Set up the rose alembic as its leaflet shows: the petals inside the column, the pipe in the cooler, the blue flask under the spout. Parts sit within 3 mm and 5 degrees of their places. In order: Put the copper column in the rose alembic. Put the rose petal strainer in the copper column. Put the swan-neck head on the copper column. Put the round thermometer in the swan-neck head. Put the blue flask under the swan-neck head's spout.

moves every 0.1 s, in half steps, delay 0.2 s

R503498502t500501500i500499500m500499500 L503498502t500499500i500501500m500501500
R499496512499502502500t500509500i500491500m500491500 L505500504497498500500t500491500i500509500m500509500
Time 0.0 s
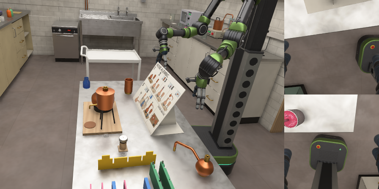C527 R550635651500600500470500595126t500425646i512574647m488574647e624569704 L587635512498600498503502600126t500575645i512426647m488426647e637560564

R494490525498504503500t500512500i500488500m500488500 L509504504495494504500t500488500i500512500m500512500
R483482550497510508500t500511500i500489500m500489500 L514506511489488504500t500489500i500511500m500511500
R476472575497516510500t500510499i500490499m500490499 L520504517484482508500t500489500i500511500m500511500
R472462600496520515500t500511500i500489500m500489500 L520498530479474512500t500497500i500502500m500502500
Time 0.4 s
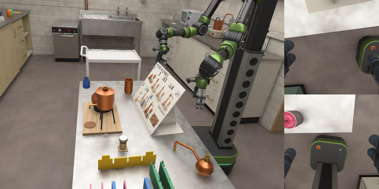C527 R549634654498600499472501596109t500436646i512562647m488562647e625570705 L587636512497600496499504600110t500564646i512437647m488437647e639562566

R475454616497524518500t500511500i500489500m500489500 L519488542474470515500t500484501i500512501m500512501
R479450627497526518500t500512500i500488500m500488500 L513470555474468518500t500496500i500504500m500504500
R486446632498526519500t500511500i500489500m500489500 L507452568474466521500
R494444631498526519500t500511500i500489500m500489500 L498434579478466523500t500493500i500506500m500506500
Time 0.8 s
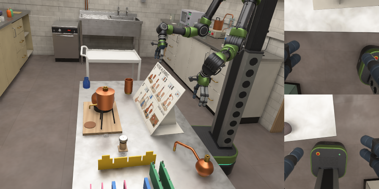C527 R543626675488599497487501599080t500450646i512548647m488548647e631573713 L590634519491597479480519596089t500553646i512447647m488447647e649572581

R502440630500526520500t500506500i500495500m500495500 L490420590482468524500t500502499i500499499m500499499
R511438628500528520500t500510499i500493499m500493499 L480410596486474525500
R518436626501528518500t500503500i500496500m500496500 L475408599492478527500t500505499
R527434623503528520500t500505500i500496500m500496500 L472408600496482525500
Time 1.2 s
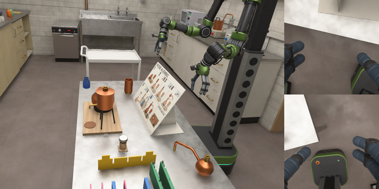C527 R543616696476597499502502600061t500461645i512539646m488539646e641577719 L588621533483593467461525589090t500554646i512447647m488447647e660578598

R535432619504526518500t500518496i500485498m500485498 L471408601501486526500
R546430615506526519500t500501500i500499500m500499500 L470410603503490522500
R551428611506526519500i500501500m500501500 L472412604506492522500
R559426607507528518500 L474414604509494522500
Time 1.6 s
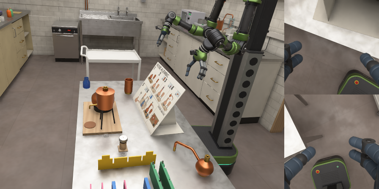C527 R547606714467594504516501599041t500472644i512530646m488530646e651578722 L583607547474590465451520585092t500555645i512446646m488446646e667579608

R566426602507528518500 L478416606512496521500
R568428592508526516500 L484422601513498520500
R567432581508524516500 L489430594514500518500
R556442562506520512500 L494444578512502514500
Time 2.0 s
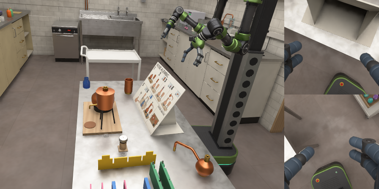C527 R559592733458590514532501595055t500463645i512536646m488536646e662579721 L578592567464588469447508584092t500555645i512446646m488446646e672579612

R545456544506516509500 L497458558509502512500
R530472527 L498474536
R516484512503506502500 L501486518
R508494506
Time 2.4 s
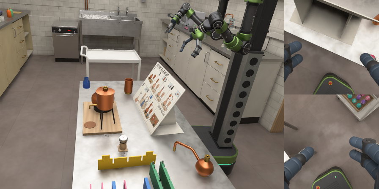C527 R565585741454587519540500592055t500463645i512536646m488536646e668579719 L577585576458587473447501585092t500555645i512446646m488446646e675579613

L502498501502500501500
hold
R503498500 L503498500
E497499
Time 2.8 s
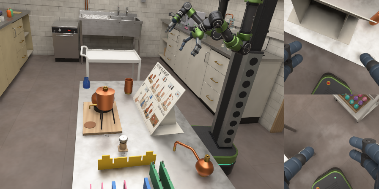C527 R566585741455587520541500591055t500463645i512536646m488536646e668579719 L577585577458587474447500585092t500555645i512446646m488446646e675579614

E479496
E449492
E418487
E398483
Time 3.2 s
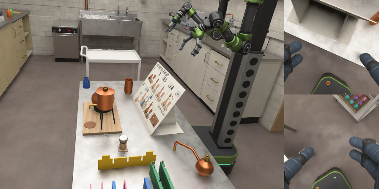C527 R566585741455587521541500591055t500463645i512536646m488536646e668579719 L577585577458587474447500585092t500555645i512446646m488446646e675579614

E398483
E418486
hold
hold
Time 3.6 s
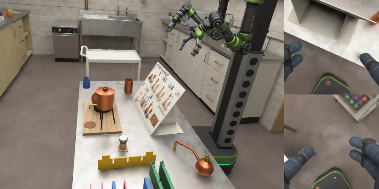C527 R566585741455587521541500591055t500463645i512536646m488536646e668579719 L577585577458587474447500585092t500555645i512446646m488446646e675579614

hold
hold
hold
hold
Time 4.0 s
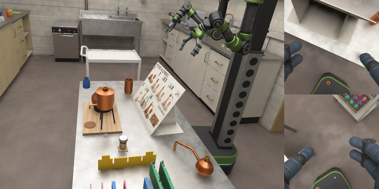C527 R566585741455587521541500591055t500463645i512536646m488536646e668579719 L577585577458587474447500585092t500555645i512446646m488446646e675579614

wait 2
B501497503
B502493507
B504488511
B505483515
B507479519
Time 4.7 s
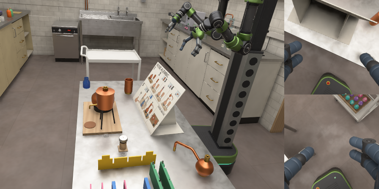C527 R564584741454587520540500592055t500463645i512536646m488536646e666579721 L578585577458587473446500584092t500555645i512446646m488446646e675579616

B508475523
B510471526
B511467530
B512463534
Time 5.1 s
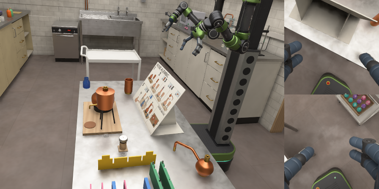C527 R556585743453587517534500594055t500463645i512536646m488536646e658579730 L580585580460587471441500581092t500555645i512446646m488446646e674579626

B514459538
B516455541
B517452544
B517450547
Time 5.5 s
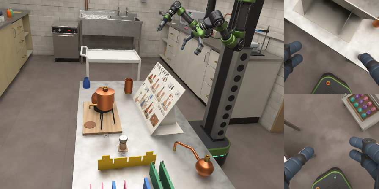C527 R541584745451587512523500597055t500463645i512536646m488536646e643579744 L583585585463587467432500574092t500555645i512446646m488446646e671579642

B519447549
B520444552
B521441554
B522439556
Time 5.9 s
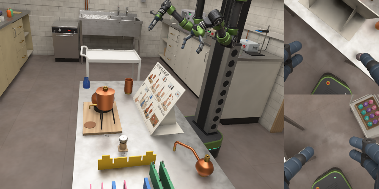C527 R521584745450587505509500600055t500463645i512536646m488536646e622579759 L585585593468587462422500563092t500555645i512446646m488446646e665579662

B523437558
B523436560
B524435561
B524434562
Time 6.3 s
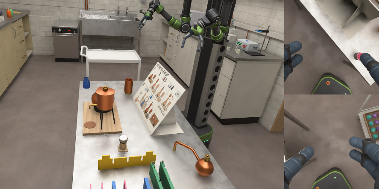C527 R498584741450587496491500600055t500463645i512536646m488536646e594579772 L587585603476587457413500549092t500555645i512446646m488446646e653579685

B525433562
B525432563
B525432563
B525432563
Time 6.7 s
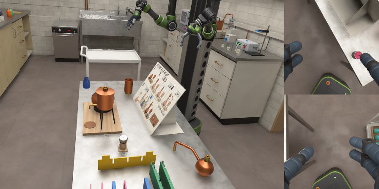C527 R473584732452587487473500596055t500463645i512536646m488536646e562579781 L588584613484587453405500531092t500555645i512446646m488446646e636579706

B525432562
B524433562
B524435561
B524436560
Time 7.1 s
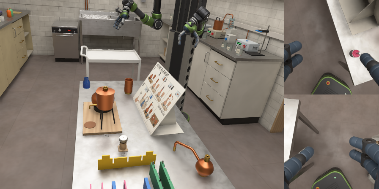C527 R448585716456587477453500588055t500463645i512536646m488536646e528579783 L585584625495587451400500510092t500555645i512446646m488446646e616579725

B523437558
B522439557
B521441555
B520443552
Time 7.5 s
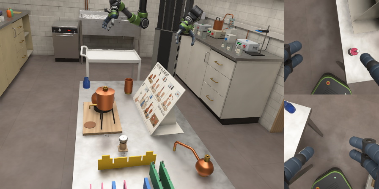C527 R432585701460587470439500579055t500463645i512536646m488536646e497579780 L582585633503587450400500494092t500555645i512446646m488446646e594579737

B519446550
B518449548
B517452544
B515455541
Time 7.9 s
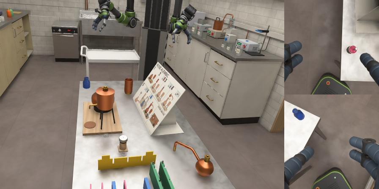C527 R418585684466587464427500569055t500463645i512536646m488536646e471579772 L577584640511587452402500478092t500555645i512446646m488446646e573579745

B514459538
B513463535
B512466531
B510470527
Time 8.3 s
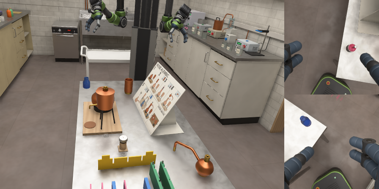C527 R410585669470587460419500559055t500463645i512536646m488536646e452579763 L573585645517587453406500466092t500555645i512446646m488446646e557579749

B508474524
B507479520
B505483516
B504487511
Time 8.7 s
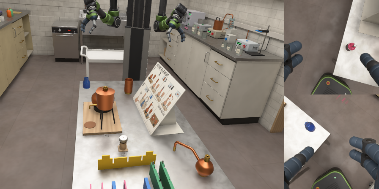C527 R405585658474587458415500552055t500463645i512536646m488536646e441579757 L570585649521587455409500458092t500555645i512446646m488446646e546579751

B502492507
B501496504
B500498502
B501495502
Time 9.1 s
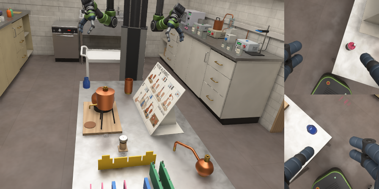C527 R404585655475587457413500550055t500463645i512536646m488536646e437579755 L569585650522587455410500456092t500555645i512446646m488446646e542579751

B501491505
B501486508
B501481510
B502477512
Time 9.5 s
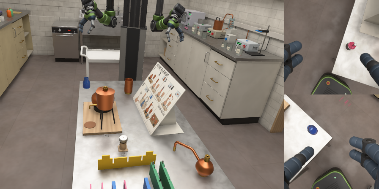C527 R404584654475587457413499549055t500463645i512536646m488536646e434579754 L569585651522587456411500455092t500555645i512446646m488446646e539579751

B502473514
B502469516
B503465519
B503462521
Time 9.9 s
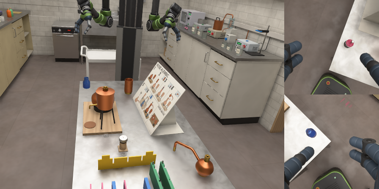C527 R397585650477587456411500545055t500463645i512536646m488536646e422579751 L561585653524587457413500452092t500555645i512446646m488446646e528579753

B503459522
B504455524
B505451526
B505448528
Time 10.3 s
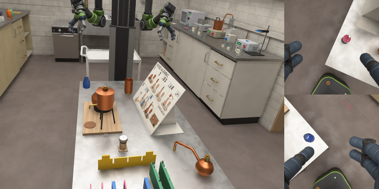C527 R388584643480587454408500540055t500463645i512536646m488536646e406579745 L552585657527587458416500446092t500555645i512446646m488446646e511579754

B505446529
B505443530
B505441532
B506439533
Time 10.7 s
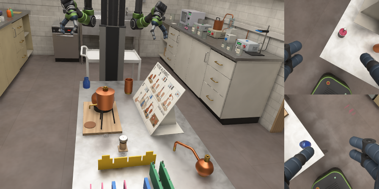C527 R375585633484587453405500531055t500463645i512536646m488536646e384579736 L538585661530587461421500439092t500555645i512446646m488446646e488579754

B506437534
B506435535
B507433536
B507432536
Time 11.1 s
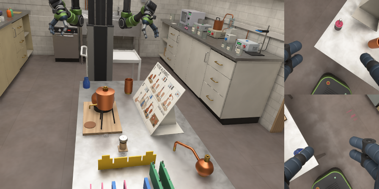C527 R362584620489587451402500521055t500463645i512536646m488536646e360579723 L521585664534587464428500431092t500555645i512446646m488446646e462579752

B507432537
B507431537
B507431537
B506431537
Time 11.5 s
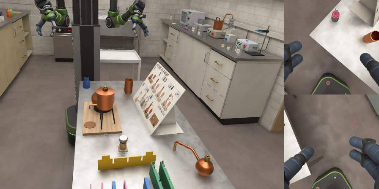C527 R350585604495587450401500510055t500463645i512536646m488536646e336579705 L502585666538587468436500423092t500555645i512446646m488446646e433579746

B506432537
B507432537
B507433536
B506434535
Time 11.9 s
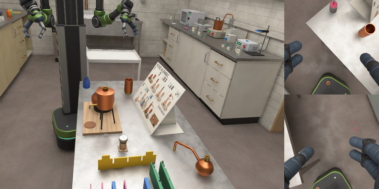C527 R339585586500587450400500499055t500463645i512536646m488536646e314579686 L483585665541587473445500417092t500555645i512446646m488446646e406579737

B506435535
B506436534
B506439533
B506441532
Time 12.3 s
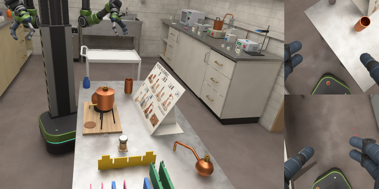C527 R330585568506587451401500488055t500463645i512536646m488536646e295579665 L465585662544587477454500411092t500555645i512446646m488446646e381579726

B506443530
B505446529
B504449528
B504452526
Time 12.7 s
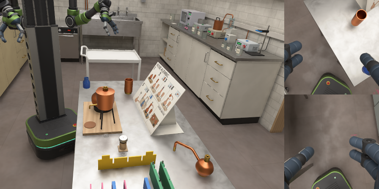C527 R324585551510587451402500479055t500463645i512536646m488536646e280579645 L450585658546587482463500407092t500555645i512446646m488446646e360579714

B504455524
B504459522
B503462520
B503466518
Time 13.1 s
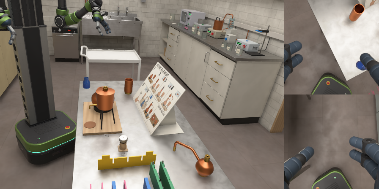C527 R321585538514587452404500471055t500463645i512536646m488536646e270579628 L438585654547587485470500404092t500555645i512446646m488446646e345579703

B502470516
B502474514
B502478512
B501482510
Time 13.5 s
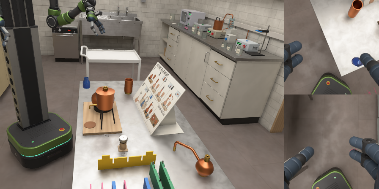C527 R319585528517587453406500466055t500463645i512536646m488536646e264579616 L429585650548587488476500403092t500555645i512446646m488446646e334579695

B501486507
B501491505
B500496503
B501498502
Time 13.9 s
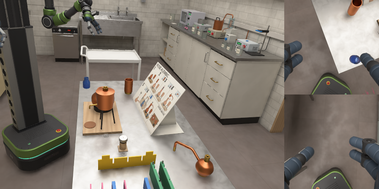C527 R318585523518587454407500463055t500463645i512536646m488536646e261579611 L425584648548587489478500402092t500555645i512446646m488446646e330579691

B504495503
B509490507
B514485512
B518481516
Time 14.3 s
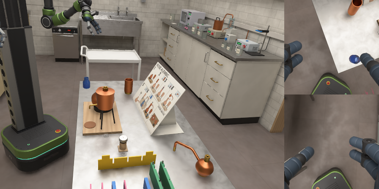C527 R320584522518587453407500462055t500463645i512536646m488536646e262579607 L425585648548587489479500402092t500555645i512446646m488446646e329579688

B523476519
B527471523
B531467527
B535464530
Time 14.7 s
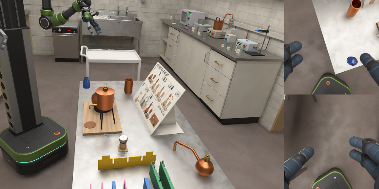C527 R327584511521587455409500458055t500463645i512536646m488536646e266579592 L426584642549587492484500401092t500555645i512446646m488446646e328579677

B538460532
B541457534
B544455537
B546453539
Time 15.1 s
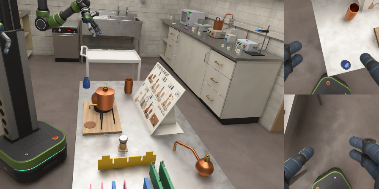C527 R343584493525587457414500449055t500463645i512536646m488536646e274579567 L429585633549587497494500400092t500555645i512446646m488446646e328579657

B548451540
B549450541
B550449542
B550449542
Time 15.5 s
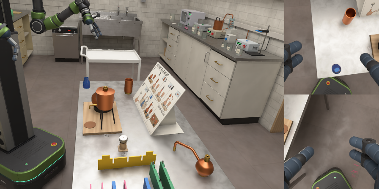C527 R365584472530587460420500439055t500463645i512536646m488536646e289579536 L434584621550587503506500400092t500555645i512446646m488446646e331579633

B550449542
B550450542
B549451541
B547452539
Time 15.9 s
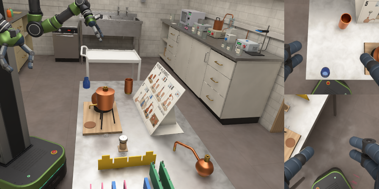C527 R392585452535587465429500430055t500463645i512536646m488536646e308579507 L441585609549587509519500402092t500555645i512446646m488446646e338579608

B544454537
B542457535
B539460533
B536463530
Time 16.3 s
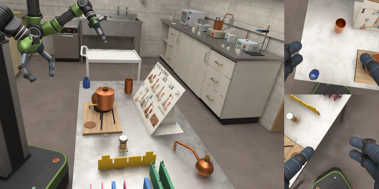C527 R419585437539587469438500422055t500463645i512536646m488536646e328579482 L449585599547587515530500405092t500555645i512446646m488446646e346579586

B532466527
B528470524
B524475521
B519479517
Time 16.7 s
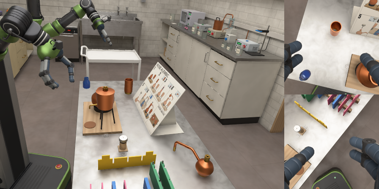C527 R440585428541587473445500416055t500463645i512536646m488536646e344579466 L456585592546587519539500408092t500555645i512446646m488446646e353579571

B515484513
B510489509
B506494505
hold
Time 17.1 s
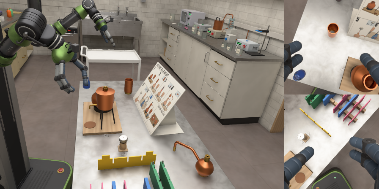C527 R452585424543587475449500414055t500463645i512536646m488536646e353579458 L459585589545587521543500410092t500555645i512446646m488446646e357579564

hold
hold
hold
hold
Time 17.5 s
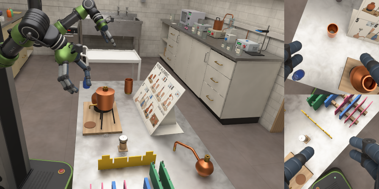C527 R453585425543587475450500414055t500463645i512536646m488536646e353579458 L459585589545587521543500410092t500555645i512446646m488446646e358579563

hold
hold
hold
hold
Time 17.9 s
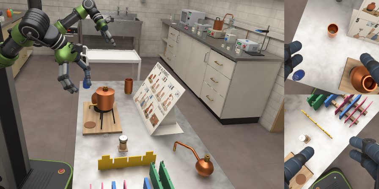C527 R453585425543587475450500414055t500463645i512536646m488536646e354579458 L460585589545587521543500410092t500555645i512446646m488446646e358579563

R492496490500502500500 L502510504
R485494475500506500500 L510526508500502500500
R474490453500514500500 L522548511500506500500
R465488435500520500500 L533568515500508500500
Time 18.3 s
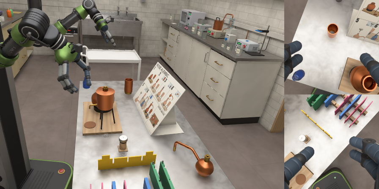C527 R452584424543587475449500414055t500463645i512536646m488536646e354579458 L460585589545587521543500410092t500555645i512446646m488446646e358579563

R455484420500530500500 L541586520500512500500
R448482410500534500500 L547600524500514498500
R448480410500534500500 L551608528500516498500
R455482420500530500500 L553610528500518498500
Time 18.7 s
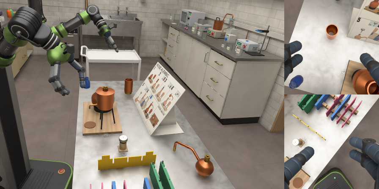C527 R447582413539587470439500421055t500463645i512536646m488536646e354579458 L466597592545587519539500408092t500555645i512446646m488446646e361579564

R466486437498522500500 L553612528500518500500
R474492455498514500500 L553612526500518498500
R483494473498508500500 L551612526500516498500
L549608524500514498500
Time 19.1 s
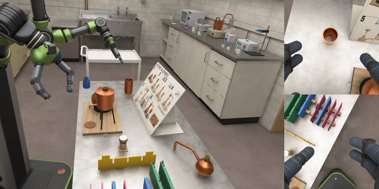C527 R440580400534587464427501432055t500463645i512536646m488536646e356579457 L475616597547587514529500404092t500555645i512446646m488446646e368579568

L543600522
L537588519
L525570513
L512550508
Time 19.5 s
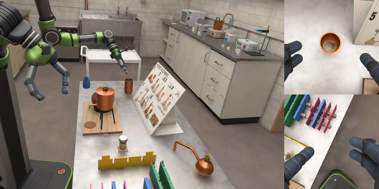C527 R439579397533587463426500433055t500463645i512536646m488536646e357579457 L484634600549587510522499402092t500555645i512446646m488446646e377578573

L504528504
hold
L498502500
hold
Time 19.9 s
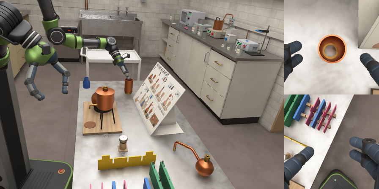C527 R439579397533587463425500433055t500463645i512536646m488536646e357579457 L487643602549586511522500402092t500555645i512446646m488446646e380577574

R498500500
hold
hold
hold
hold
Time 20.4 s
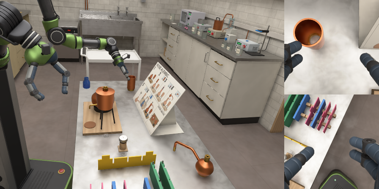C527 R439579397533587463425500433055t500463645i512536646m488536646e357579457 L486643602549586511522500402092t500555645i512446646m488446646e380577574

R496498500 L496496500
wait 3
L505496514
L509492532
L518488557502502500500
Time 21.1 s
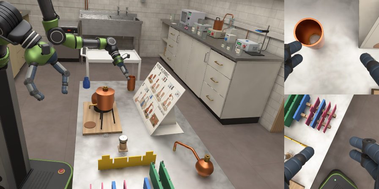C527 R438579397533587463425500433055t500463645i512536646m488536646e357579457 L486643602549586511522500402092t500555645i512446646m488446646e380577574

L523488571
L520498563
L514508545
L505510526
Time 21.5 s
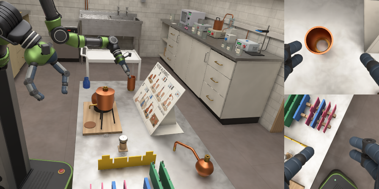C527 R439579397533587463426500433055t500463645i512536646m488536646e357579457 L489641611549586511521500402092t500555645i512446646m488446646e386575580

hold
L498500502
hold
hold
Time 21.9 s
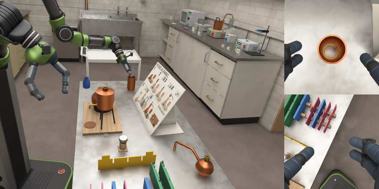C527 R439579397533587463425500433055t500463645i512536646m488536646e357579458 L491643616549586511521500402092t500555645i512446646m488446646e389574582

hold
L502510500t500494500i500506500m500506500
L504522500
L506536502500498502500i500506500m500506500
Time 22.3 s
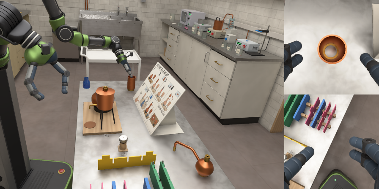C527 R439579397533587463425500433055t500463645i512536646m488536646e357579457 L491643616549586511521500402091t500554645i512446646m488446646e389574582

L508548502t500495500i500506500m500506500
L510554502t500495500i500506500m500506500
L508554502498500500500t500495500i500506500m500506500
L506544502t500495500i500505500m500505500
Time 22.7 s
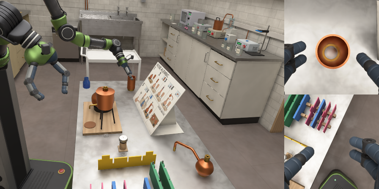C527 R439579397533587463426500433055t500463645i512536646m488536646e357579457 L493652616548587511522501402074t500546645i512455646m488455646e393572584

L504534502t500495500i500505500m500505500
L502520500t500495500i500505500m500505500
Lt500495500i500505500m500505500
Lt500495500i500505500m500505500
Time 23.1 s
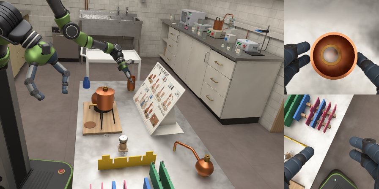C527 R439579397533587463426500433055t500463645i512536646m488536646e357579458 L494657616548587510522500402065t500542645i512460646m488460646e397570587

Lt500495500i500505500m500505500
Lt500495500i500505500m500505500
R498500498 Lt500501500i500505500m500505500
Lt500501500i500505500m500505500
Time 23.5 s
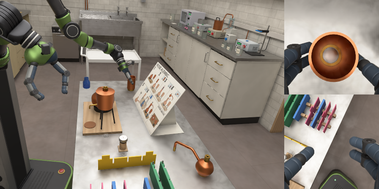C527 R438579397533587463425500433055t500463645i512536646m488536646e356579458 L494658616548587510522500402054t500537645i512465646m488465646e398570587

Lt500499500i500500501m500501500
Lt500491499i500503500m500503500
Lt500484497i500507499m500507499
Lt500481496i500512497m500511498
Li500513497m500512497
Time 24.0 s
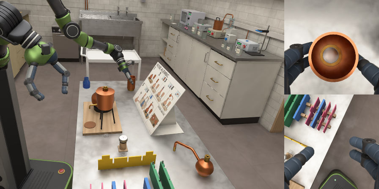C527 R439579397533587463425500433055t500463645i512536646m488536646e357579457 L494658616548587510522500402051t500535645i512467647m488467647e398570587

Li500514497m500514497
hold
L496490498
L496478496t500483496
L489462480
L478448457
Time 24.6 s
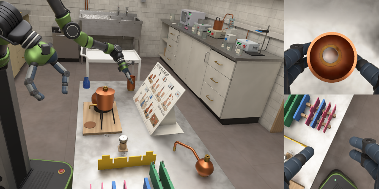C527 R439579397533587463425500433055t500463645i512536646m488536646e357579457 L494657616548587510522500402050t500534645i512468647m488467646e397571586

L463440429
L452434410502502500500
L448432398502504500500
L446432392500506500500
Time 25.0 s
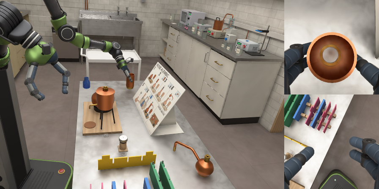C527 R439579397533587463425500433055t500463645i512536646m488536646e357579458 L490649609548587510522500402049t500534645i512468647m488467646e385576578

L446432392500508498500
L446434392498510498500
L446436392498510498500
L444436392498512500500
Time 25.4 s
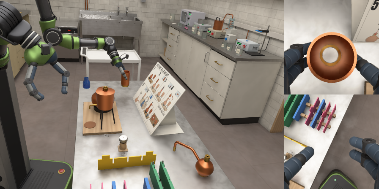C527 R438579397533587463425500433055t500463645i512536646m488536646e357579457 L482638591549587510518501402049t500534645i512468647m488467646e371579568

L444436392500512500500
L444436392500512500500
L444438390500510500500
L444442390498510500500
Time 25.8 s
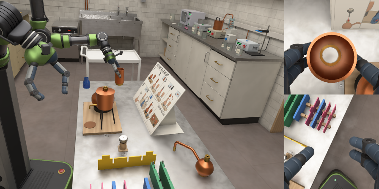C527 R439579397533587463425500433055t500463645i512536646m488536646e357579457 L473628572549587506512501401049t500534645i512468647m488467646e358579564

L444444388498508500500
L442450388498508500500
L444462390
L448480400
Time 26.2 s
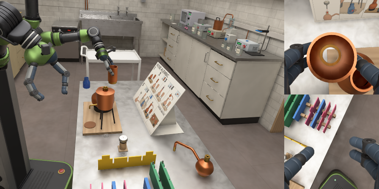C527 R439579397533587463425500433055t500463645i512536646m488536646e357579457 L463617551549587504507501400049t500534645i512468647m488467646e348578565

L459500422
L474518451500502498500
L485524477
hold
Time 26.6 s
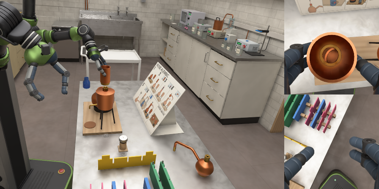C527 R439579397533587463425500433055t500463645i512536646m488536646e357579457 L456616537549587503505501400049t500534645i512468647m488467646e343577569

hold
L498500500498500500500
hold
hold
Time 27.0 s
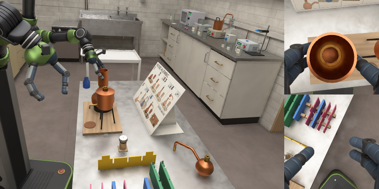C527 R439579397533587463425500433055t500463645i512536646m488536646e357579457 L455619536550587503505501400049t500534645i512468647m488467646e342577570

L498506500500502502500
L500514500
L500522500502502502500
L500524502
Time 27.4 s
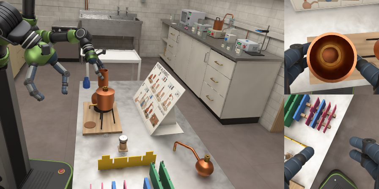C527 R439579397533587463425500433055t500463645i512536646m488536646e357579457 L455620536549587502504500400049t500534645i512468647m488467646e343577570

L498524502
L496520500
L496514500
hold
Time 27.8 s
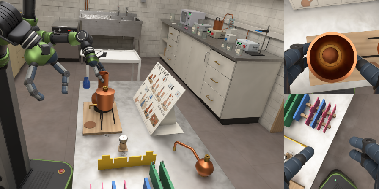C527 R439580397533587463425500433055t500463645i512536646m488536646e357579457 L455624536548587503504501400049t500534645i512468647m488467646e343577570

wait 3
L498502502t500488498i500511498m500511498
Lt500496500i500504500m500504500
Lt500501500i500499500m500499500
L498500500t500502500i500498500m500498500
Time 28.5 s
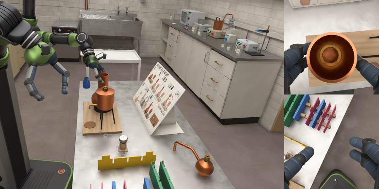C527 R439579397533587463425500433055t500463645i512536646m488536646e357579457 L455625536549587503504501400050t500534645i512467647m488467646e343577570

Lt500503500i500497500m500497500
L498496500t500504500i500496500m500496500
L490486500t500509500i500490500m500491500
L482472501t500507500i500491500
L472450499i500494500
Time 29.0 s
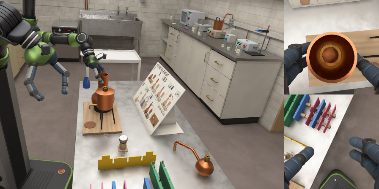C527 R439580397533587463425500433055t500463645i512536646m488536646e357579457 L455625536548587503504501400058t500538645i512464647m488463647e343577570

L470432501t500502500
L484418513
L509412528
L544426548
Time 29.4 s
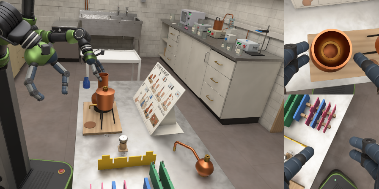C527 R439579397533587463425500433055t500463645i512536646m488536646e357579457 L451617536549587503504501400071t500544645i512457647m488456647e340576571

L573448567
L591466582500496500500
L598476588500492498500
L598482590502486498500
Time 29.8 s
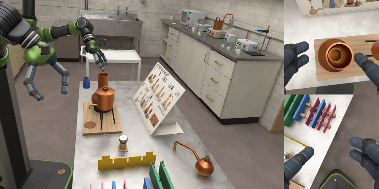C527 R438579397533587463425500433055t500463645i512536646m488536646e357579457 L459605544549587502504501400071t500545645i512457647m488456647e350578566

L598484590502484498500
L598484588502482496500
L598484588502482496500
L598486588502480496500
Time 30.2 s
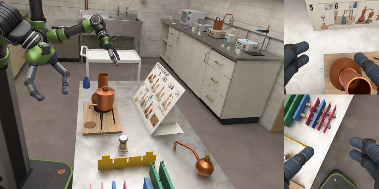C527 R439579397533587463426500433055t500463645i512536646m488536646e357579457 L476603559549587506511501401071t500545645i512457647m488456647e366579566

L598488588502480496500
L598488588502478494500
L598488588502478494500
L598486588502478494500
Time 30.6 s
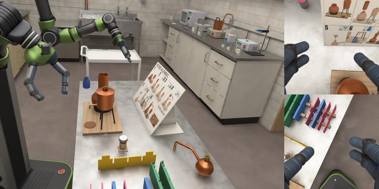C527 R439579397533587463426500433055t500463645i512536646m488536646e357579457 L493601573550586512522501402071t500545645i512457647m488456647e382577569

L598486588502478496500
L598486588502478496500
L598488588502478494500
L598488588502480494500
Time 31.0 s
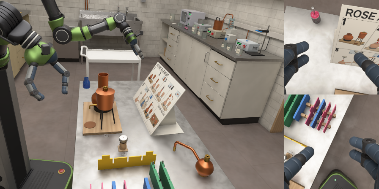C527 R439579397533587463426500433055t500463645i512536646m488536646e357579457 L510599588550585519534501406071t500545645i512457647m488456647e397573574

L598488588502480494500
L597486586502482496500
L595486586502484496500
L589486579500486496500
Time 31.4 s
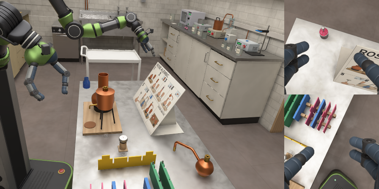C527 R439579397533587463426500433055t500463645i512536646m488536646e357579458 L527597603549583525545500411071t500545645i512457647m488456647e411564581

L577488569500488496500
L560490554
L542492538502494498500
L523494521
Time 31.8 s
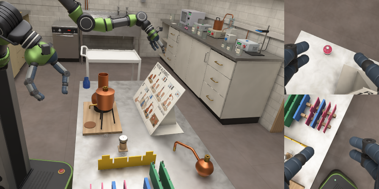C527 R439579397533587463426500433055t500463645i512536646m488536646e356579458 L542596617548583529552500415071t500545645i512457647m488456647e425553587

hold
hold
hold
hold
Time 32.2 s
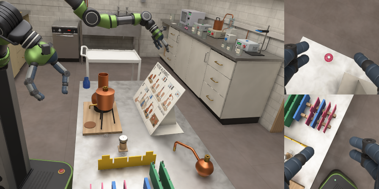C527 R439579397533587463425500433055t500463645i512536646m488536646e356579458 L546595621548582531554500416071t500545645i512457647m488456647e428549589

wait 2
R498506500e502506498 L498504498e502504502
R498516500e502518498 L496514498e502514502
R496530500e502532498 L496530498e502528502
R496544498e500544500 L496544500e502540502
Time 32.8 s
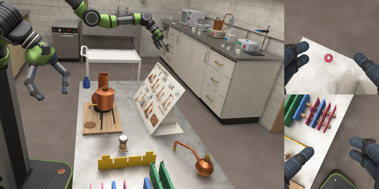C527 R439580397533587463425500433055t500463645i512536646m488536646e356580458 L546596621548582531554500416071t500545645i512457647m488456647e428550589

R498558498e498550502 L498556500e504546502
R498562500e496552504 L498560500e504548502
R498560500e498552502 L498558498e504548502
R498554500e500552500 L498554498e502550500
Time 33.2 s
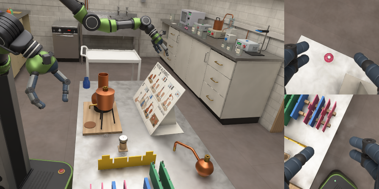C527 R439589397533587463425500433055t500463645i512536646m488536646e356588458 L546605621548582531554500416071t500545645i512457647m488456647e428558589

R498554498e500554500 L498552498e502550500
R496550498e502554498 L498548498e502550502
R496552498e502554498 L498548500e502550502
R498552500e502554498 L498550500e502550502
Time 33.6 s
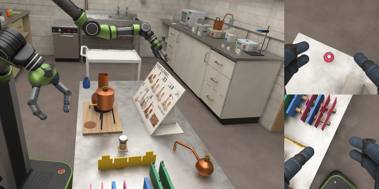C527 R439599397533587463426500433055t500463645i512536646m488536646e356596458 L546614620548582531554500416071t500545645i512457647m488456647e428567589

R498554500e502554498 L496552500e502550502
R498552500e502554498 L496552500e502550502
R498552500e502554498 L496550498e502550500
R498552498e502554498 L498550498e502550502
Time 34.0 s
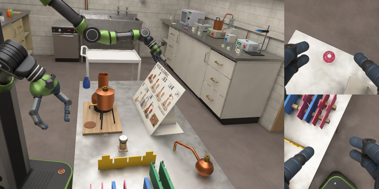C527 R438608397533587463425500433055t500463645i512536646m488536646e356605458 L546623621548582531554500416071t500545645i512457647m488456647e428576589

R498552498e502554498 L498550498e504550502
R498552498e502554498 L498550500e504550502
R498550500e502554498 L498550500e502550502
R498546500e504554496 L498544500e502550502
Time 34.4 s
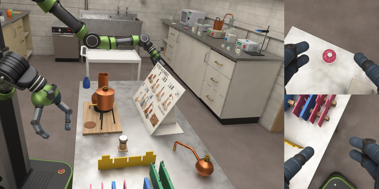C527 R439616397533587463425500433055t500463645i512536646m488536646e356614458 L546632620548582531554500416071t500545645i512457647m488456647e428585589

R498536500e508552492 L498534498e502548500
R498522500e508536492 L498520498e502534500
hold
hold
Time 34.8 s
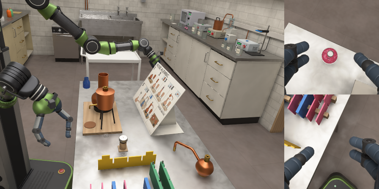C527 R439623397533587463425500433055t500463645i512536646m488536646e356623458 L546638621548582531554500416071t500545645i512457647m488456647e428593589

R496502498
L496500500
hold
hold
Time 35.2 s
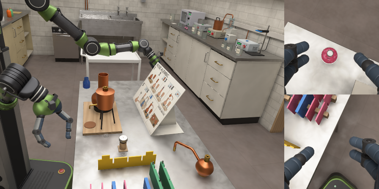C527 R438623397533587463425500433055t500463645i512536646m488536646e357623457 L546639620548582531554500416071t500545645i512457647m488456647e428594589

L500510500t500495500i500505500m500505500
L500520502
L502536502t500495500m500505500
L504544504t500495500i500505500m500505500
L504544504t500495500i500505500m500505500
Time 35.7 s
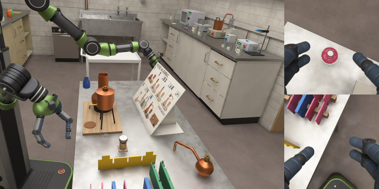C527 R438623397533587463425500433055t500463645i512536646m488536646e357623458 L546641621548582531554500416064t500541645i512460647m488460647e428593589

L502534504t500495500i500505500m500505500
L500518502t500495500i500505500m500505500
L498508500t500495500i500505500m500505500
Lt500495500i500506500m500505500
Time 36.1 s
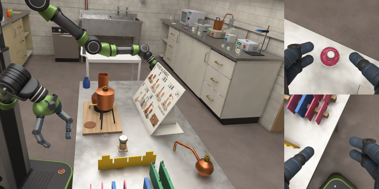C527 R438623397533587463425500433055t500463645i512536646m488536646e357623458 L547648621548582531554500416054t500536645i512465647m488465647e430591590

Lt500495500i500506500m500505500
Lt500495500i500506500m500505500
Lt500495500i500506500m500505500
Lt500495500i500506500m500505500
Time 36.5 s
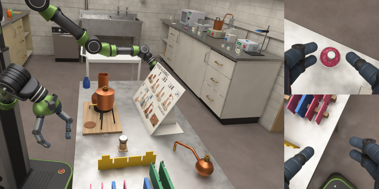C527 R438623397533587463425500433055t500463645i512536646m488536646e356623458 L547649621548582531554500416042t500530645i512471647m488470647e430591590

Lt500495500i500506500m500505500
Lt500496500i500506500m500505500
Lt500496500i500506500m500505500
Lt500496500i500506500m500505500
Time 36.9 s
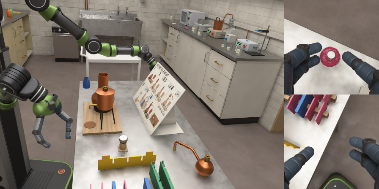C527 R438623397533587463425500433055t500463645i512536646m488536646e356623458 L547649621548582531554500416030t500524645i512478647m488476647e430591590

Lt500496500i500506499m500505500
Lt500496500i500506499m500505500
Lt500496500i500506500m500505500
Lt500496500m500505500
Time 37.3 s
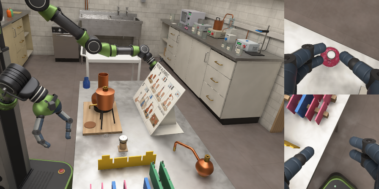C527 R438623397533587463425500433055t500463645i512536646m488536646e356623458 L547649621548582531554500416019t500520645i512485647m488481647e430591590

Lt500496500i500505500m500505500
Lt500496500i500506500m500505500
Lt500496500i500506500m500505500
Lt500501500i500500499m500505500
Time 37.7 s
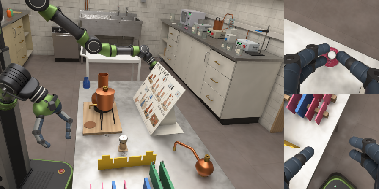C527 R438623397533587463425500433055t500463645i512536646m488536646e356623458 L547649621548582531554500416010t500515645i512490647m488487647e430591590

Lm500506500
Lt500496499i500505498m500502499
Lt500491497i500507498m500503498
Lm500502498
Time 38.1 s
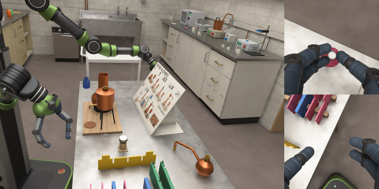C527 R438623397533587463425500433055t500463645i512536646m488536646e356623458 L547649621548582531554500416008t500516646i512491647m488491647e430591590

Lm500503498
L498488500t500494498m500504498
L498472500m500505498
L498446500500502500500i500507498
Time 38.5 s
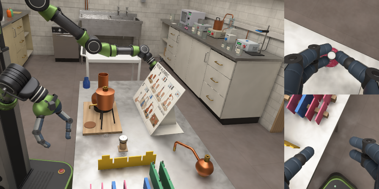C527 R438624397533587463425500433055t500463645i512536646m488536646e356623458 L547649621548582531554500416006t500513645i512492647m488490647e430591590

L496418498500504500500
L494392494500504500500
L490374490500506500500t500493497i500507497m500505498
L483364485500506502500t500492497i500508497
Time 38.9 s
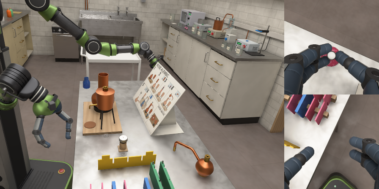C527 R438623397533587463425500433055t500463645i512536646m488536646e356623458 L547640621549582530552500415005t500513645i512492647m488490646e429592590

L477360479498506502500m500506498
L471362469498508502500
L464366459498508502500
L456374448500508502500
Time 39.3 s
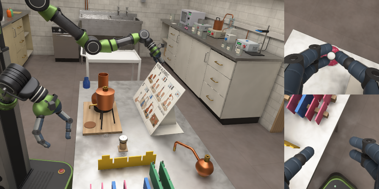C527 R438624397533587463425500433055t500463645i512536646m488536646e356623458 L545618619549582528550500413004t500513645i512493647m488490646e429592590

L445382436500508502500
L435396424500510504500
L427412415498510504500
L420432405498510504500
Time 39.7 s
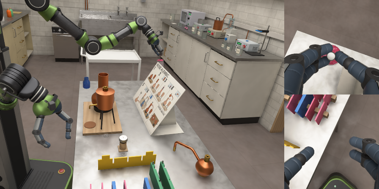C527 R438624397533587463425500433055t500463645i512536646m488536646e356623458 L537597610550583525545500411004t500513645i512493647m488491646e429593587

L414450399498510504500
L410464393500510504500
L410478391498510504500
L410488387498512504500
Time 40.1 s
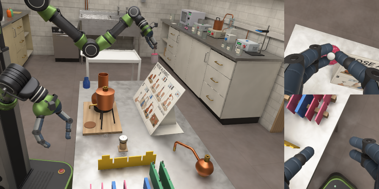C527 R438624397533587463425500433055t500463645i512536646m488536646e356623458 L524586594550584522540500408004t500513645i512493647m488491646e426597581

L413492385498512502500
L415494381498512502500
L419494379498512504500
L423494377498510504500
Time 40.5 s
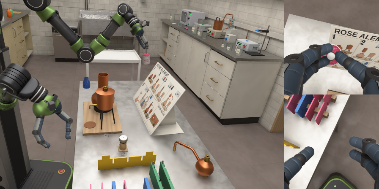C527 R438624397533587463425500433055t500463645i512536646m488536646e357623458 L510584576550584519534500406004t500513645i512493647m488491646e420604573

L427494375498510504500
L429494373498510504500
L433494375498510504500
L435492372498512502500
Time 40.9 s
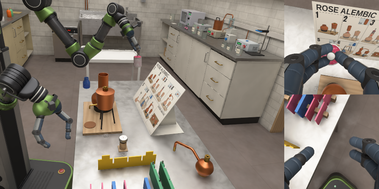C527 R438624397533587463425500433055t500463645i512536646m488536646e357623458 L498583555550585515529500404004t500513645i512493647m488491646e416607563

L437492372498510502500
L439492372500510502500
L441492370500510502500
L443492370498510502500
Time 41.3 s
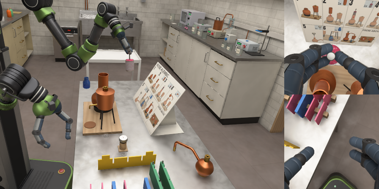C527 R438624397533587463425500433055t500463645i512536646m488536646e357623457 L487582534550586512523500403004t500513645i512493647m488491646e413608552

L445492370498508502500
R498498502 L447492370498508502500
L449492368498508502500
L451492374
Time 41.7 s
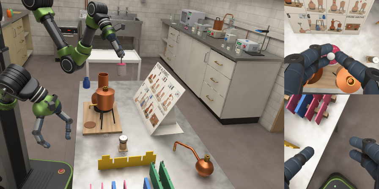C527 R438624397533587463425500433055t500463645i512536646m488536646e357623457 L478581511549587509518500402004t500513645i512493647m488491646e409607541

L455492384498506502500
L464492403
L473494427
L482496453
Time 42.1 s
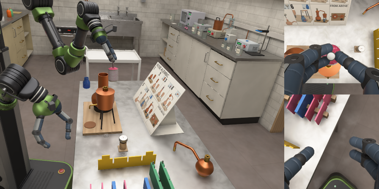C527 R438624397533587463425500433055t500463645i512536646m488536646e357623457 L471580490548587507515500401004t500513645i512493647m488491646e406605530

hold
hold
L496498500
hold
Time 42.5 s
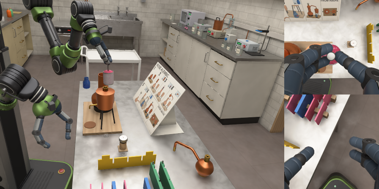C527 R438624397533587463425500433055t500463645i512536646m488536646e357623457 L468579482548587507514500401004t500513645i512493647m488491646e405604527

L496498502500502500500
hold
hold
hold
B499498506
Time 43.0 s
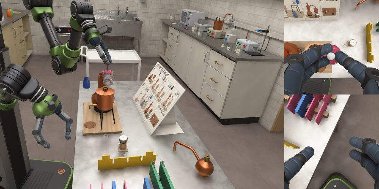C527 R438624397533587463425500433055t500463645i512536646m488536646e357623457 L468579482548588506513500401004t500513645i512493647m488491646e405604527

B498493516
B497488528
B497484539
R498500498 B496481549
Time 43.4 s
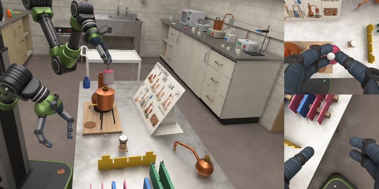C527 R442623399535587464428500431055t500463645i512536646m488536646e358623456 L468579485548588508516500401004t500513645i512493647m488491646e404604527

B495477557
B495474565
B495471571
B494470574
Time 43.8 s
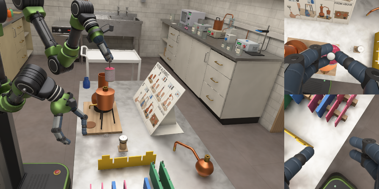C527 R456624407540587470439500420055t500463645i512536646m488536646e365623450 L469579496546588515532500405004t500513645i512493647m488491646e398604528

B494469576
B494469577
B494469576
B494471572
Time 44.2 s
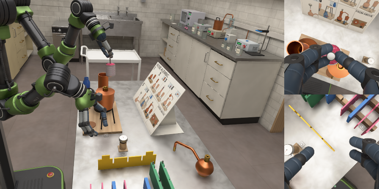C527 R474624422546587480459500409055t500463645i512536646m488536646e376623443 L467579512541588525552500415004t500513645i512493647m488491646e390604527

B495473567
B495475560
B496479552
B496483543
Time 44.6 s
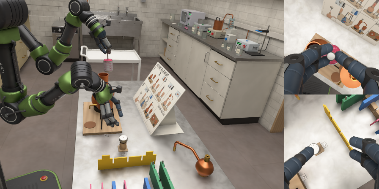C527 R488624440549587490480500402055t500463645i512536646m488536646e387623440 L461579526535588534569500428004t500513645i512493647m488491646e384604524

L496498502 B497487533
B498491522
B499496510
hold
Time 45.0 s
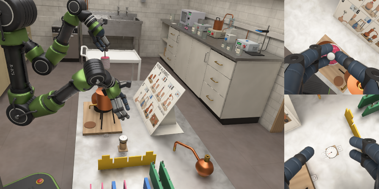C527 R494624451550587496492500400055t500463645i512536646m488536646e393623439 L457579533531588537578500437004t500513645i512493647m488491646e380604523

hold
R510500495500504500500 L493512502500498500500
R528504490500508500500 L490528502500496500500
R554508481501516501500 L490538502
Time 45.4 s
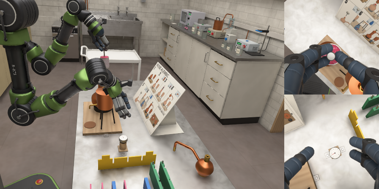C527 R494624452550587496493500400055t500463645i512536646m488536646e393623439 L456579534530588538578500438004t500513645i512493647m488491646e380604523

R574510475501524501500 L492540500
R590512471501534501500 L493526502
R597512469501540501500 L496514502
R596512470501544501500
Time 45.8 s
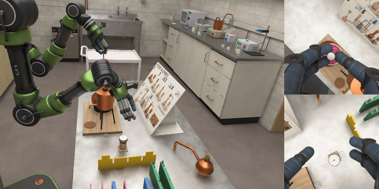C527 R506626448548587491480501402055t500463645i512536646m488536646e402623439 L455586534529588538579500439004t500513645i512493647m488491646e375608523

R593512470501546501500 Lm500507497
R589510472501546501500
R586510472501546501500
R583510472501546501500
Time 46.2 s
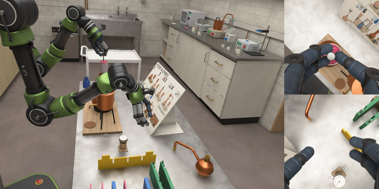C527 R520628444543588481459501409055t500463645i512536646m488536646e415621439 L455587535529588538579500439004t500513645i512493647m488491646e375608523

R582510474501546501500 Lt500494498i500506497m500505497
R582510474501546501500 Lt500496499i500505498m500504498
R585510474503546500500
R586510472503546500500 Lt500495498i500504498
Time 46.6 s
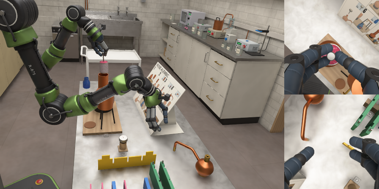C527 R534630439535589472436501423055t500463645i512536646m488536646e427618440 L455587535529588538579500439004t500513645i512493647m488491646e375608523

R589510472501546501500
R595512469501546501500
R602514467500546500500
R610516464500542500500
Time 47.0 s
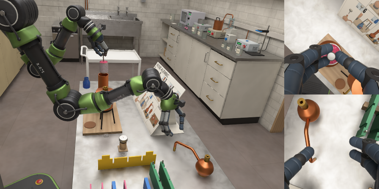C527 R549633434525590465418500443055t500463645i512536646m488536646e442612441 L455587535529588538579500439004t500513645i512493647m488491646e375608523

R614518462500538500500
R607520464500526500500
R595520469501514499500
R567522476
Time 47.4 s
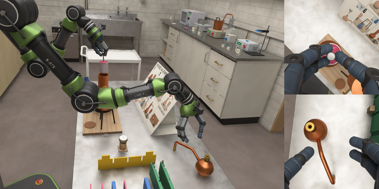C527 R568636428515591460407499464055t500463645i512536646m488536646e460599441 L455587535529588538579500439004t500513645i512493647m488491646e375608523

R540522485 L494498500
R518516492
hold
hold
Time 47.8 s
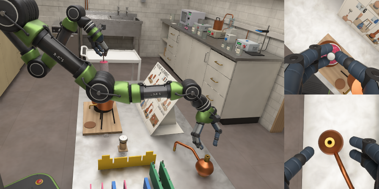C527 R579640424513591460405499468055t500463645i512536646m488536646e468590440 L455587535529588538579500439004t500513645i512493647m488491646e374608523

hold
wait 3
R495494503 L494498500
hold
hold
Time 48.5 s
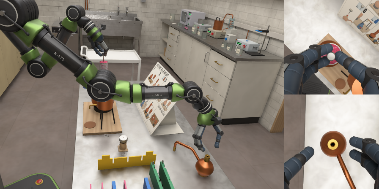C527 R580641424514591460405500468055t500463645i512536646m488536646e469590440 L455587535529588538579500439004t500513645i512493647m488491646e374608523

L496498502
hold
hold
hold
R497510497t500505500i500495500m500495500 L497500500497504503500
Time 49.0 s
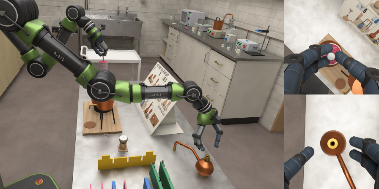C527 R580641424514591460405500468055t500463645i512536646m488536646e468590440 L455587535529588538579500439004t500513645i512493647m488491646e374608523

R498526496 L499500501498508506500
R500544492t500505500 L500502503495508509500
R499556489500502500500t500505500i500495500m500495500 L502504504495508509500
R499554489t500505500i500495500m500495500 L501508501
R498544493t500505500i500495500m500495500 L499512501
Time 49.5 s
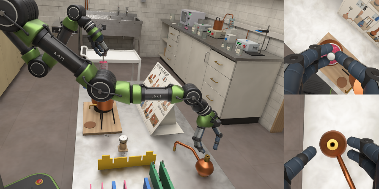C527 R580646423513591460405500468046t500468646i512532646m488532646e469589439 L455587535528589536577502436004t500513645i512493647m488491646e376607524

R498526496t500505500i500495500m500495500 L497518500
Rt500505500i500495500m500495500 L494520500
Rt500505500i500495500m500495500 L494524500
R494498500t500505500i500495500m500495500 L496530499
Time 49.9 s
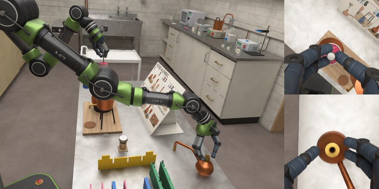C527 R581653422513591460405500469035t500474646i512526646m488526646e471587439 L456590535526590534576502435004t500513645i512493647m488491646e375608524

Rt500505500i500495500m500495500 L497544500
Rt500505500i500495500m500495500 L497558500
Rt500505500i500495500m500495500 L497568500
Rt500505500i500495500m500495500 L497570500
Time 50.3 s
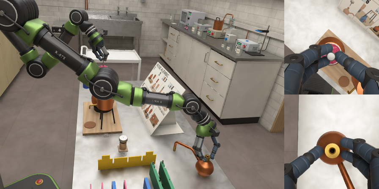C527 R581654422513591460405500469023t500480646i512520646m488520646e471587439 L456596535526590534576502435004t500513645i512493647m488491646e370611524

Rt500505500i500495500m500495500 L497564500
Rt500500499i500495500m500495500 L497556500
Rt500499500i500498500m500501500 L497542500
Rt500505498m500498499 L496530499
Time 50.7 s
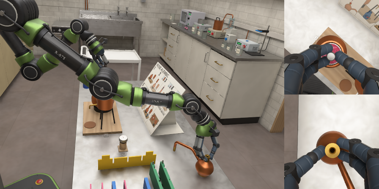C527 R580654422513591460405500469014t500484646i512515647m488516647e471587439 L456607535526590534576503435004t500513645i512493647m488491646e363615524

Rt500509497i500497498m500497498 L496518499
Rt500511496i500495498m500494498
Rm500494498
Rt500508497i500494498
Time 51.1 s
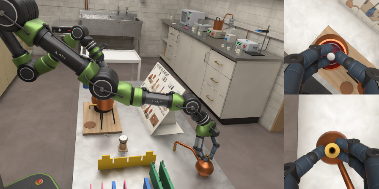C527 R581654422513591460405500469013t500485645i512515647m488515646e471587439 L456612535526590534576502435004t500513645i512493647m488491646e360616524

hold
hold
R497480500t500513495i500490496m500489496 Lt500497499i500502499m500502499
R497462500t500519491i500484493m500484494 L496500502t500501500i500501500m500501500
R497430500t500519491 Lt500502500i500498500m500499500
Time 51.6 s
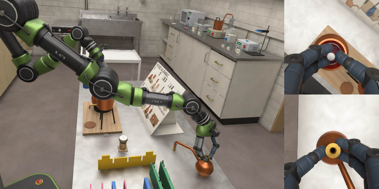C527 R580653422513591460405500469012t500486645i512515646m488515646e471587439 L456613535526590534576502435004t500513645i512493647m488490646e360616524

R494406500 L496498502t500503500i500497500m500497500
R494382500i500484493 L497496500t500504500i500496500m500496500
R494368500m500485493 L497492500t500508500i500487500m500491500
R496360502 L497482500t500515500i500480499m500483500
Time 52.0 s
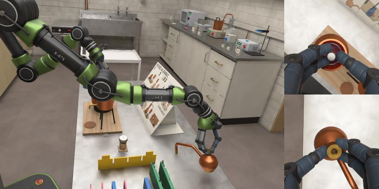C527 R580640422513591460405500468009t500487644i512514646m488514646e469589439 L456613535526590534576502435010t500516645i512490647m488488646e360616524

R496356502 L495468503t500522500i500475499m500477500
R496356502 L481450512t500526500i500472499m500473500
R496356499 L463440529t500525500i500474500m500474500
R494356500 L438450552t500515500
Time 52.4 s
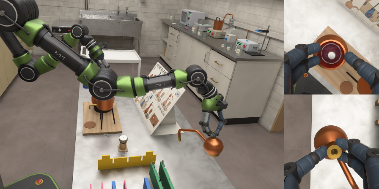C527 R580614422514591460405500468009t500487644i512514646m488514646e471586439 L455607536527590534576502435061t500541646i512462647m488463647e362615524

R494356500 L415472572500498500500m500490500
R494356500 L399498584501494501500i500497500
R495356503 L395514588503492500500
R495358512 L395524588503488500500
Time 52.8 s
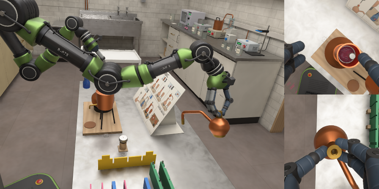C527 R580594422514591460405500468009t500487644i512514646m488514646e477579439 L443603546527590534576502436085t500552646i512449647m488449647e358616528

R496368526499498501500 L396530587503486497500
R495400560499488504500 L397536585503484497500
R493438593498476509500 L397538585503484497500
R491472615498466511500 L397540585504482498500
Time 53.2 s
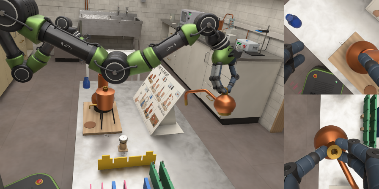C527 R580573426514591460406499467009t500487644i512514646m488514646e482568441 L426607561525589537581502441085t500552646i512449647m488449647e343621529

R493492622497458513500 L397540585504482498500
R492502624497456513500 L397540585504482498500
R490504625498456514500 L399540584504482498500
R485506628498460514500t500517493i500484493m500485493 L399540584503482497500
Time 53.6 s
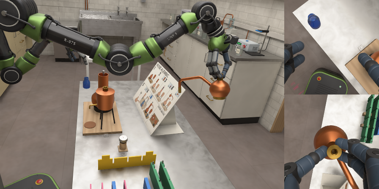C527 R580570446516591461415492447009t500487644i512514646m488514646e483565449 L410614575523588541586501449085t500552646i512449647m488449647e329623525

R481504633498464511500 L397540585503482497500
R474506635498464511500 L397542585503484497500
R468504632498460509500 L400540585504484498500
R465504627498456511500 L407538578504488498500
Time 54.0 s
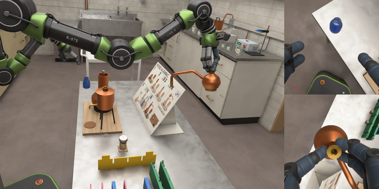C527 R577572467517591463430485430009t500487644i512514646m488513646e482562459 L393621590520588544591500458085t500552646i512449647m488449647e321623519

R465504621498456511500 L416532570503490500500
R463504623498456511500 L434526553503492500500
R461504626499460510500 L453518538
R452504629498462509500 L472510523
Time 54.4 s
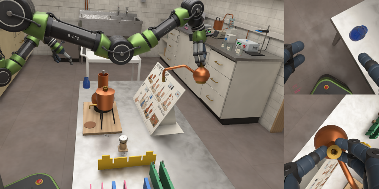C527 R572573488521592466451480415009t500487644i512514646m488513646e481561468 L379627602518587546593500464085t500552646i512449647m488449647e320623516

R446502626498464509500 L485504511
R440502621498460509500
R439502617498458509500
R438502611498454509500
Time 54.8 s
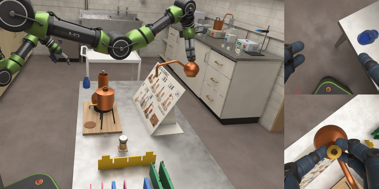C527 R564574510523593470472477407009t500487644i512514646m488513646e477559477 L376628605518586547594500465085t500552646i512449647m488449647e321623515

R438502611499454510500
R434502613499458510500
R427502615499462507500
R422502612499464507500
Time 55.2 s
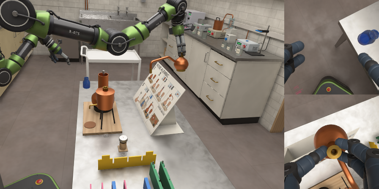C527 R555575529525593475498475403009t500487644i512514646m488513646e474557486 L376628605517586547594500465085t500552646i512449647m488449647e321623515

R414500608499462507500
R415500601500458508500
R415500596500456508500
R415500593500454508500
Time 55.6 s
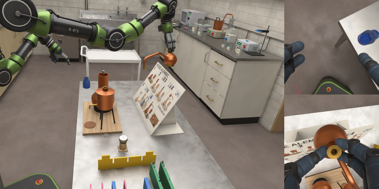C527 R542576548527594480520474405009t500487644i512514646m488513646e468556494 L376628605517586547594500465085t500552646i512449647m488449647e321623515

R412502596500456508500
R406502596500460508500
R401500594502464507500
R395498588502464507500
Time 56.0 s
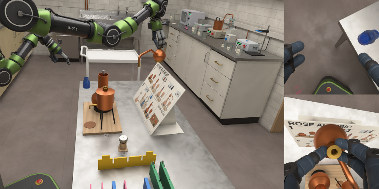C527 R527577564527596487544476414009t500487644i512514646m488513646e463554501 L376628605517586547594500465085t500552646i512449647m488449647e321623515

R393498581502460507500
R392498576500456508500
R396498571500456508500
R394498571502456510500
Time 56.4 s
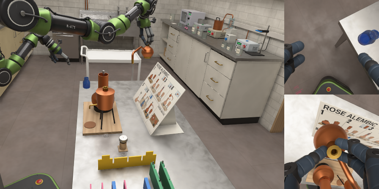C527 R510577579525597494564479426009t500487644i512514646m488513646e455553508 L376628605518586547594500465085t500552646i512449647m488449647e321623515

R389498570502458510500
R384498568503460508500
R379496564502464507500
R379496555503462508500
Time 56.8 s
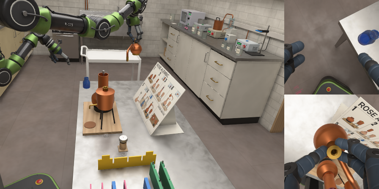C527 R490578593521598501582483446009t500487644i512514646m488513646e448550515 L376628605517587547594500465085t500552646i512449647m488449647e321623515

R381496549503458508500
R384496544503456511500
R388496542503456511500
R393496539503460511500
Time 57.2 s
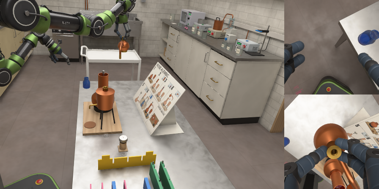C527 R472577602516599506592487464009t500487644i512514646m488513646e440550520 L376628605518586547594500465085t500552646i512449647m488449647e321623515

R401496535503466508500t500516493i500484493m500484493
R418494529503478505500
R440494519500488503500
R465498509
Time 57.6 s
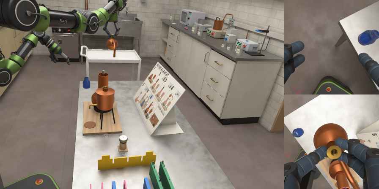C527 R455577609509599511598493483009t500487644i512514646m488513646e434546524 L376628605518587547594500465085t500552646i512449647m488449647e321623515

hold
hold
R500496494
hold
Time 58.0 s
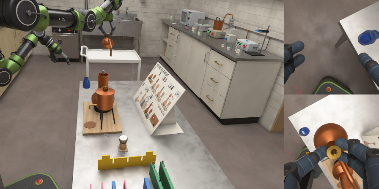C527 R451577610508599511599493485009t500487644i512514646m488513646e432545525 L376628605518587547594500465085t500552646i512449647m488449647e321623515

hold
hold
hold
R500498492 L500498494
R499498489
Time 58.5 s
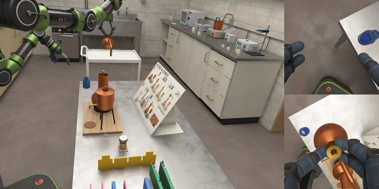C527 R451577610508599511599493485009t500487644i512514646m488513646e432545525 L376628605518587547594500465085t500552646i512449647m488449647e321623515

hold
L501498496
hold
hold
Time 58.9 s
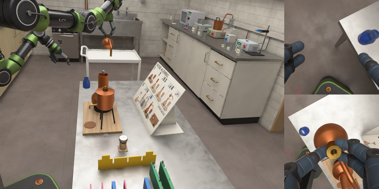C527 R451577610508599511599493485009t500487644i512514646m488513646e432547524 L376628605518586547594500465085t500552646i512449647m488449647e320623515

hold
B499498501
R500496494 B494492501
B487483501
B481474501
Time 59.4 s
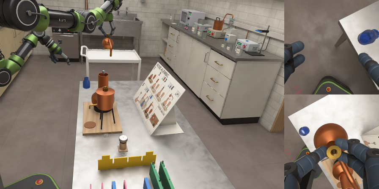C527 R451578609508599510599493485009t500487644i512514645m488513646e432547523 L376629604518587547594500465085t500552646i512449647m488449647e321623513

L499492486 B475465502
B469458502
B465453502
B463450502
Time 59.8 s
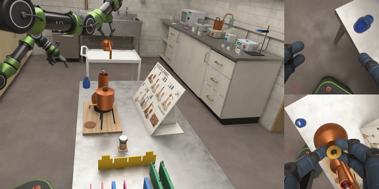C527 R452577591508599511599493486009t500487645i512514645m488513646e434548505 L377628585517587547594500465085t500552646i512449647m488449647e322623495

B462449502
B462449502
B464450502
B467454503
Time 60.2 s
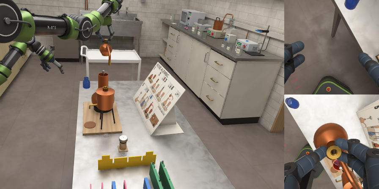C527 R454577564508599511599493486009t500487645i512514645m488513646e436547478 L379628558517586547594500466085t500552646i512449647m488449647e324623468

B470459502
B475466501
B481474501
B487483501
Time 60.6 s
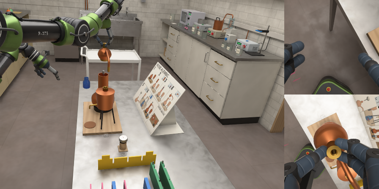C527 R456577541508599511599493487009t500487645i512514645m488513646e438546456 L381628535517586548594500466085t500552646i512449647m488449647e327623445

B494492501
hold
hold
hold
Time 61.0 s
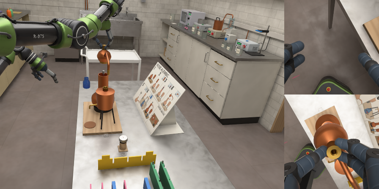C527 R456577536508599511599493487009t500487645i512514645m488513646e439546451 L381628529516586548594500467085t500552646i512449647m488449647e327623439

hold
hold
hold
Rm500484492
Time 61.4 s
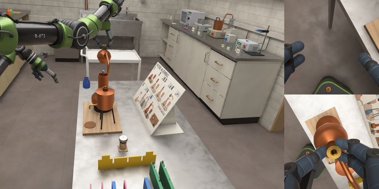C527 R456577537508599511599493487009t500487645i512514645m488513646e439547451 L381628530517587547594500467085t500552646i512449647m488449647e327623439

hold
hold
hold
hold
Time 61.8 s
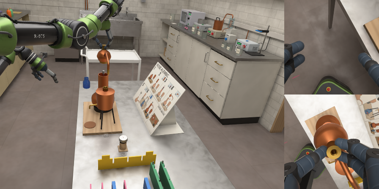C527 R456577537508599511599493487009t500487645i512513645m488513646e439547451 L381628530517587547594500467085t500552646i512449647m488449647e327623439

hold
R497510489
R497522486501502501500
R497532486
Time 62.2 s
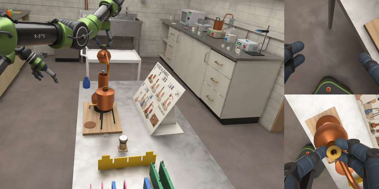C527 R456578536508599511599493487009t500487645i512513645m488513646e439547451 L381628530517586547594500467085t500552646i512449647m488449647e327623439

R498532490
R498522493
hold
hold
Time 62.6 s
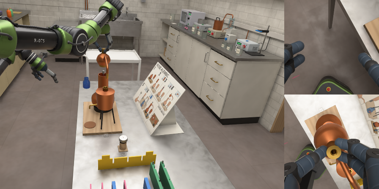C527 R455584535507599511599494486009t500487645i512513645m488513646e438553449 L381628530517587547594500467085t500552646i512449647m488449647e327623439

hold
R498508496500502497500
R498518496
R498526496500504497500
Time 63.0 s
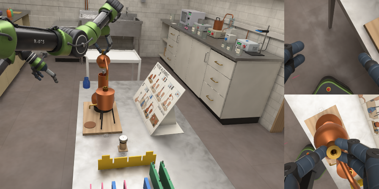C527 R455584535508599511599494486009t500487645i512513645m488513646e438554449 L381628530517586547594500467085t500552646i512449647m488449647e327623439

R497530497499506499500
R497532497499506499500
R497530497500506497500
R498526496500504497500
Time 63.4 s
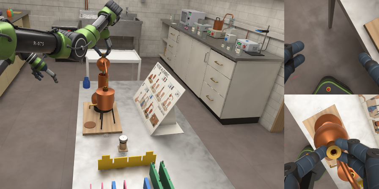C527 R455589535509599511598493483009t500487645i512513645m488513646e437557449 L381628530517587547594500467085t500552646i512449647m488449647e327623439

R498522496
R500518497
R500520497
R498522496
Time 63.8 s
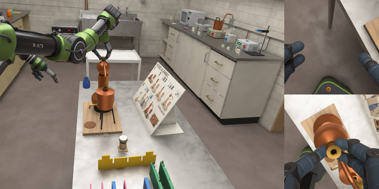C527 R455594535511599510598491482009t500487645i512513645m488513646e437560448 L381628530517587547594500467085t500552646i512449647m488449647e327623439

R498520496
R498514496
hold
hold
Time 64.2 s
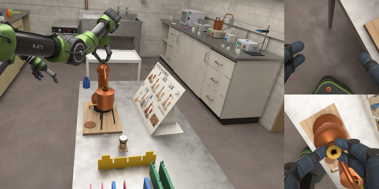C527 R455598536511599510598491482009t500487645i512513645m488513646e436561448 L381628530517587547594500467085t500552646i512449647m488449647e327623439

hold
R500500494t500508497i500492497m500491496
R500502494t500499500i500499500m500499500
R500500494t500499500i500501500m500502500
Rt500498500i500503500m500503500
R500498497t500497500i500504500m500504500
R500494497t500491500i500508500m500509500
R500480497t500482500i500519500m500517500
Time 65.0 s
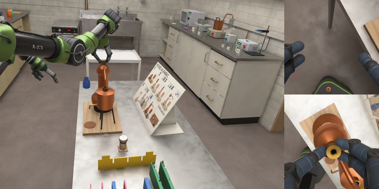C527 R455598535511599510598491482014t500484645i512516646m488515646e436561448 L381628530517587547594500467085t500552646i512449647m488449647e327623439

R498464496t500476500i500524500m500523500
R498438496t500478500i500522500m500522500
R503420494500502500500i500513500m500515500
R522414485503514500500
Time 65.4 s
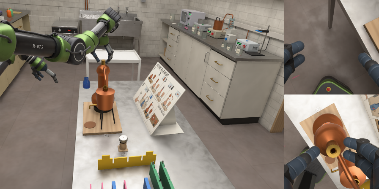C527 R455595536511599510598491482052t500465645i512535646m488533646e436559448 L381628530517587547594500467085t500552646i512449647m488449647e327623439

R544424473504528498500
R568454459506540497500
R580486452507546496500
R583512446507548496500
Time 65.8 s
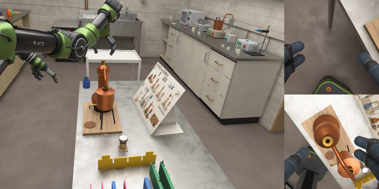C527 R459582533512599511596491472071t500455645i512544646m488544646e440558447 L380628530517587547594500467085t500552646i512449647m488449647e327623439

R581524442508548497500
R577534432508548497500
R572542422508546497500
R566554408507536496500
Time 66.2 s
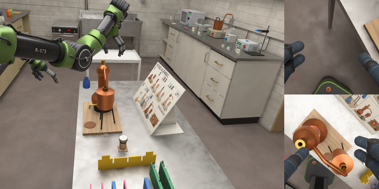C527 R475584524518598511582491444072t500455645i512544646m488544646e444569440 L381628530517587547594500467085t500552646i512449647m488449647e327623439

R560564397507526496500
R548574389507512496500
R538578385510502495500
R527582383511496494500
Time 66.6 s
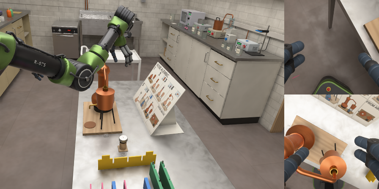C527 R485594508522597512571492430072t500455645i512544646m488544646e446586428 L381628530517587547594500467085t500552646i512449647m488449647e327623439

R517582382512494492500
R508584382512494492500
R503586382515492492500
R501586384515492492500
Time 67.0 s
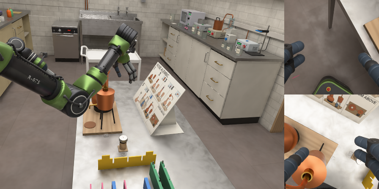C527 R489606491525595519573495432072t500455645i512544646m488544646e443602410 L381628530517587547594500467085t500552646i512449647m488449647e327623439

R500586383515492492500
R500586383514492494500
R500586383514492494500
R500588385512492492500
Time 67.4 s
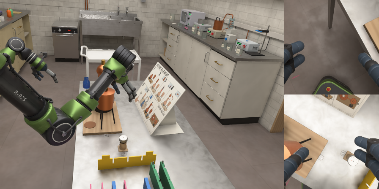C527 R490621472528592528576497435072t500455645i512544646m488544646e433615391 L381628530517586547594500467085t500552646i512449647m488449647e327623439

R500590391512494492500
R500594415510494495500
R499594442507496496500
R499582469
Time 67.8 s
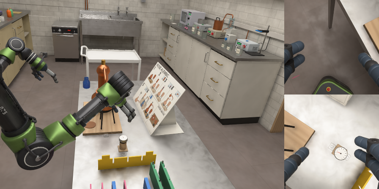C527 R490636454530588537578499438072t500455645i512544646m488544646e421621376 L381628530517586547594500467085t500552646i512449647m488449647e327623440

R499562486
R497538494
hold
hold
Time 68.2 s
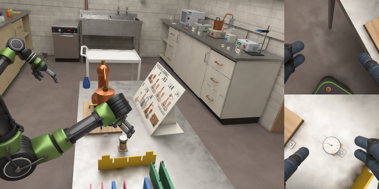C527 R490649449530587539579500439072t500455645i512544646m488544646e416622372 L381628530517586547594500467085t500552646i512449647m488449647e327623440

R499500499
hold
hold
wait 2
R499498501
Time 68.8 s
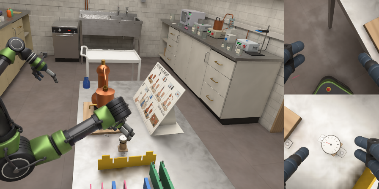C527 R490650449531587539579500439072t500455645i512544646m488544646e416622372 L381628530517586547594500467085t500552646i512449647m488449647e327623440

R500498503
hold
hold
hold
R499510501t500505500i500495500m500495500
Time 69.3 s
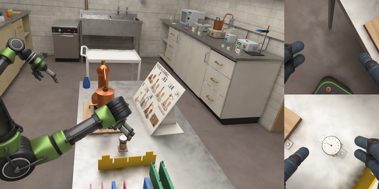C527 R490650449531587539579500439072t500455645i512544646m488544646e416622372 L381628530517586547594500467085t500552646i512449647m488449647e327623440

R500522503503500500500
R500538506t500505500i500495500m500495500
R503548506t500505500i500495500m500495500
R503546506t500505500i500495500m500495500
R503536506t500505500i500495500m500495500
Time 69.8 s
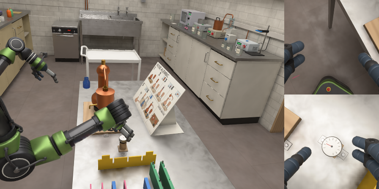C527 R491656450530586540579500439061t500460645i512539646m488539646e416622372 L381628530517586547594500467085t500552646i512449647m488449647e327623440

R502522504t500505500i500495500m500495500
Rt500505500i500495500m500495500
Rt500505500i500495500m500495500
Rt500505500i500495500m500496500
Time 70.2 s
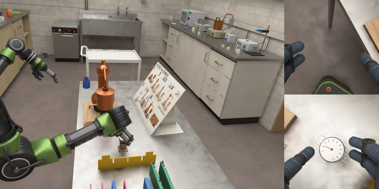C527 R491660451530586540579500439051t500465645i512534646m488534646e416622372 L381628530517586547594500467085t500552646i512449647m488449647e327623440

Rt500505500i500495500m500496500
Rt500504500i500496500m500496500
Rt500504500i500496500m500496500
Rt500504500i500496500m500496500
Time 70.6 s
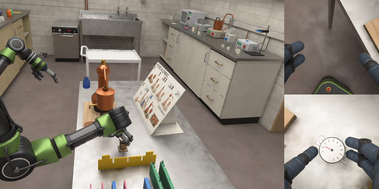C527 R491661451531586540579500439041t500471645i512528646m488529646e416622372 L381628530517586547594500467085t500552646i512449647m488449647e327623440

Rt500504500i500496500m500496500
Rt500499500i500496500m500496500
Rt500502500i500499500m500499500
Rt500507498i500496499m500496499
Rt500512496i500494498m500494498
Ri500493498m500493498
R499490499t500511497i500492498m500492498 L502500507
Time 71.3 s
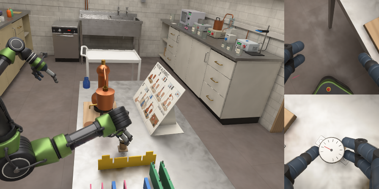C527 R491661451531586540579500439033t500474645i512524647m488525646e416622372 L381628530517586547594500467085t500552646i512449647m488449647e327623440

R499476499i500491498m500491498 L508504521
R499454499t500509498 L519510545503498500500
R499430499 L529516571504494498500
R499406504 L539522593507492498500
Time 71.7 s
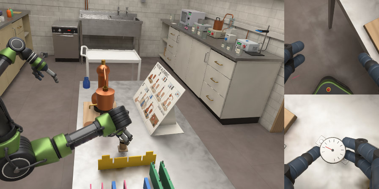C527 R491659451531586540579500439032t500476645i512525646m488525646e416622372 L382629532516586548594500467085t500552646i512449647m488449647e328623442

R496386513 L546524609508490497500
R495378528 L551526618510490498500
R492378544 L553528625511488497500
R490386564 L554528627511488497500
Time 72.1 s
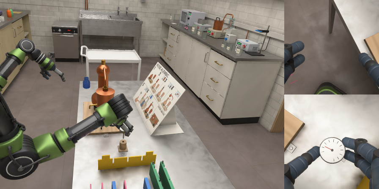C527 R491643452531586540579500439032t500475645i512524646m488525646e420622375 L388633548515585551596501471085t500552646i512449647m488449647e333623454

R487396578 L554528627513486495500
R485408593 L554528627513486495500
R484418602 L554528627513486498500
R481426608500498500500 L553528625511488497500
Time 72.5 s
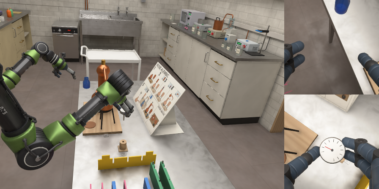C527 R490625463531586540579500439032t500475645i512524646m488525646e429618385 L398638569512581557598500478085t500552646i512449647m488449647e340620469

R480432613 L554530624511490497500
R476434614 L550532620508492497500
R472436613 L547532612
R466434610 L537530589
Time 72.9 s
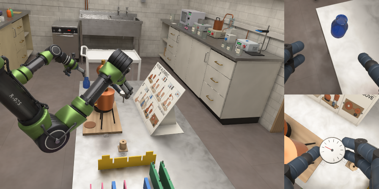C527 R487613482530587539580500439032t500475645i512524646m488525646e436612399 L407643591509578562599500485085t500552646i512449647m488449647e348613484

R459434606500498500500 L526528560
R451432602 L512522531503500500500
R444430598 L505512513
R438428596501498499500
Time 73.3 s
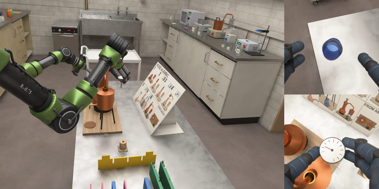C527 R482602501530587539580499440032t500475645i512524646m488525646e438603413 L413649605508577563599500487085t500552646i512449647m488449647e353606494

R433428590
R428430586
R424432582
R425436578
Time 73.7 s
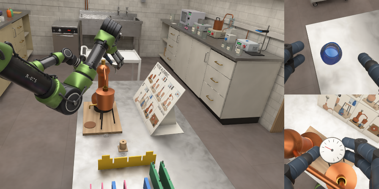C527 R471591517530587539580499440032t500475645i512524646m488525646e436594426 L413650607508576564599500487085t500552646i512449647m488449647e353606495

R430444572
R444460557
R460482540
R477498519
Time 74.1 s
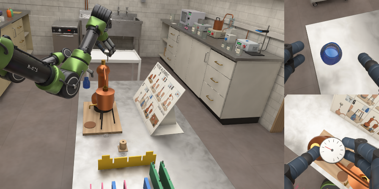C527 R459581531530587539580499440032t500475645i512524646m488525646e431585436 L413650607508576564599500487085t500552646i512449647m488449647e353606495

R489502506
hold
hold
hold
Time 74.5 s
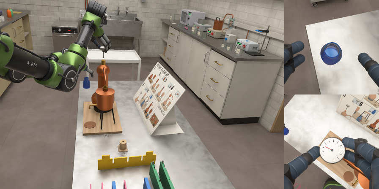C527 R455580535530587539580499441032t500475645i512524646m488525646e430584437 L413650607508576564599500487085t500552646i512449647m488449647e353606495

hold
hold
R500498494
hold
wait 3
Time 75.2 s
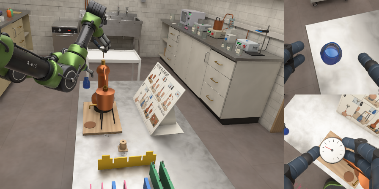C527 R455580535530587540580499441032t500475645i512524646m488525646e430584437 L413650607508576564599500487085t500552646i512449647m488449647e353606495

R500508497 L500512500t500495500i500505500m500505500
R499516499499498499500 L502526504
R499522499 L502546507t500495500m500505500
R499522499 L503556511t500495500i500505500m500505500
R500524497 L502564510t500495500i500505500m500505500
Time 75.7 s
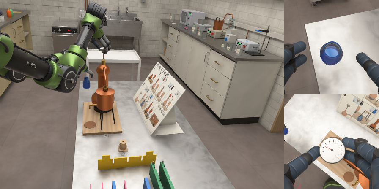C527 R455582535530587539581498441032t500475645i512524646m488525646e430585437 L413654608508577564599500487077t500547646i512453647m488453647e354605496

R500524497 L502562510t500495500i500505500m500505500
R501530496 L502552507t500495500i500505500m500505500
R500534494 L500540506t500495500i500505500m500505500
R500534494 L500524503t500495500i500505500m500505500
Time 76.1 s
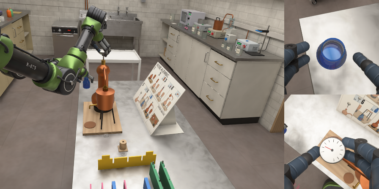C527 R455587535530587539581498441032t500475645i512524646m488525646e429587435 L414665610508577564599500487066t500542646i512458647m488459647e355602500

R498526496 L499510499499500499500t500495500i500505500m500505500
R500516497 L500500497t500495500i500505500m500505500
Lt500495500i500505500m500505500
Lt500495500i500505500m500505500
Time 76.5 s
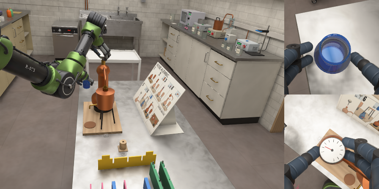C527 R455592535530587539581498441032t500475645i512524646m488525646e428589433 L414668611509577564599500487055t500536646i512464647m488464647e356600502

Lt500495500i500505500m500505500
Lt500495500i500505500m500505500
Lt500500499i500501500m500500499
Lt500496499i500503499m500503499
Lt500491498i500506499m500506499
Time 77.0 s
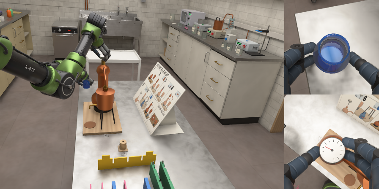C527 R455592535530587539581498441032t500475645i512524646m488525646e428589433 L414668611509577563599500487047t500532645i512469647m488468646e356600502

Lt500487497i500508498m500509498
hold
Li500509498m500510498
hold
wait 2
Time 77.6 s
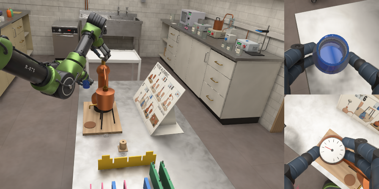C527 R455592535530587539581498441032t500475645i512524646m488525646e428589433 L414668611509577563599500487045t500531645i512469646m488468646e356600502

hold
L501494496
hold
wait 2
R498502496t500507498i500493498m500494498 L498484493i500510498m500511498
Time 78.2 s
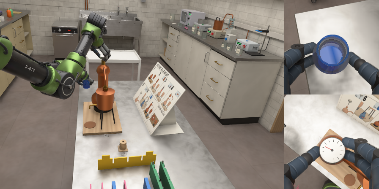C527 R455592535530587539581498441032t500475645i512524646m488525646e428589433 L414668610509577563599500487045t500531645i512469646m488468646e356600502

Rt500502500i500498500m500498500 L498472485t500488497
Rt500499500i500501500m500501500 L497468456i500511498
R500500497t500498500i500502500m500502500 L496472425
R500498497t500497500i500503500m500504500 L493476396500504500500
R500492494t500496500i500504500m500505500 L493478379501508501500
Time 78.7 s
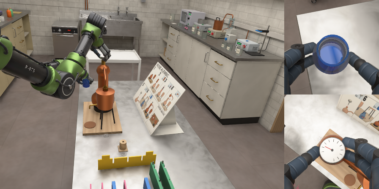C527 R455592535530587539581498441034t500474645i512525647m488526646e428590433 L414664607509577563599500486045t500530645i512469646m488468646e354606495

R495482487t500492500i500508500m500507500 L491482369501514501500
R492476476m500506500 L489486365500518500500
R492482449 L489488365500522500500
R497496418 L492488364500524500500
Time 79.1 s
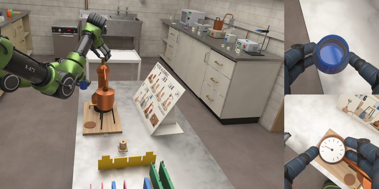C527 R455591534530587539581498441045t500468645i512531647m488531646e428590433 L413661587512577563598500481045t500530645i512469646m488468646e347617477

R503512391500504500500 L495490364500526500500
R508522374500508500500 L498490364499528501500
R509530367500514500500 L502490363499530501500
R511534362499516501500 L506488364499530501500
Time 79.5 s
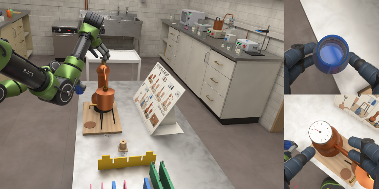C527 R454591521531587539580498441051t500465645i512534647m488534646e428598424 L412660565520577561595500468045t500530645i512469646m488468646e338622460

R512536364499520501500 L509490364497530500500
R512538364499520501500 L514488368497530500500
R516540365500522500500 L519490368497530500500
R521540366500524500500 L525488367500530500500
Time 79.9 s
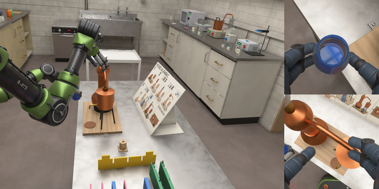C527 R457597496534587536574499432052t500465645i512534647m488534646e425610409 L413658540531578555587500451045t500530645i512469646m488468646e331623447

R526542369500526500500 L532488369500528500500
R531542370500526500500 L538488371500528500500
R535542371500526500500 L543488374497526500500
R541542374500528500500 L548490375497524500500
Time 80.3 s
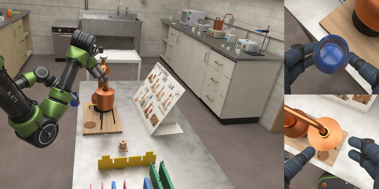C527 R460603477538586532565500424052t500465645i512534647m488534646e420618391 L418656520538578550579501439045t500530645i512469646m488468646e324623439

R544544377500528500500 L549490376497520500500
R548544378499528501500 L551498381499516499500
R549544379499526501500 L553516396499512499500
R554544381499526499500 L555536420
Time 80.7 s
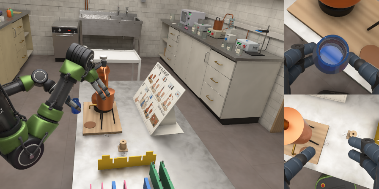C527 R467611456543586527552500415052t500465645i512534647m488534646e414622375 L426655500544578544571500429045t500530645i512469646m488468646e319622438

R555544382499524499500 L566540455
R558544385499524499500 L576530489
R560546386500522500500 L571514506
R561546387500520500500 L554506509
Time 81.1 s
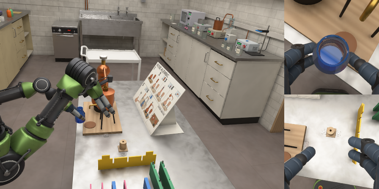C527 R478619434546587519538500408052t500465645i512534647m488534646e405623365 L438660488546578542568500427045t500530645i512469646m488468646e322623442

R558542396500516500500 L531500505
R550536408499514499500
R540528428499510499500
R529520448499508499500
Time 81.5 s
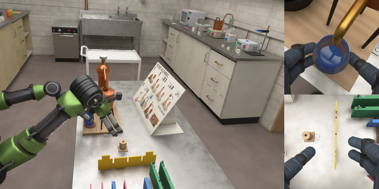C527 R487626418547587516530501405052t500465645i512534647m488534646e399623362 L445661489546578542568500426045t500530645i512469646m488468646e328623445

R517510470
hold
hold
hold
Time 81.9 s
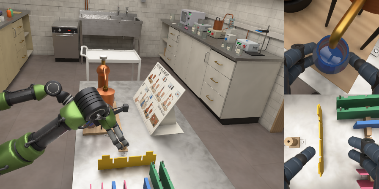C527 R492629410548587513526501403052t500465645i512534647m488534646e398623363 L445661489546578542568500426045t500530645i512469646m488468646e328623445

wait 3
R497498503 L497502500
L497502503
hold
hold
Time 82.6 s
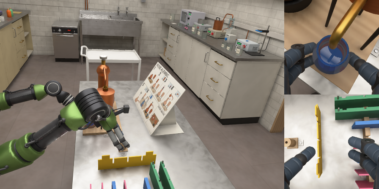C527 R492629410548587513525500403052t500465645i512534647m488534646e398623363 L445661489546578542568500426045t500530645i512469646m488468646e328623445

L499498499
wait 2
L499500499501502501500
L497504500503504503500
L497510500
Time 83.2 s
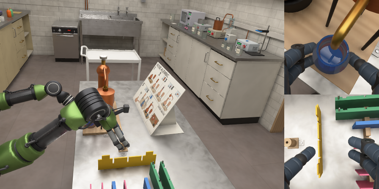C527 R492629410548587513525500403052t500465645i512534647m488534646e398623363 L445662489546578542568500426045t500530645i512469646m488468646e328623445

L499512501504504501500
hold
hold
L499500499500500500500
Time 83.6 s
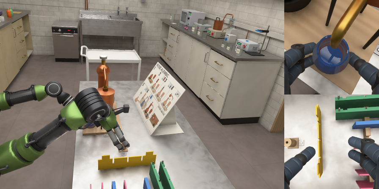C527 R492629410548587513525500403052t500465645i512534647m488534646e398623363 L445663490546578542566502425045t500530645i512469646m488468646e329623445

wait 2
Lt500491498i500508498m500509498
L497502500t500497500i500503500m500503500
Lt500501500i500499500m500499500
L497500500t500502500i500498500m500498500
L499498499t500503500i500497500m500497500
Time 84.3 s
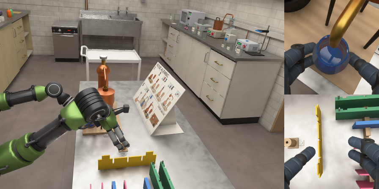C527 R492629410548587513525500403052t500465645i512534647m488534646e398623363 L445664490546578542566502425046t500531645i512469647m488468646e329623445

L497494497t500504500i500496500m500496500
L493486493t500509500i500492500m500492500
L485478486m500494500
L477464481
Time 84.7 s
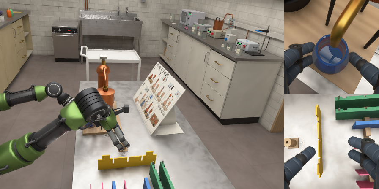C527 R492629410548587513525500403052t500465645i512534647m488534646e398623363 L445663489546578542566502425055t500536645i512464647m488463646e328623445

L471452476
L466442472
L466434469
L463422466
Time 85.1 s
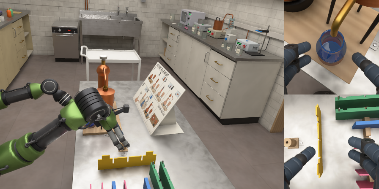C527 R492629410548587513525500403052t500465645i512534647m488534646e398623363 L440655485546578542566502425065t500542645i512459647m488460646e324623443

L462410465
L462408467
L468416470
L474434478
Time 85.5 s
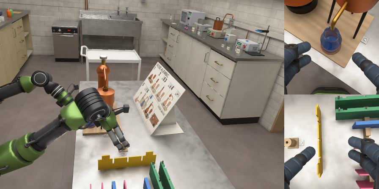C527 R492629410548587513525500403052t500465645i512534647m488534646e398623363 L435642480546578542566502425065t500542645i512459647m488460646e320623442

L481452485
L490472490
L494486495
hold
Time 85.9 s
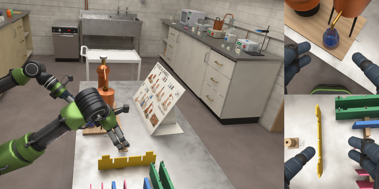C527 R492629410548587513525500403052t500465645i512534647m488534646e399623363 L432633477546578542566502425065t500542645i512459647m488460646e319623442

hold
hold
hold
hold
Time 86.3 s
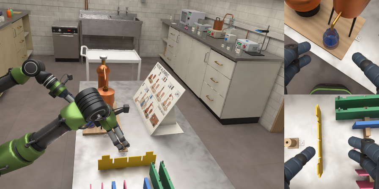C527 R492629410548587513525500403052t500465645i512534647m488534646e399623363 L432633477546578542566502425065t500542645i512459647m488460646e319623442

hold
hold
hold
hold
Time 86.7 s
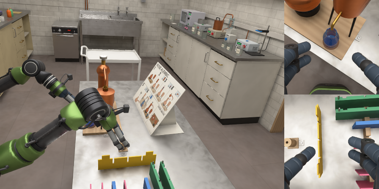C527 R492629410548587513525500403052t500465645i512534647m488534646e399623363 L432633477546578542566502425065t500542645i512459647m488460646e319623442

hold
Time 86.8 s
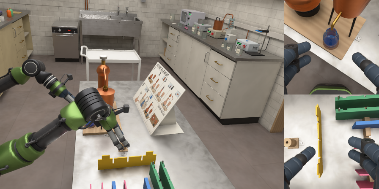C527 R492629410548587513525500403052t500465645i512534647m488534646e399623363 L432633477546578542566502425065t500542645i512459647m488460646e319623442

hold
hold
hold
hold
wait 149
done
